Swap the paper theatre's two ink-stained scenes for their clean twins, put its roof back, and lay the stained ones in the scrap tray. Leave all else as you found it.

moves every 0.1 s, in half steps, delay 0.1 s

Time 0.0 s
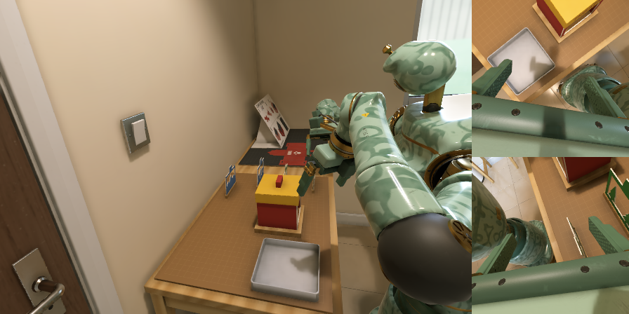C521 R577595489475567430411513544110e651595543 L544577392475590536591509541110e547551305

hold
L502498500
L502494500
Re506494496 L502488500e500496502
Re510488494 L502482498e500492502
Re512484494 L502478498e502488502
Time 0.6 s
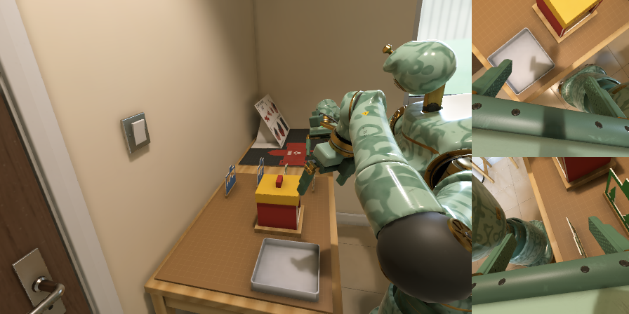C521 R576595489475567430411513544110e652594542 L544575392475590536591509541110e547550306

R502504498e512484492 L502476500e504484502
R500502500e512482492 L500470500e504478502
Re514478490 L502466500500500502500e506474500
Re514476490 L502464500e508470500
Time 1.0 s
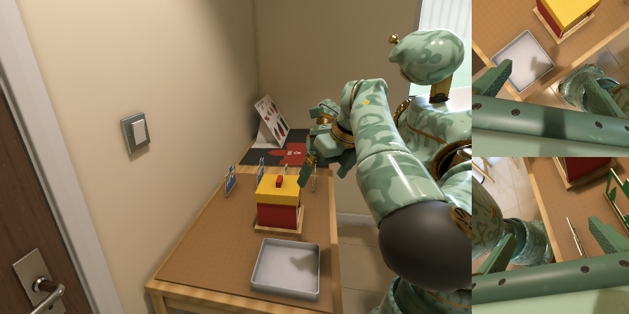C521 R576596489476567430411513544110e654590540 L545569392475590536591509541110e547546306

Re514474488 L502460500e508466500
Re514472488 L502458500e508466500
Re514470488 L500456500e510464500
Re514470488 L500456500e510462500
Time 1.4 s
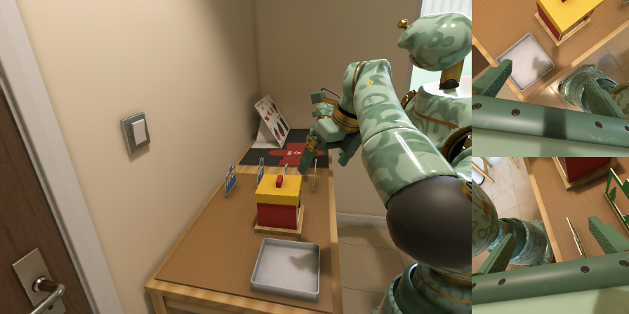C521 R577596489476567430411514544110e657584538 L545560392475590536591509541110e549538306

Re512472488 L500456500e508462500
Re510472488 L500454500e508462502
Re510472488 L500456500e508462502
R500498498e510472488 L502456500e508462500
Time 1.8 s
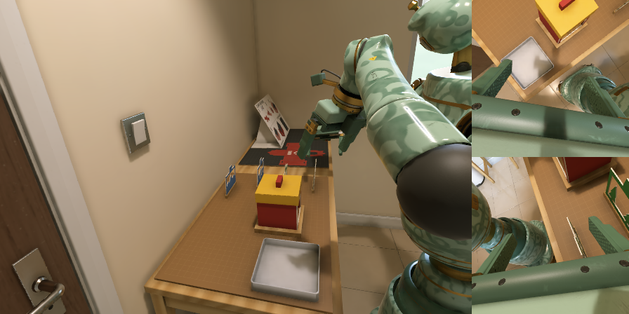C521 R576596489476567430411513544110e659578535 L545550392475590536591509541110e551530307

Re508472488 L502458500e508464500
Re508472488 L500462500e508466500
Re508472488 L500466500e508468498
R502498500e506474488 L500468500e508470498
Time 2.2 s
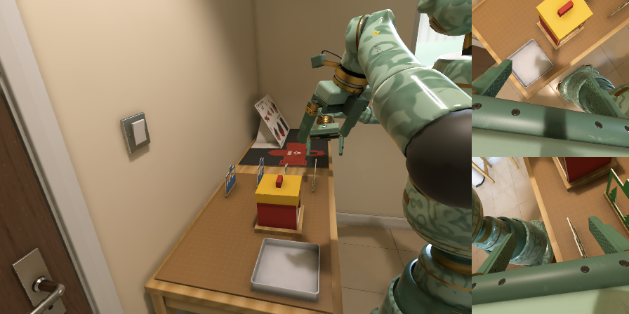C521 R576596489476567430411513544110e661572533 L545543392475590536591509541110e552522307

R502498500e506478490 L500470500e506474500
Re504484492 L500476500e504480500
R500498500e502488494 L500482500e502484500
Re502490496 L500484500
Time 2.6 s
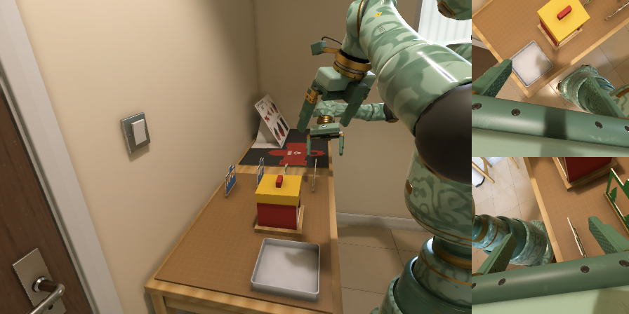C521 R577596489476567430411514544110e662568531 L545538392475590536591509541110e553517307

R500496500 L500488500500500498500
hold
R500498500
hold
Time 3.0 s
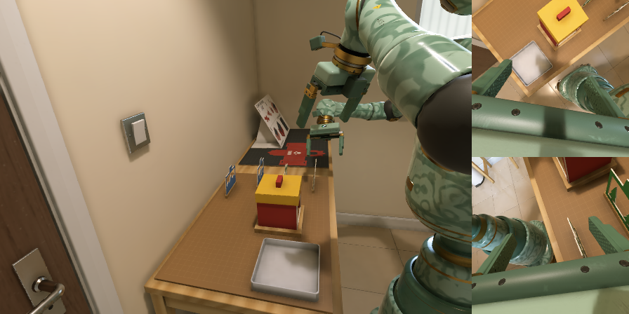C521 R577595489476567430411514544110e662568530 L544536392476590536591508541110e553516307

hold
R486494484504502500460 L502498498510458484460
R468490466510504500460 L500498498522418468460
R450484450514506498460 L500500498526400462460
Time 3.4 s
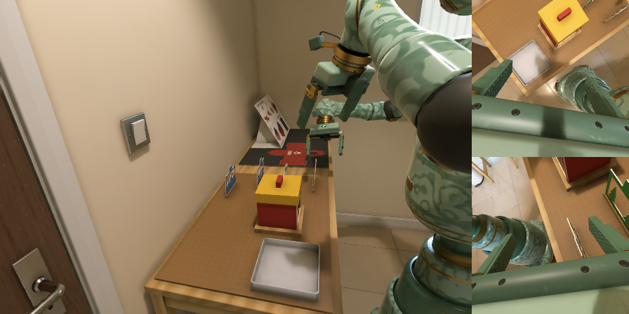C521 R574595487475569432412513545090e658569530 L544536392475590536581499558081e554514306

R440482438518508496460 L500500498526400460460
R434480434520510496463 L500498500526400460460
R434478432520510498500 L500498500526400460460
R434478432520510498500e398500464 L502498500526398460500
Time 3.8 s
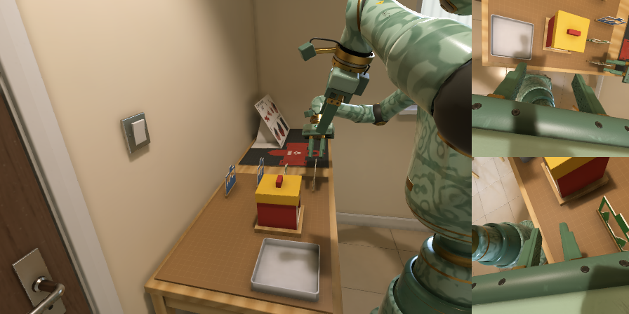C521 R561591474474578443415509552028e639570526 L544536392476590536517468593070e556510305

R434480432520510498500e396494458 L502498498526398460500
R436480434520510498500e400484458 L502498498526400460460
R442482440518508498500 L502500500526400460484
R456486454514506498500 L500498500526400460500
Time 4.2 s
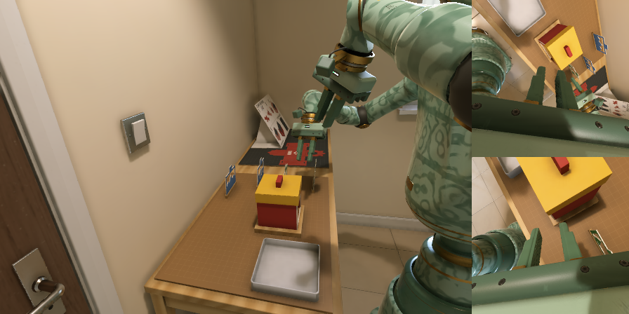C521 R547587460472586457419503558028e618567517 L544536392476590536442457569014e558507303

R470490470510504500500e454472486 L502498500526400460500
R486494486e478478498 L502498500526400460500
L502500500526400460500
L502500500526400460500
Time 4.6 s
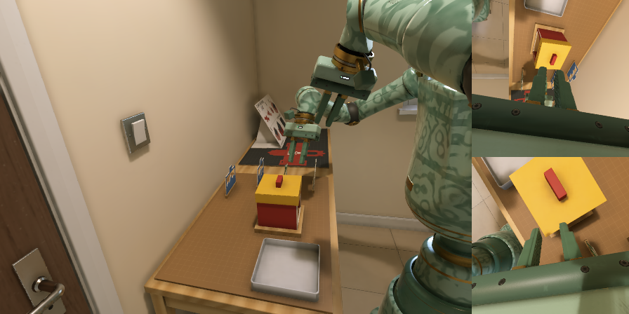C521 R542586454471588463420500560028e612563515 L544536392476590536403478492014e560503302

L500498500526398460500
L500498500526398460500
L500498500526400460500
L502498500526400460500
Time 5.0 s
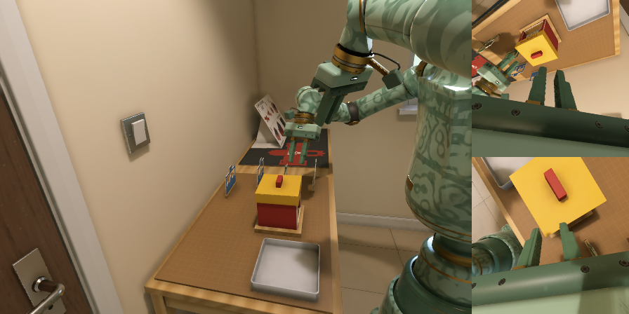C521 R542586454471588462420500560028e612563515 L544536392476590536433512427014e561500302

L502498500526400460500
L502500500526400460500
L500500500526400460500
L500498500526400460500
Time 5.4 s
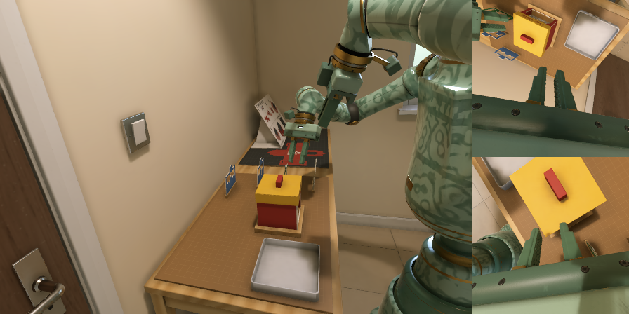C521 R542586454471588462420500560028e612563515 L544536392476590536506539408014e563498301

L500502500524404462500e512480498
L496524502514436468500
L490548506504472476500
L480574510500490474500
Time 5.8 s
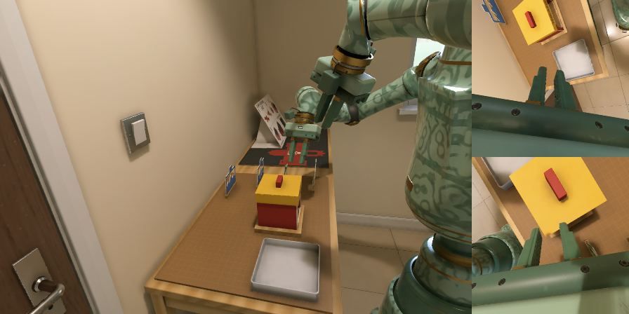C521 R542586454471588462420500560028e612564515 L544540393479591536554541427014e563496302

L476592514500492470500
L476600514500490468500
L476600514500490466500
L476602514500490466500
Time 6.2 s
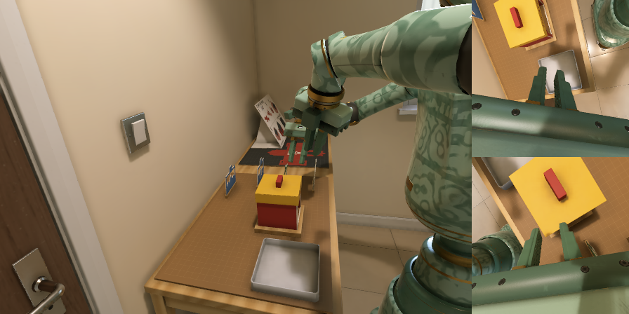C521 R542586454471588462420500560028e612564515 L539559396498594535567527431014e555505307

L474600516500488466500
L474596516500488468500
L478590514500490470500
L484570510500494478500
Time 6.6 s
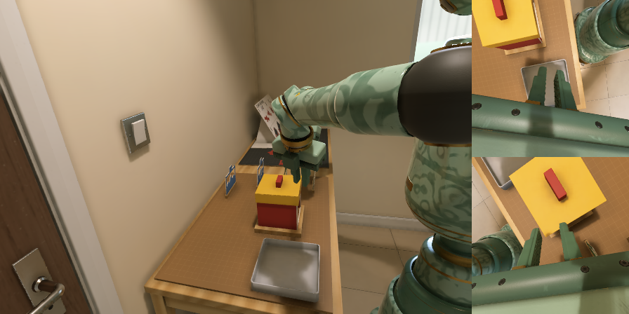C521 R542586454471588462420500560028e612564515 L532582399521591535578506438014e548515316

L488546508500496486500
L494522504500498494500
L498506502500498498500
hold
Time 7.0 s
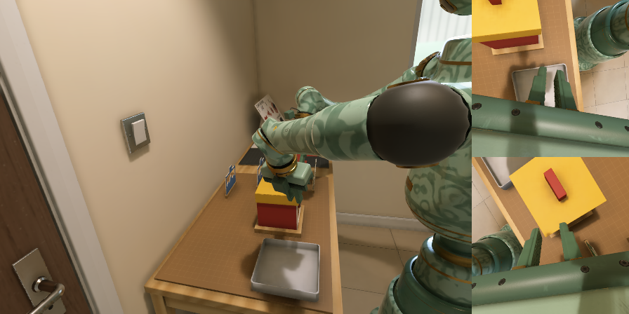C521 R542586454471588462420500560028e612564515 L531589400527590535579500439014e546519319

L502498500
B500499501
B502495509
B505488524
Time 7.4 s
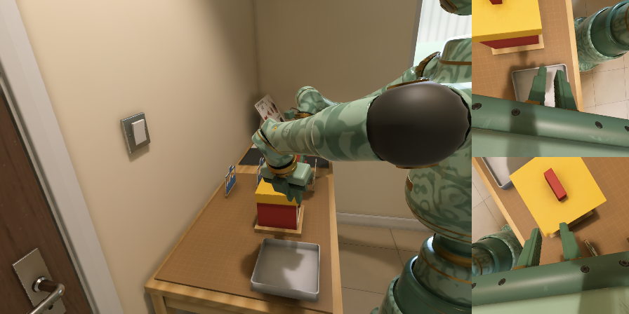C521 R542586454472588462420500560028e611564516 L531589400526590536580500440014e547519319

B509479542
B512472555
B514467564
B515466567
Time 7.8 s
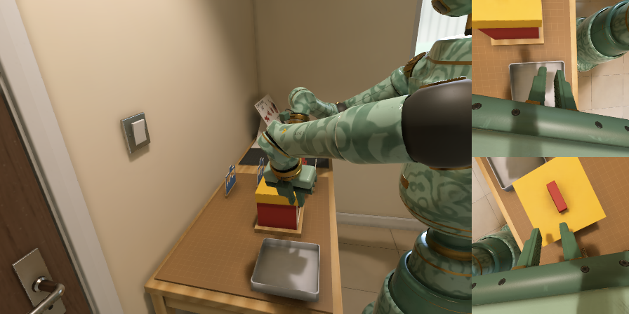C521 R534586449478588458412500547028e593564520 L532589394520590539588500453014e560519316

B514467566
B513471558
B510477546
B506485530
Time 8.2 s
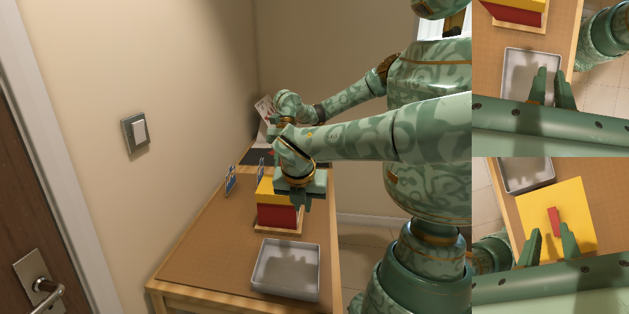C521 R527586443485588455405500532028e573564522 L534589388514590542595500468014e575519315

R502498498 B502493513
hold
hold
hold
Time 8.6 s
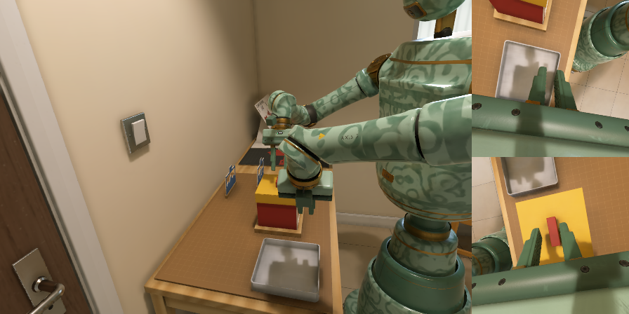C521 R526586441486588455404500529028e570564522 L534589386512590542596501471014e577519315

hold
hold
hold
R500522502500502500500
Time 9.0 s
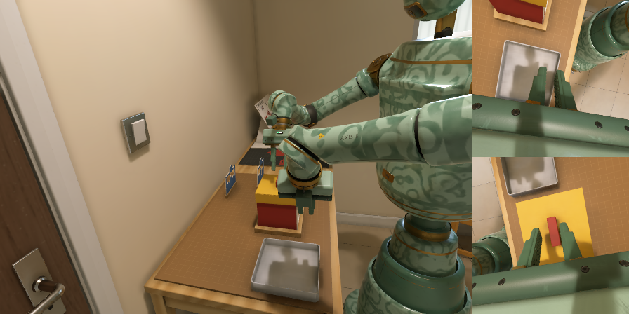C521 R526586441486588455404500529028e570564522 L534589386512590542596500471014e577519315

R498544504
R498548504
R500538502
R502522500
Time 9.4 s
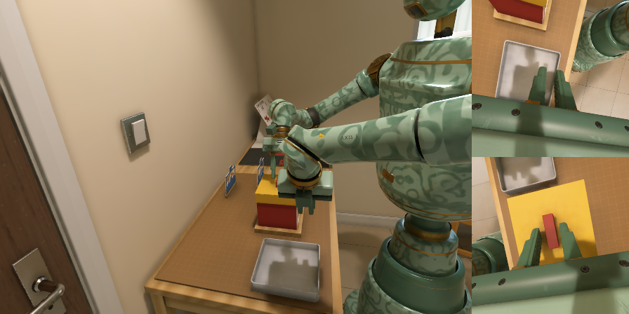C521 R526595441486588455404500530028e573568523 L534589386512590542596500471014e577519315

hold
R500500500
hold
R500498500500500500495
hold
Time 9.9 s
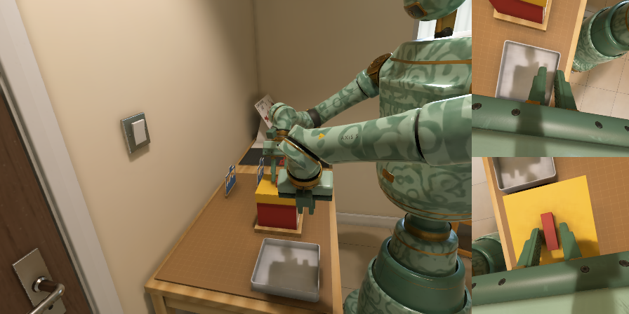C521 R526596441486588455404500530026e574568523 L534589386512590542596500471014e577519315

R502498500500500500495
R502500500
R502500500500500500495
hold
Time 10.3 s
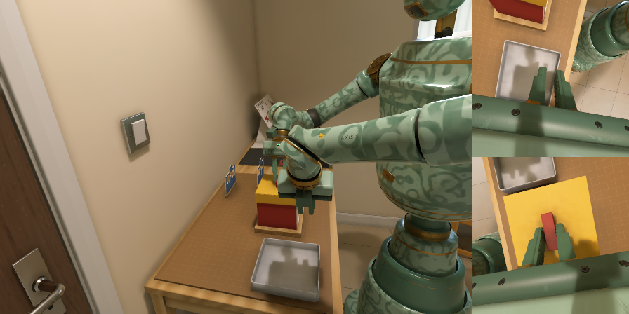C521 R526596441486588455404500530016e574568523 L534589386512590542596500471014e577519315

R500500500500500500495
hold
R500496500500500500495
R500484500
R498468502
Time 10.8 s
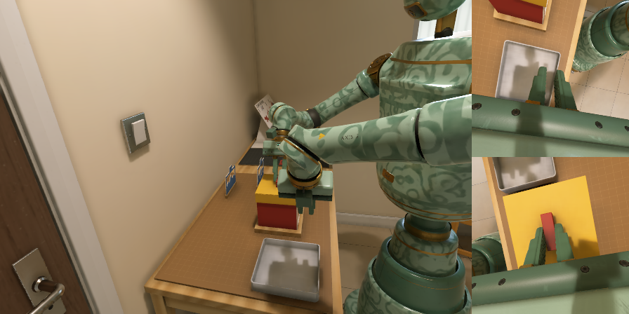C521 R526595441486588455404500530015e573567523 L534589386512590542596500471014e577519315

R482450506
R458440512
R430458522e470464486
R408484528e472472478
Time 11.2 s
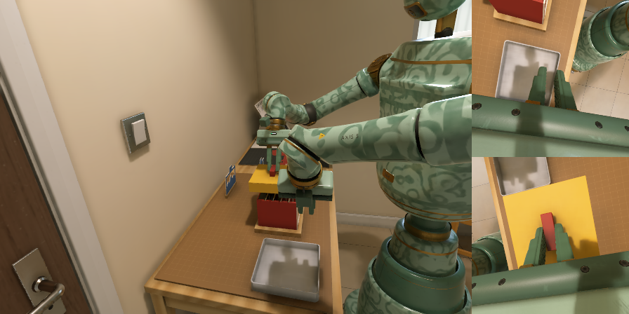C521 R515585445487588455404500529015e568560522 L534589386512590542596500471014e577519315

R400500530e472472472
R400508532502502502500e472472468 L502498504
R408526530 L512500528
R418550526 L522500558
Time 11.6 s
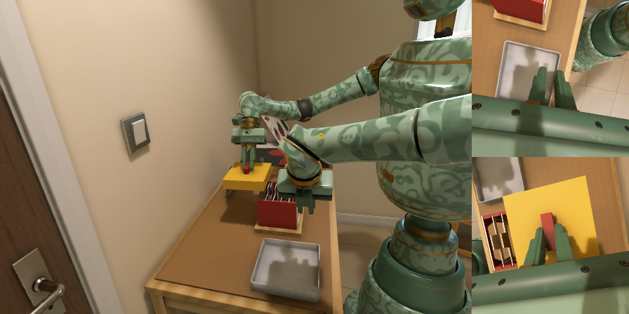C521 R497587450487588455404501530015e562555515 L535589389512590542596500471014e577519316

R440576520 L532500584
R464592512 L536500598
R486602506 L540502604
R496600502 L540500604500502500500
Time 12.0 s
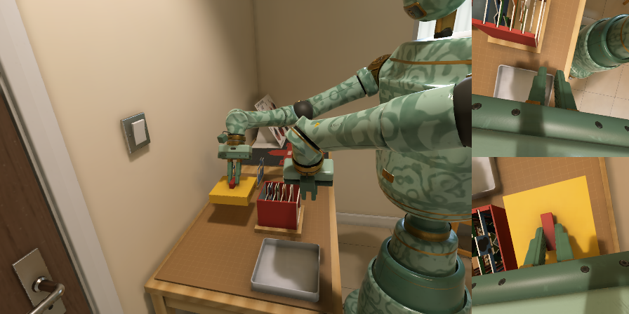C521 R488605453486588455405500530015e561558507 L542589408512590542596500471014e569517326

R500588500 L540500602
R502568500 L536500596
R502548498 L532500580502500500500
R502536500 L524500562
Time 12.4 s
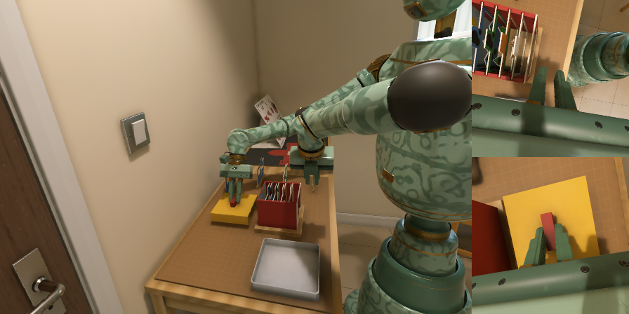C521 R488620453486588455405500530015e563562502 L550590428513590542595500470014e561515340

R502518500 L514500534
hold
R500500500
hold
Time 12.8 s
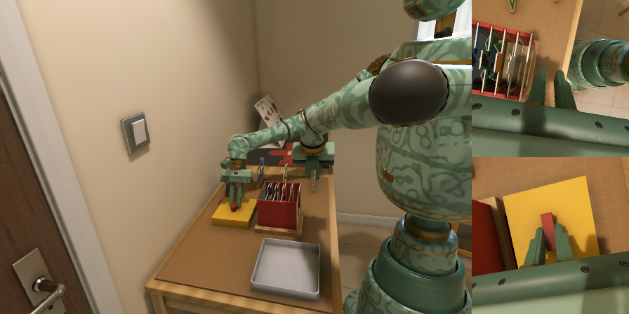C521 R488623453486588455405500530015e563563501 L551590433513590542595500470014e559515344

hold
R502500500500500500513
hold
R500498500
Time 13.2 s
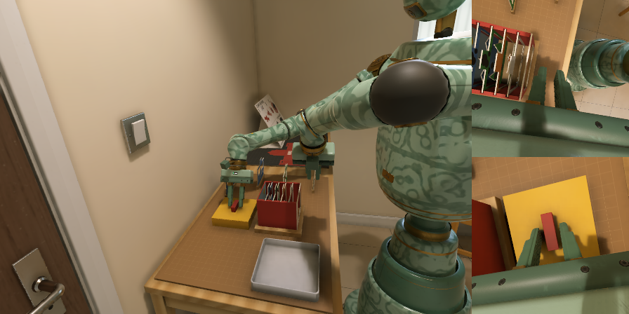C521 R488623453486588455405500530028e563563501 L551590433513590542595500470014e559515344

R500498500
R500494500
R502476500
R502452502e500494518
R500426510e498484528
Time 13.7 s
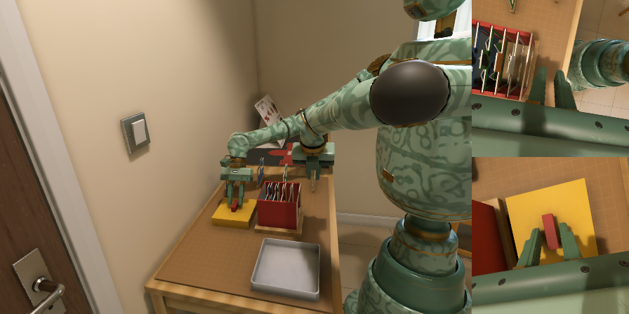C521 R488618453486588455405500530028e563562503 L551590433513590542595500470014e559515344

R498412522e494474538 L496500502
R496418548 L476500508
R494436572500500502500 L450500516
R492458592 L424502526
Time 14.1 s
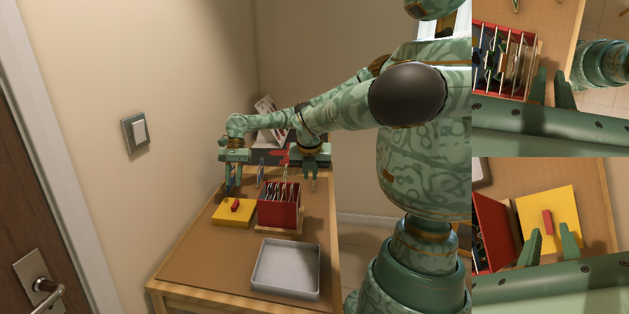C521 R487602463485588456405499530028e563557513 L546590434513590542595500470014e558517346

R492476600502498504500 L406504532
R490486604 L398504534
R490488604502500502500 L400506532
R492488600500500502500 L418524526
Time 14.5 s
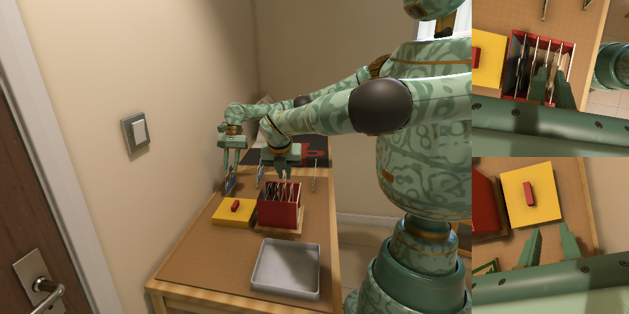C521 R484598485483588456405496530028e565552524 L525591441514590542595499470014e555523359

R492488592500500504500 L442542520
R494492572 L470556510502498502500
R496494548502500502500e502494506 L490556504
R498496524 L500538498
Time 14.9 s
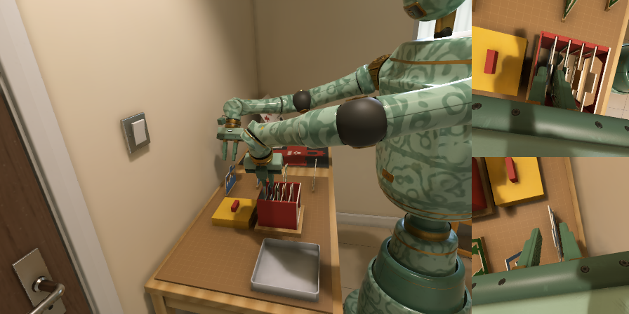C521 R483596500481588456405494530028e566549528 L517602443514589543596499470014e555533367

hold
hold
hold
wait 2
R502498498
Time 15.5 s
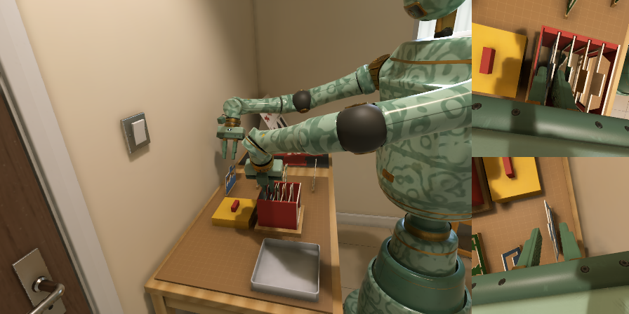C521 R483596501481588457405494530028e566549528 L517604443513589543596500471014e555534367

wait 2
L500498500
hold
R502498500500500500495 L502498500500500500496
hold
R502498500500500500495 L502498500500500500496
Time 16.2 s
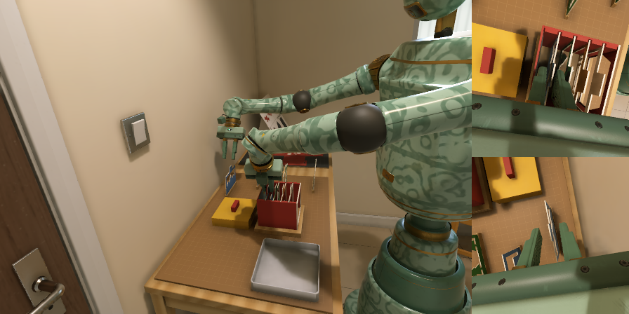C521 R483596501481588457405494530023e566549528 L517603443513589543596500471009e555534367

L500498500500500500497
R500498500500500500496
L500498500500500500497
L500496500
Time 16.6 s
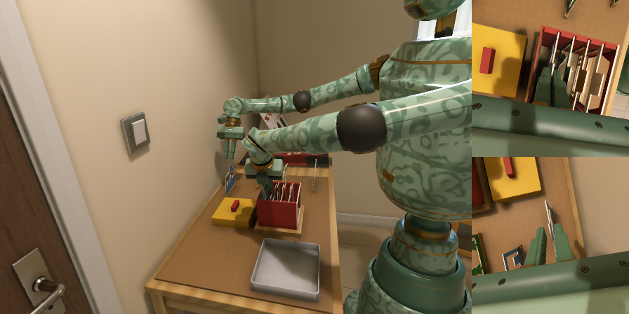C521 R483595501481588457405494530014e566549528 L517603443513589543596500471002e555534367

L500476500
L500452500
L502428500e496450490
L502410500500500500504
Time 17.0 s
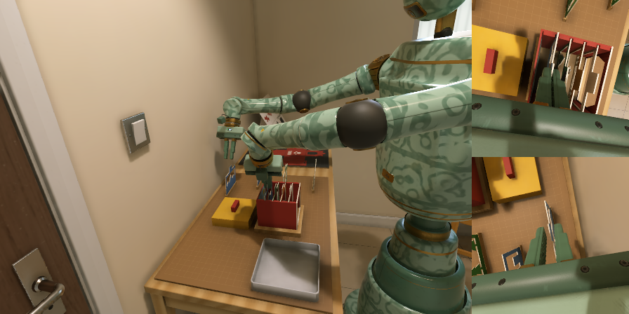C521 R483596501481588457405494530014e566549528 L517597443513589543596500471001e554528366

L500400500
L500402496
L504416478502502506500
L506434454506504514500
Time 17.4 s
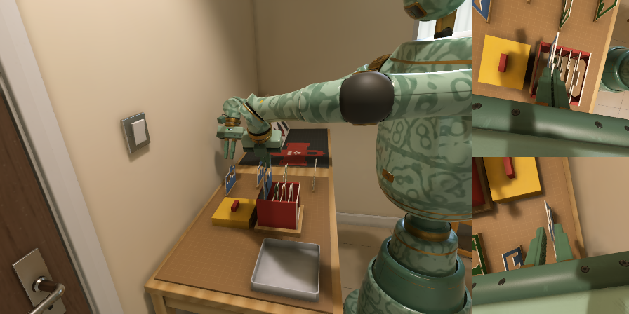C521 R483596501481588457405494530014e566549528 L517576443513589543596501471001e555516361

L506466424510504522500
L510496406512506528500
L512514398514508532500
L512518398514508532500
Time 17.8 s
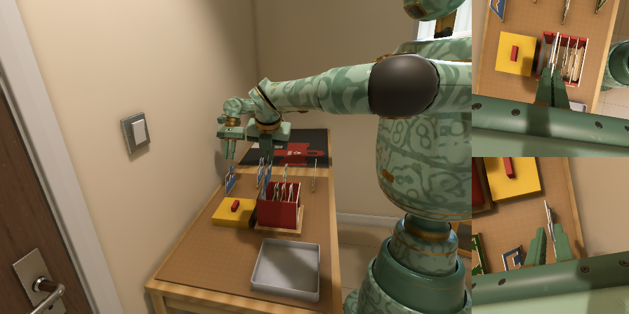C521 R483596501481588457405494529014e566549528 L519571423496586551592524468001e562515337

L512524402514506532500e568532386
L512534406514506532500e574538398
L514544412514508532500
R502500500 L514550418512508532500
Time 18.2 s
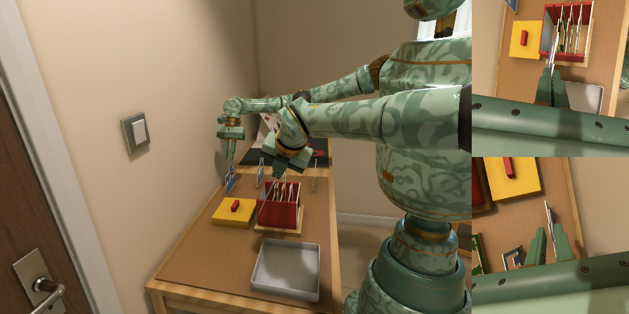C521 R483596501481588457405494530014e566549528 L521577405480579559583545467001e578524315

R506506500 L514556426512506532500
R510514500502502502500 L516564432514506534500
R506532502 L516568440514506532500
R502550502 L516566446512506530500
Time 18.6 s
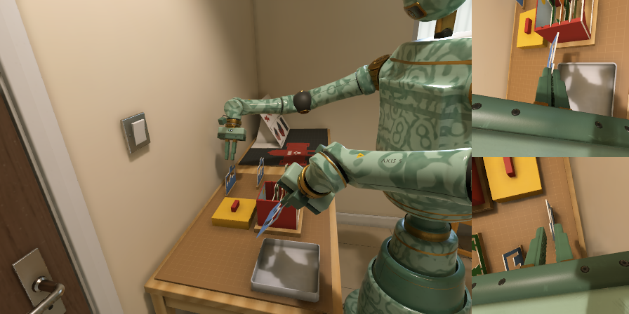C521 R484598501480588458405493530014e567552529 L524590390466566567567567469001e594535304

R498554502 L510554456510504524500
R498544502 L504538468506502518500
R498524500 L502518486
R500508500 L502504496
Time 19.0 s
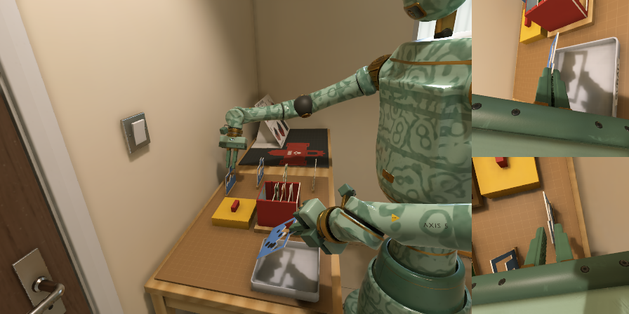C521 R484608502480588458405493530014e567554526 L526600381458556572555578472001e602542301

hold
hold
R502498500500500500496
hold
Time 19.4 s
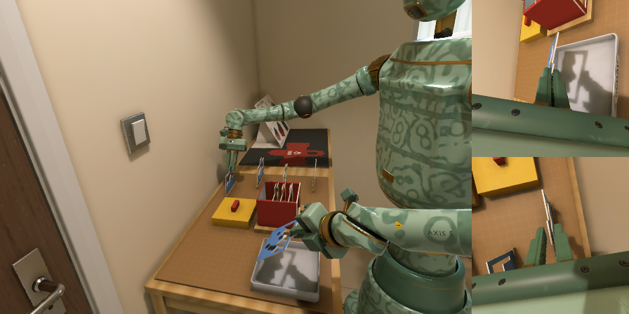C521 R484608501480588458405493530014e567554526 L526600381458556572555578472001e602542301

R500498500500500500496
R500500500500500500497
R500500500500500500497
R502498500
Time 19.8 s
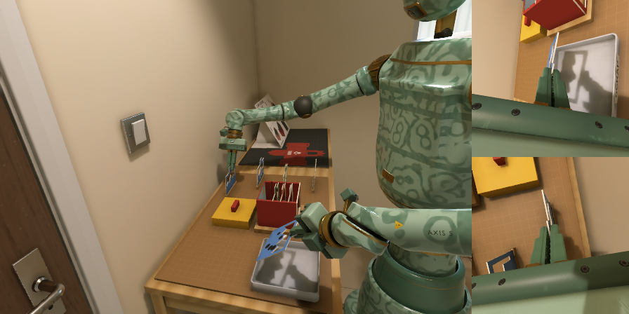C521 R484608502480588458405493530002e567554526 L526600381458556572555578471001e602542301

R502494500 L500504500
R504476500 L502524498
R506452498500500500497 L502548498
R518426490 L502562498
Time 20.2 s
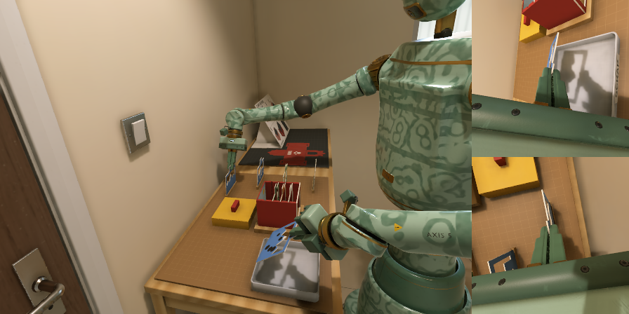C521 R484604501480588458405493530001e568553528 L526605381458556572555578471001e601545302

R532412480498500498500 L502562498500502500500
R554418468498500494504 L504546498
R568428456498500494500 L502526500
R576434450498498494500e528500532 L502510500
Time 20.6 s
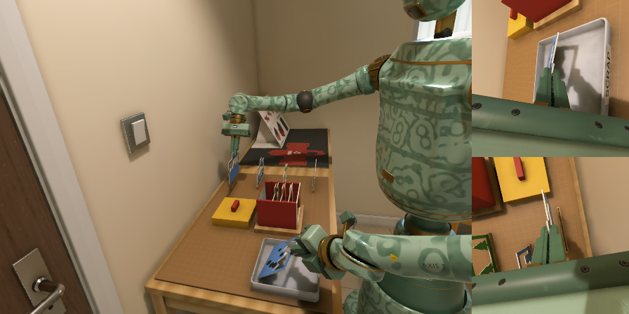C521 R492588496482589458405495530001e573550538 L526615381459556572555578471001e601552305

R576438444496498494500
R570444432496500494500
R562454420498500494500
R550468406 L500500500
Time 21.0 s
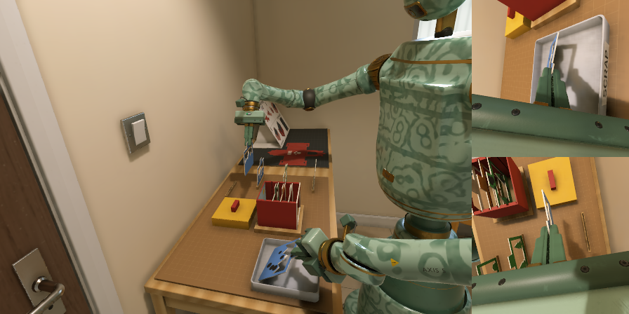C521 R507576483484589456405498531001e575550541 L526616381459556572555578471001e601552305

R538480398
R528490394
R522496392e464516438
R518502394e466518434
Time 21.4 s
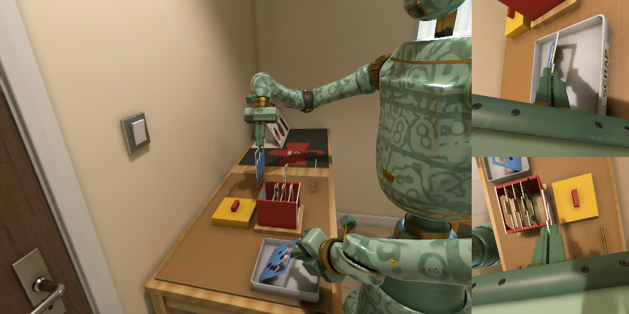C521 R514572462486589456405499530001e569552531 L526616381459556572555578471001e601552305

R516506404e472516438
R510516434
R506528468
R504522490
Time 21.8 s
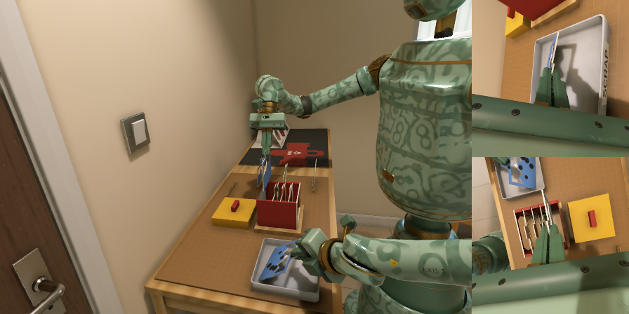C521 R517575444486589456405500530001e565555521 L526616381459556572555578471001e601552305

hold
hold
hold
hold
hold
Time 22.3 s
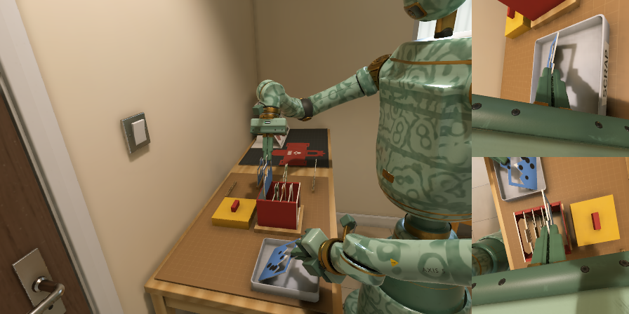C521 R517577444486589456405500530001e565556521 L526616381458556572555578471001e601552305

R500500502
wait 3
L500498500500500500540
L500498500500500500540
L502500500500500500540
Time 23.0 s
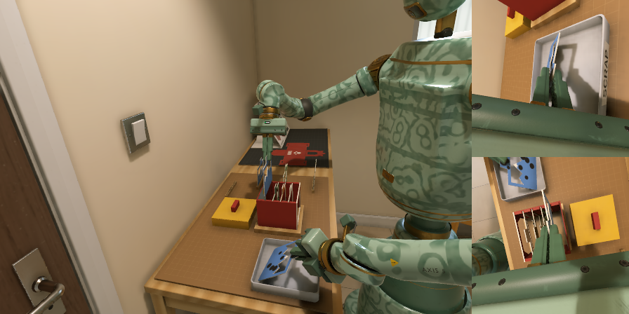C521 R517577444486589456405500530001e565556521 L526616381458556572555578471037e601552305

L502500500500500500540
L500498500500500500524
L500498500
R500502500 L506496498
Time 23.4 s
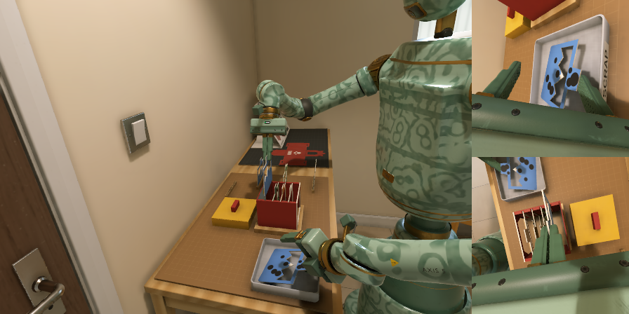C521 R517577444486589456405500530001e565556521 L526616381459556572555578471086e601552305

R500510500500498498500 L516488494
R500516500 L520474490498500496500
R500518498 L520458490496498488500e498444482
R500522500 L516448492492496478500e490432484
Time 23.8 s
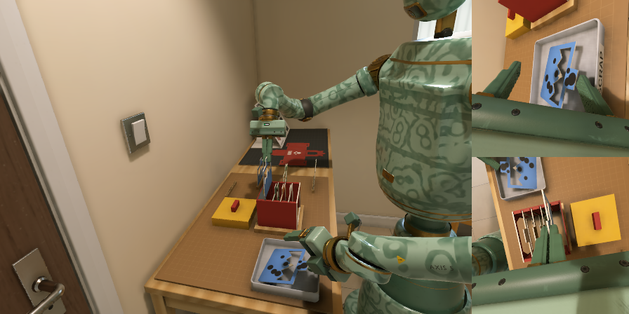C521 R517580444487589456404501529001e566557521 L530611379460558571558576470086e603545302

R502528500 L512444496488494472500e482436492
R502548500 L506448502486494468500
R500568498502500500504 L496452506486494466500
R500574500 L492456514486494466500
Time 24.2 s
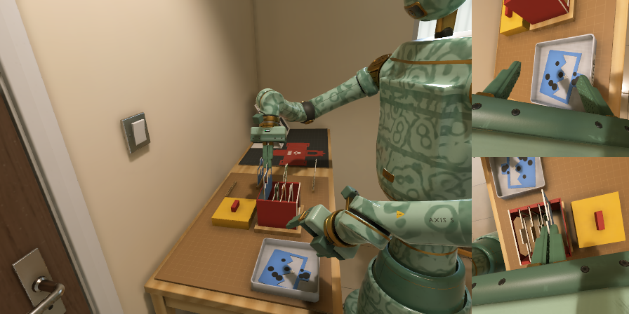C521 R517590444487589456404500529001e568562521 L531600379471572563574558468086e598534301

R500572500 L486462520486494466500
R500558500 L480468528486494468500
R502542500e516524494 L474474536486494468500
R502524502 L470478540486494468500
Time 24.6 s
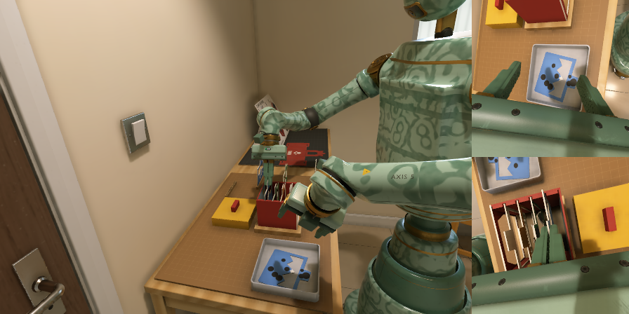C521 R517602444487589456404500529001e572568520 L527594384485582556586538467086e585528308

L466482544486494468500
R500500500 L466484544488494468500
L468484542488494470500
L474484534490494476500
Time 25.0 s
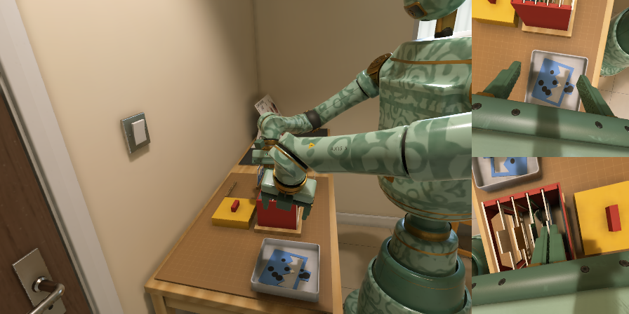C521 R517604444487589457404500529001e573569519 L520590393504588548594513468086e570524323

R502498500 L482488526492496482500
L490492516494498490500
L496496508498498496500
hold
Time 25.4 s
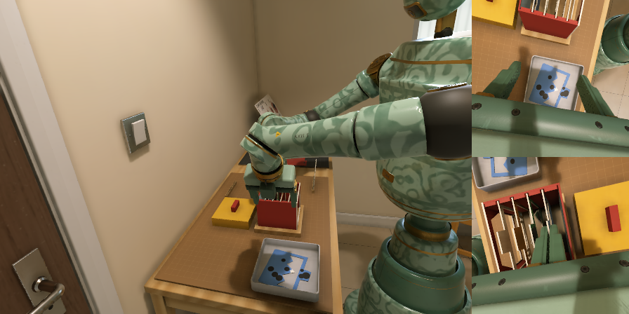C521 R517604444487589456404500529001e573569519 L517588398513589543596500471086e565522331

hold
hold
R500498500500500500513 L500500500500500500460
L500500500500500500460
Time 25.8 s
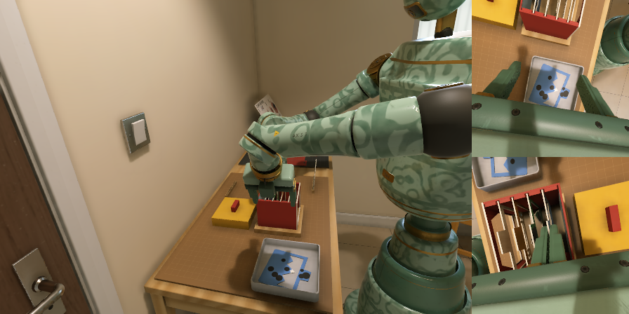C521 R517604444487589457404500529009e573569519 L517588398513589543596500471081e565522331

L502498500500500500460
R502500500 L502498500500500500464
hold
hold
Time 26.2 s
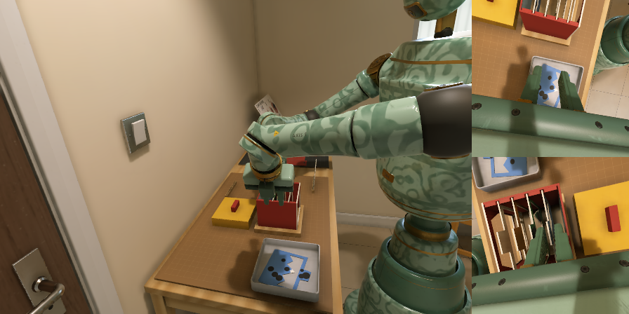C521 R517604444487589457404500529014e573569519 L517588398513589543596500471014e565522331

R500486500
R502464500
R510452518 L504500512
R522454548 L506504536
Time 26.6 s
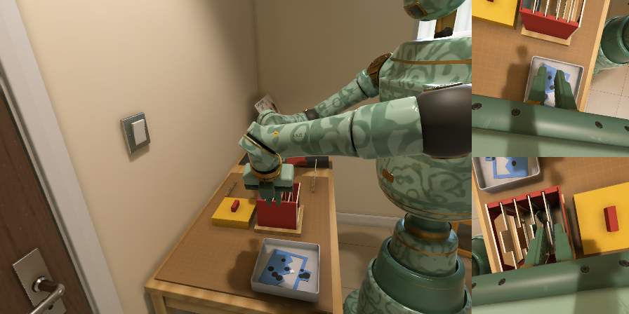C521 R517599444487589456404500529014e572566521 L517588398513589543596500471014e565522331

R536468576502500502500 L510506566
R544488594502500502500e552494580 L514508590
R548502602504500502500e566496584 L518510602500500502500
R550506604504500502500e572490584 L518510606
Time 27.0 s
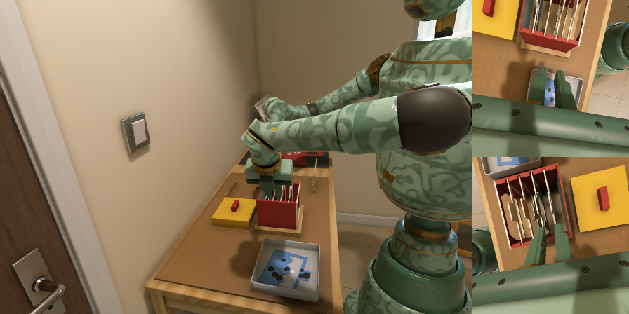C521 R524594461485589458405498530014e581564538 L519590413513589543596500471014e560523341

R550506602504500504500 L518508604
R550506600 L516508600e476498578
R546504594504500502500 L514508584
R540504582 L510504562500500502500
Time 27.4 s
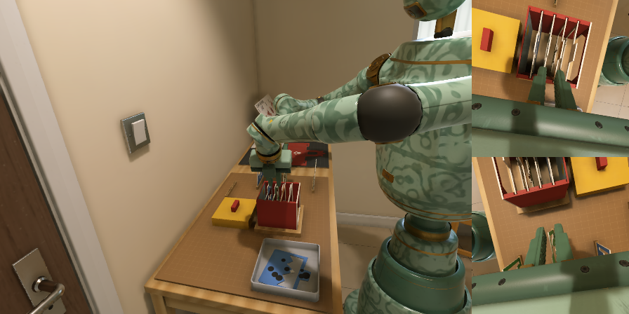C521 R536595485482590460405494530014e598559554 L522592437513589543596500471014e555523356

R528502556 L506502536
R514500526502500500500
L500500502500500500500
L500500498
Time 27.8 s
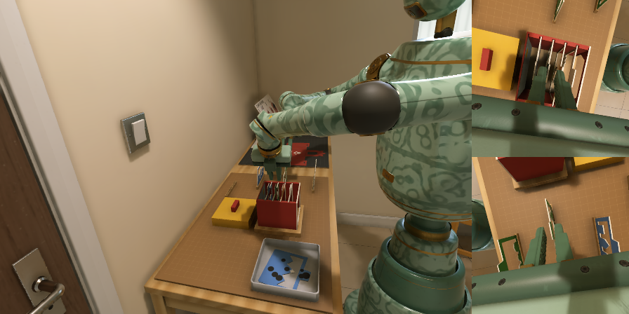C521 R539595492482590461405493530014e605554559 L523592441513590543596500471014e555523360

hold
R502502500 L500512500
R506506498 L498536500
R504522498 L498552500
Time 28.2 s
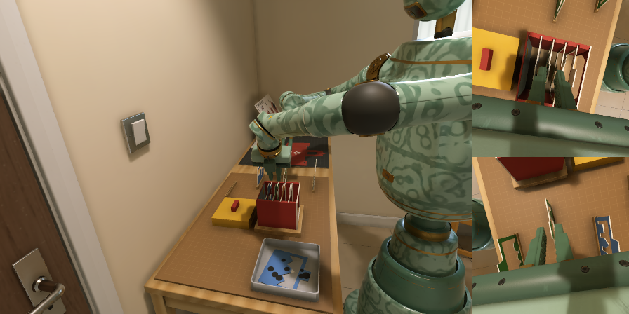C521 R540596492482590462405493530014e605555559 L523594441513590543596500471014e555526361

R500544500500500502500 L500550500500498498500
R498556502 L502536500
R498552502
R498536500
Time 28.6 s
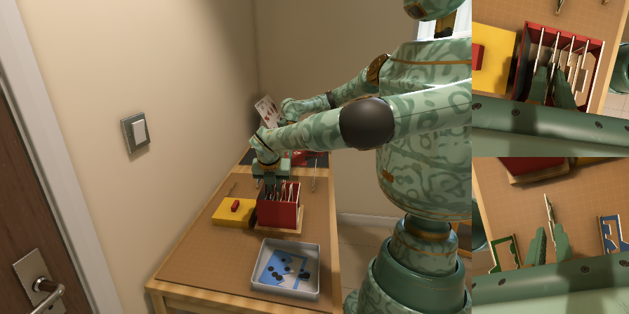C521 R539606492481590462405493530014e607558558 L523604441513589543596499471014e555531362

R500516500
R500504500500500500500
hold
hold
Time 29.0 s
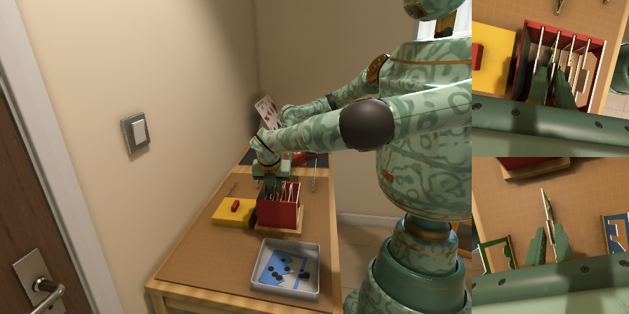C521 R539609492481590461405493530014e607559558 L523604441513589543596499471014e555531362

hold
hold
R502496498
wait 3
R500500500500500500495 L500500500500500500496
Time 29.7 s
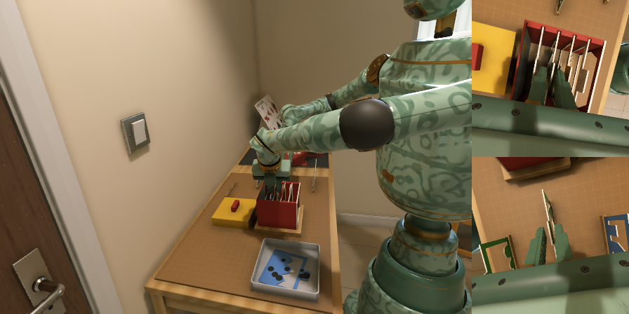C521 R539608492481590461405493530014e607559558 L523604441513589543596499471014e555531362

hold
R500498500500500500497 L502500500500500500497
hold
R502500500500500500497 L500498498500500502497
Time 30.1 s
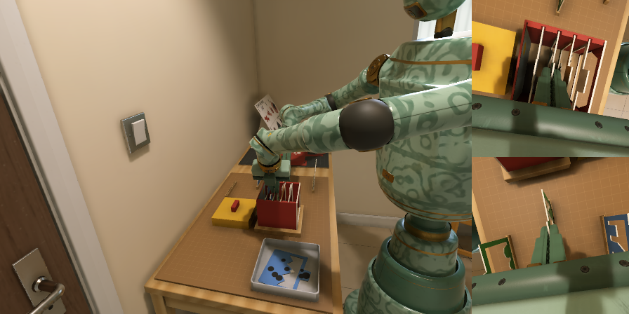C521 R539608492481590461405493530002e607559558 L523604441513589543596499471004e555531362

R502500500 L500498500
L500486500
R502498500500500500504 L500466500
R502486498 L500440500
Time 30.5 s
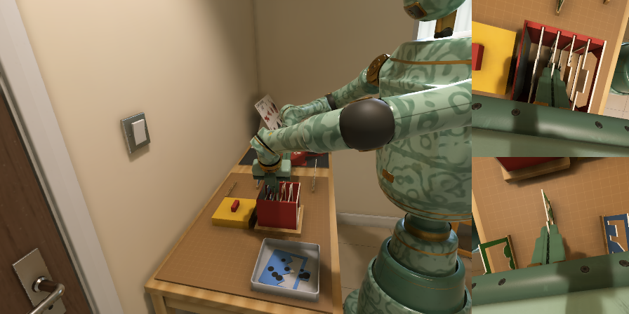C521 R539608492481590461405493530001e607559558 L522601441513590543596500471001e555529362

R504464498 L502416500500500500504
R502438494 L502404498
R500416486500500498500 L500400498
R492406474498500496500 L500408488502502502500
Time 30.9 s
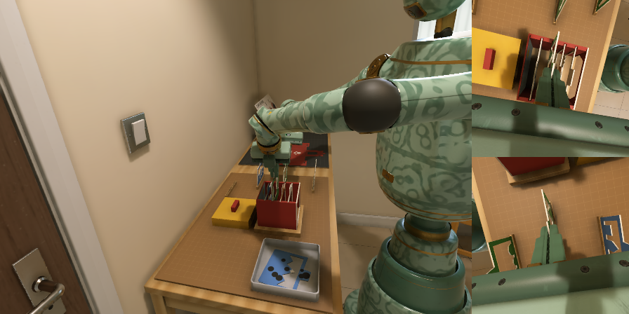C521 R539596491481590461405493530001e604555559 L522582441512590543596500472001e555518359

R482406458498498494500 L502422468504502508500
R474416442498498492500 L502450440508504518500e522464426
R468426428498500492500 L502484416512506526500
R468440416498500494500e410500434 L504508402514508530500
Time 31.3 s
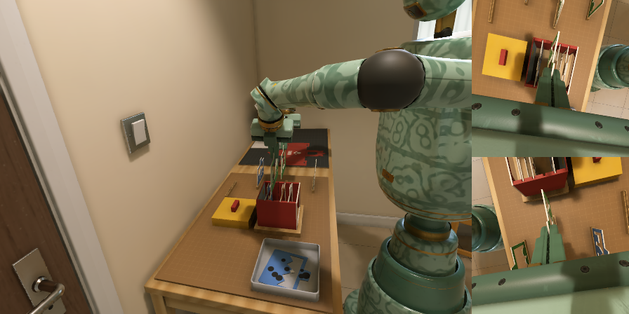C521 R535580481486590460404498529001e588553551 L523570433505589546595511470001e560511344

R468458408e416502426 L504516398514508532500
R470476402e424500422 L502522400514506532500
R470488398500500500500e432500418 L502528402514506532500
R470498400e442502416 L504538408512508532500
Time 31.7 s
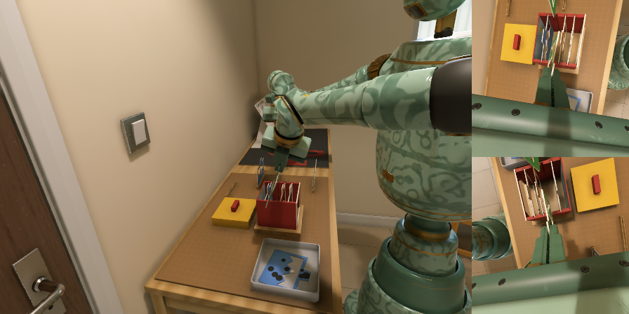C521 R527572459488591460404501529001e572553535 L523575409484581556586539468001e573518320

R470502402e452502418 L506546418512508534500
R478512424 L508552428514506534500
R488526456 L510558432514506532500
R494526482 L508562438514506532500
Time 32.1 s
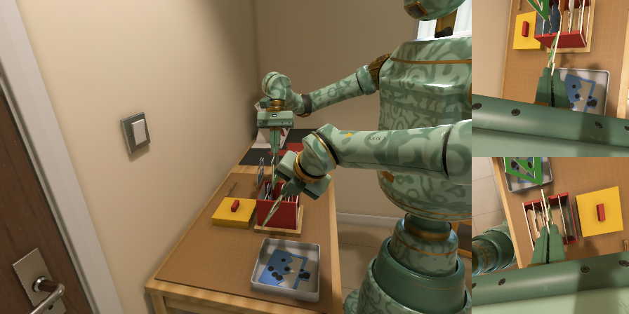C521 R523574443488591460404501529001e564554521 L524585394470571564574560468001e589529306

R498514496 L506564444514506532500
L506558452510506528500
R502500500 L504546464506504520500
L502528480504502512500
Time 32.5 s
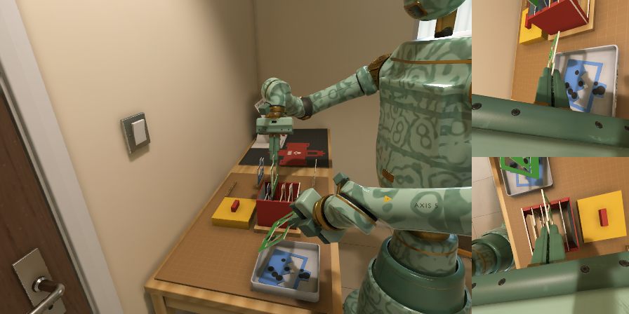C521 R522577442488591459404500529001e565555521 L526597382460558571558576471001e600539301

hold
hold
L500498500
hold
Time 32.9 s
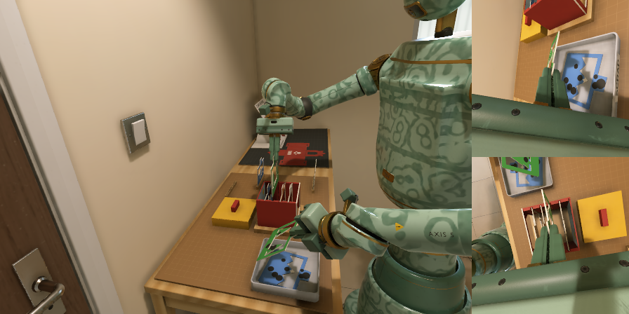C521 R522577442488591459404500529001e565555521 L526600381458555572555578472001e601541301

hold
R500508500500500502500
R500516500 L502500500500500502500
R502520500
R500520500
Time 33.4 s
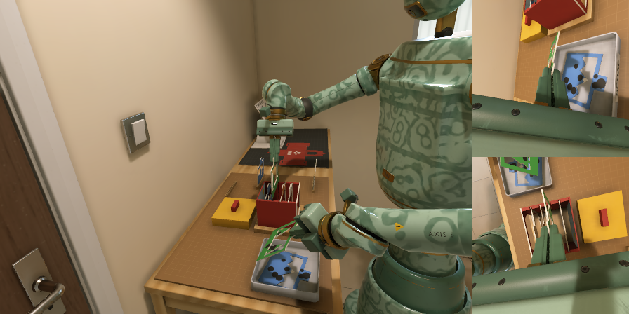C521 R522579442487590459404500529001e566556521 L526600381458555572555579472001e602541301

R500524500
R500532500
R502552500
R502572500
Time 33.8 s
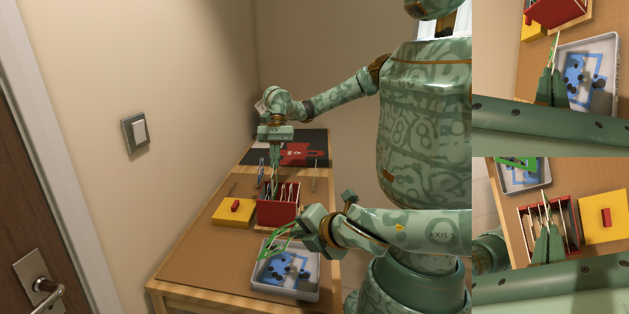C521 R522588442487591459404500529001e568560521 L526600381458555572555579472001e602541301

R502576500
R502568500e514522502
R500548500
R500532500
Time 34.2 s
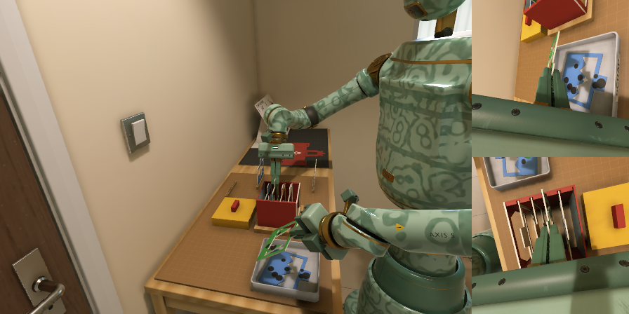C521 R522601442487591460404500529001e571566521 L526600381458555572555579472001e602541301

R502514500
R502504500
hold
hold
R500498500500500500513
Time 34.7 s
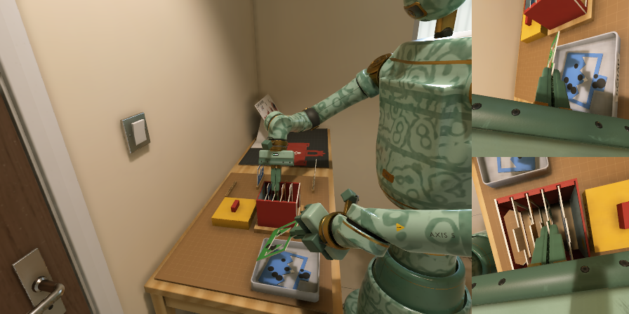C521 R522604442487591460404499529001e572567521 L526600381458555572555579472001e602541301

hold
hold
R502500500
R502486500
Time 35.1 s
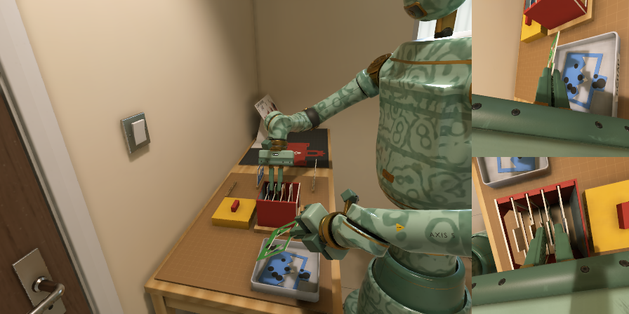C521 R522604442487591460404500529014e572567521 L526600381458555572555579472001e602541301

R500462500
R488442506
R468438512498500500500
R446450520496500500500
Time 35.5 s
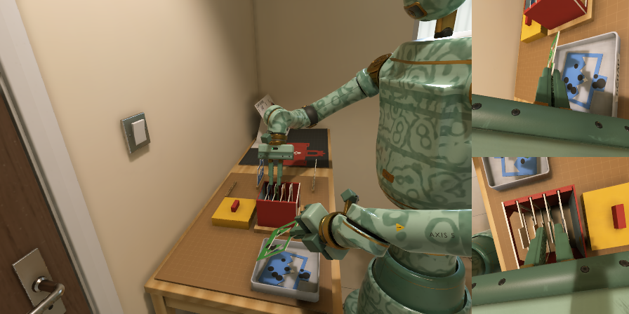C521 R520595442487590459404499529014e568561522 L526600381458555572555579472001e602541301

R430474524494500502500
R434492524494500502500
R450498518496500502500
R470498510498500502500
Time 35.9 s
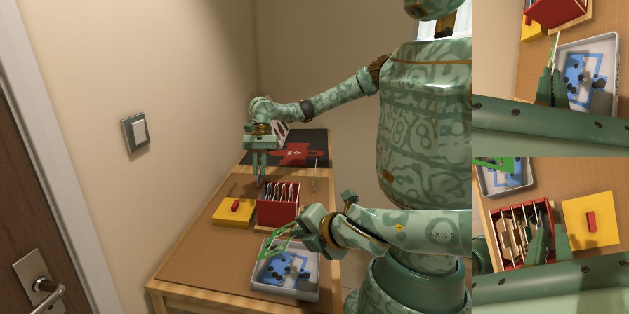C521 R506590448487589456404500529014e565557520 L526600381458555572555579472001e602541301

R488498504
hold
hold
hold
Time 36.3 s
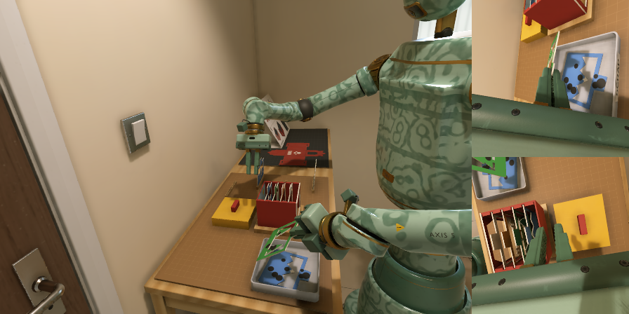C521 R504590448486588455404500529014e565556520 L526600381458555572555579472001e602541301

hold
hold
R502502500
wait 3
R484514506500500500514
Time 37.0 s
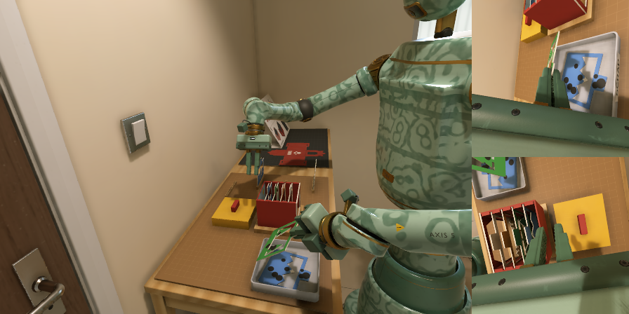C521 R505591448486588455404500529014e565557520 L526600381458555572555579472001e602541301

R464532512e498510478
R444550516
R436564518500502500500
R442570518
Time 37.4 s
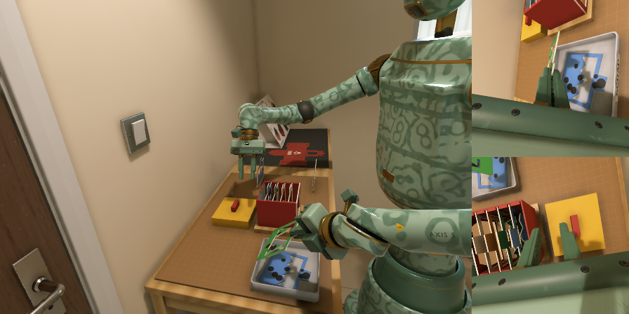C521 R496599451487588455404500529028e563558513 L526600381458555572555579472001e602541301

R456572514500502502500
R472570508
R486566504
R494560502
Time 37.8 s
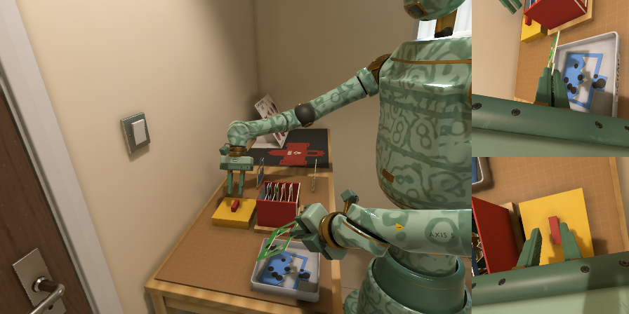C521 R488616453486588455405500530028e562560504 L526600381458555572555579472001e602541301

R498550500
R500530500
hold
hold
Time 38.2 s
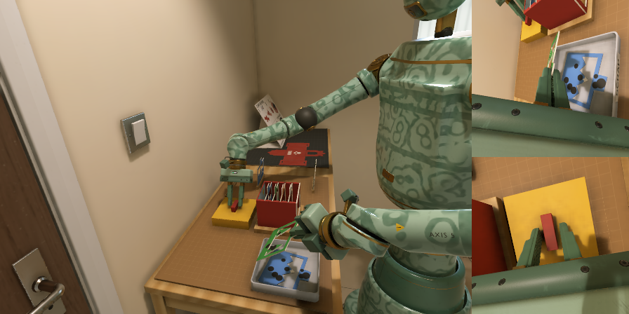C521 R487623453486588455405500530028e563561501 L526600381458555572555579472001e602541301

hold
hold
R502500500500500500495
hold
R500498502500500500495
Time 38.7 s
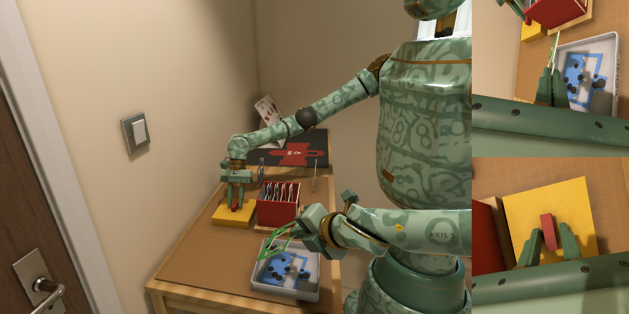C521 R487623453486588455405500530023e563562501 L526600381458555572555579472001e602541301

R500498502
R500498500500500500495
hold
R502500500500500500495
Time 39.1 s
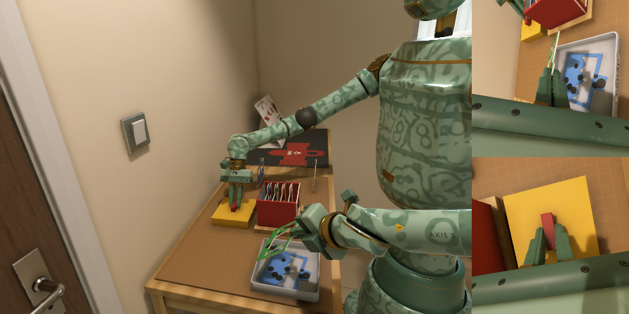C521 R487623453486588455405500530015e563561501 L526600381458555572555579472001e602541301

hold
R500496500500500500495
R500478500
R500456500
R502432500
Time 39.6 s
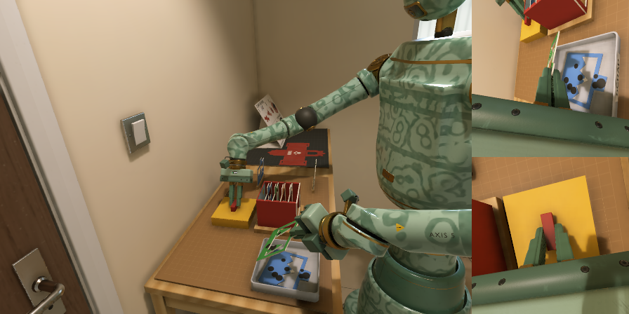C521 R487620453486588455405500530015e562560503 L526600381458555572555579472001e602541301

R502414500e494480530
R502404500e492474526
R502406500
R510408496
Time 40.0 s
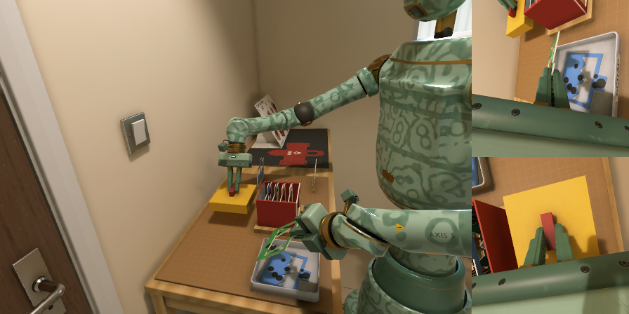C521 R487600453485588455405500530015e561555509 L526600381458555572555579472001e602541301

R524416492
R542438486
R554460482500498500500
R550482484
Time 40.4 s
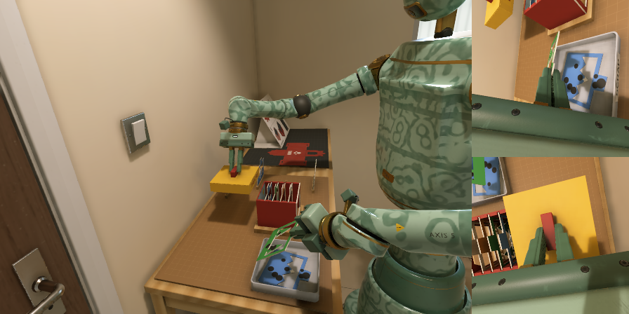C521 R495586451485588456405499530015e561552516 L526600381458555572555579472001e602541301

R538494488498498498500
R520500492498498498500
R508500498
hold
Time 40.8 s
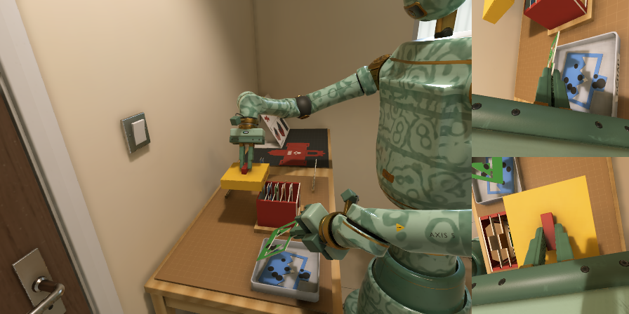C521 R500585449486588455404500529015e562553518 L526600381458555572555579472001e602541301

hold
R530500494496500498500
R564502486494500496500
R590502480492500496500e534540530
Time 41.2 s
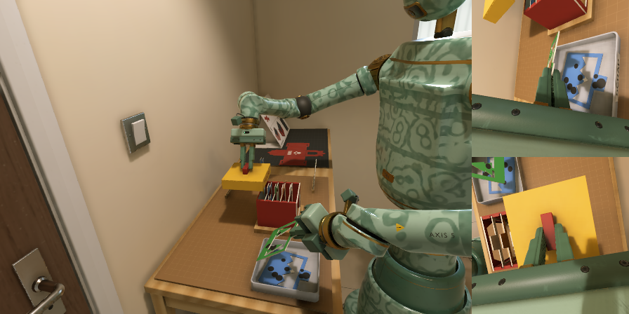C521 R506586448487587453404502529015e565555521 L526600381458555572555579472001e602541301

R598504478490500494500
R582518482492500494500
R558532486
R532534492498498498500
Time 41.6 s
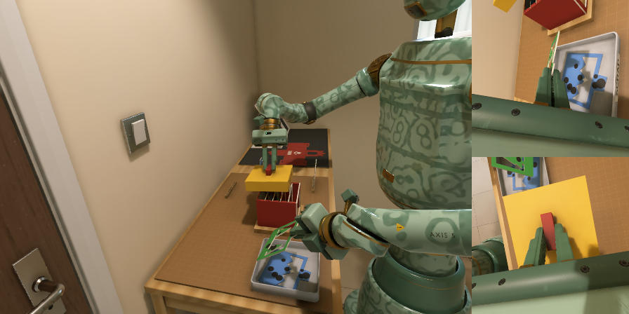C521 R522588444489585449405506529015e572563526 L526600381458555572555579472001e602541301

R512526494
R506512494
R506504490
R506506490508500504500
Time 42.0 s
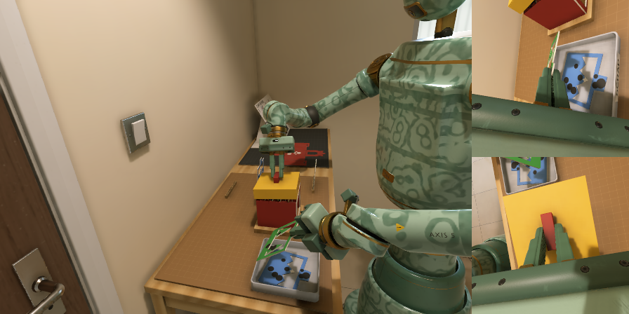C521 R525593443490585448404506529015e573566525 L526600381458555572555579472001e602541301

R506512492514500508500
R504512496512500506500
R502510498506500504500
hold
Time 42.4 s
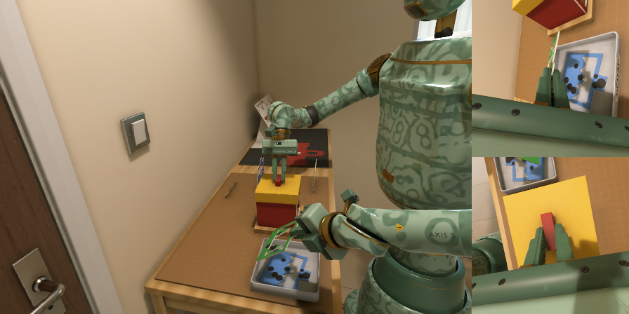C521 R525596441486588455404500529015e572565524 L526600381458555572555579472001e602541301

hold
hold
R500500500500500500525
hold
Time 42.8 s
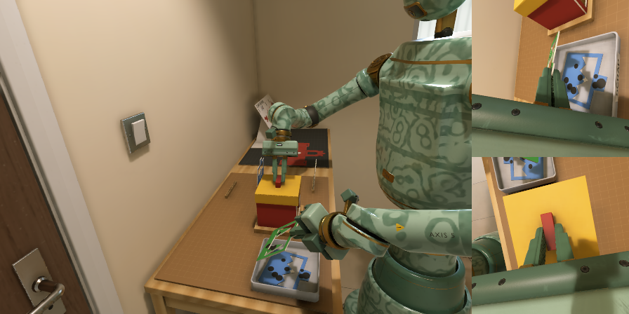C521 R525596441486588455404500529032e572565524 L526600381458555572555579472001e602541301

hold
hold
R502486502 L500512502
R502462502 L502536502
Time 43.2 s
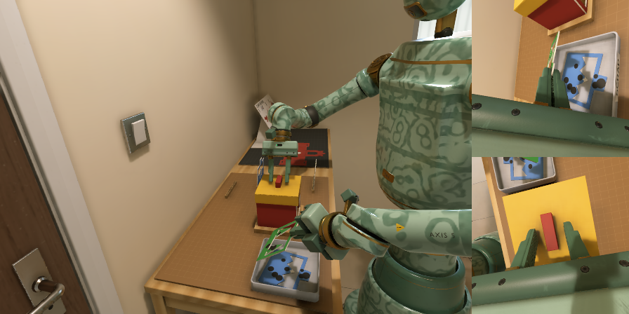C521 R525594441486588455404500529040e572565524 L526602381458555572555579472001e601542301

R506442510 L502556502498498500500
R516430528e494470524 L502564500498496500500
R530438548e510476542 L502554500
R542462566e530484558 L502536502
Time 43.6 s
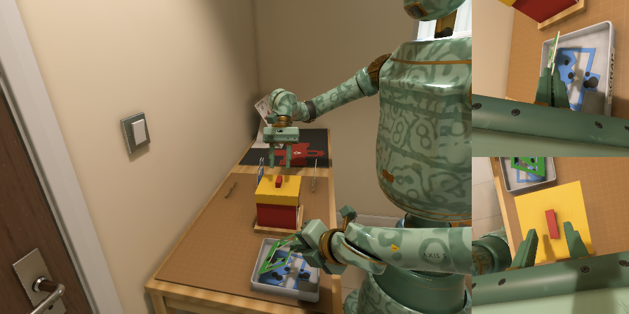C521 R528582447486588455404499529040e571559529 L526613381457556571555578472001e601549304

R542484566 L500516500
R532494550 L500506500
R520498530
hold
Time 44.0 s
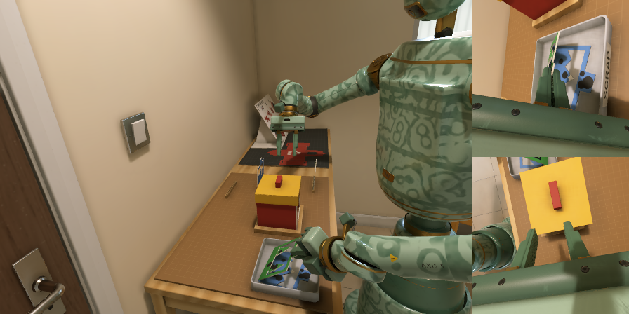C521 R535580457486588455404499529040e578557539 L526616381457556571555579472001e601550305

R502500504
hold
L502498500
L502498500500500500540
L500498500500500500540
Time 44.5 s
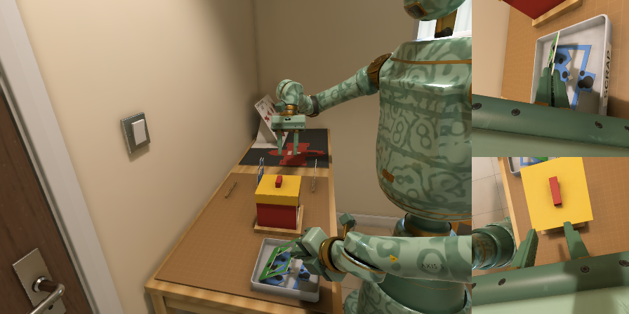C521 R535580458486588455404499529040e578557540 L526616381456556571555578472022e601550305

L500498500500500500540
L500500500500500500540
L502500500500500500537
hold
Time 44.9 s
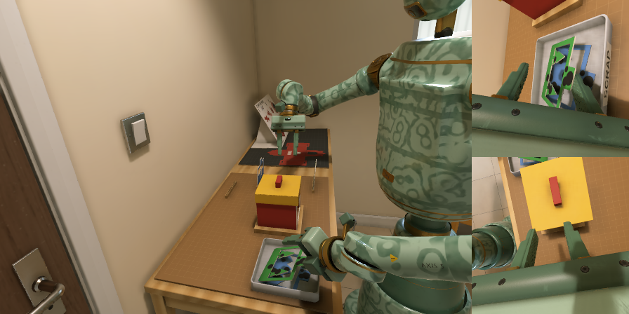C521 R535580458486588455404499529040e578557540 L526616381457556571555578472087e601550305

L506494498
L514486494
L520466490
R502498500 L522438488
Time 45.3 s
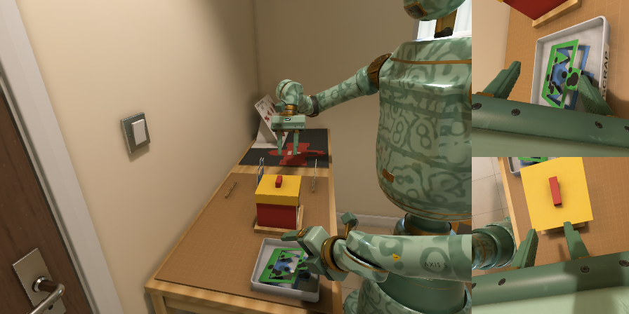C521 R535580458486588455404500529040e578557540 L528612380456556570555579472086e603547303

L520416490
L514406494
L508414496
L506434498
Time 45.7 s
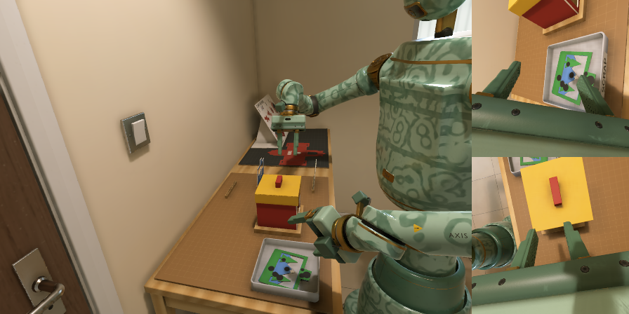C521 R535580458486588455404499529040e578557540 L531596378456556570555578472086e608536298

L504460500e506476494
Le500486498
hold
hold
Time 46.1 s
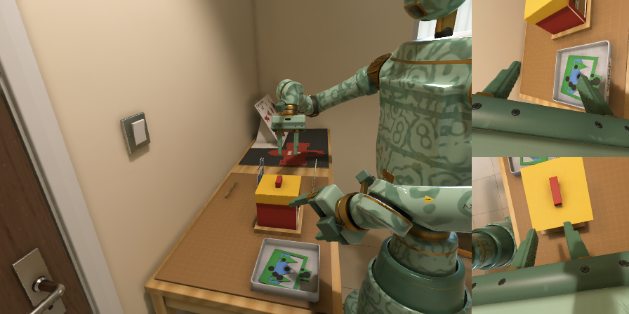C521 R535579458486588455404499529040e578557540 L532589378456556570555578472086e609533297

L502498500
hold
hold
hold
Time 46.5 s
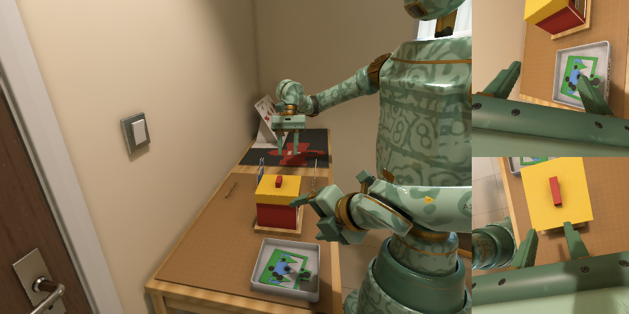C521 R535580458486588455404499529040e578557540 L532589378456556571555578472086e609533297

hold
hold
hold
hold
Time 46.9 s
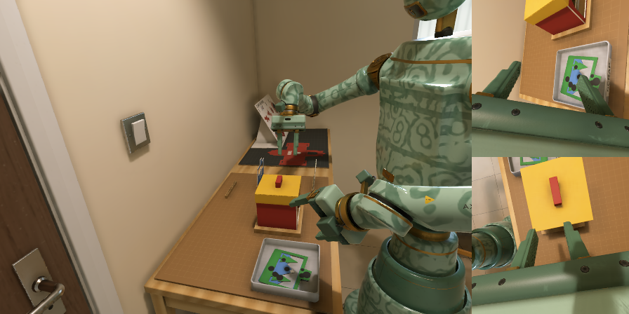C521 R535580458486588455404499529040e578557540 L532589378456556571555578472086e609533297

done
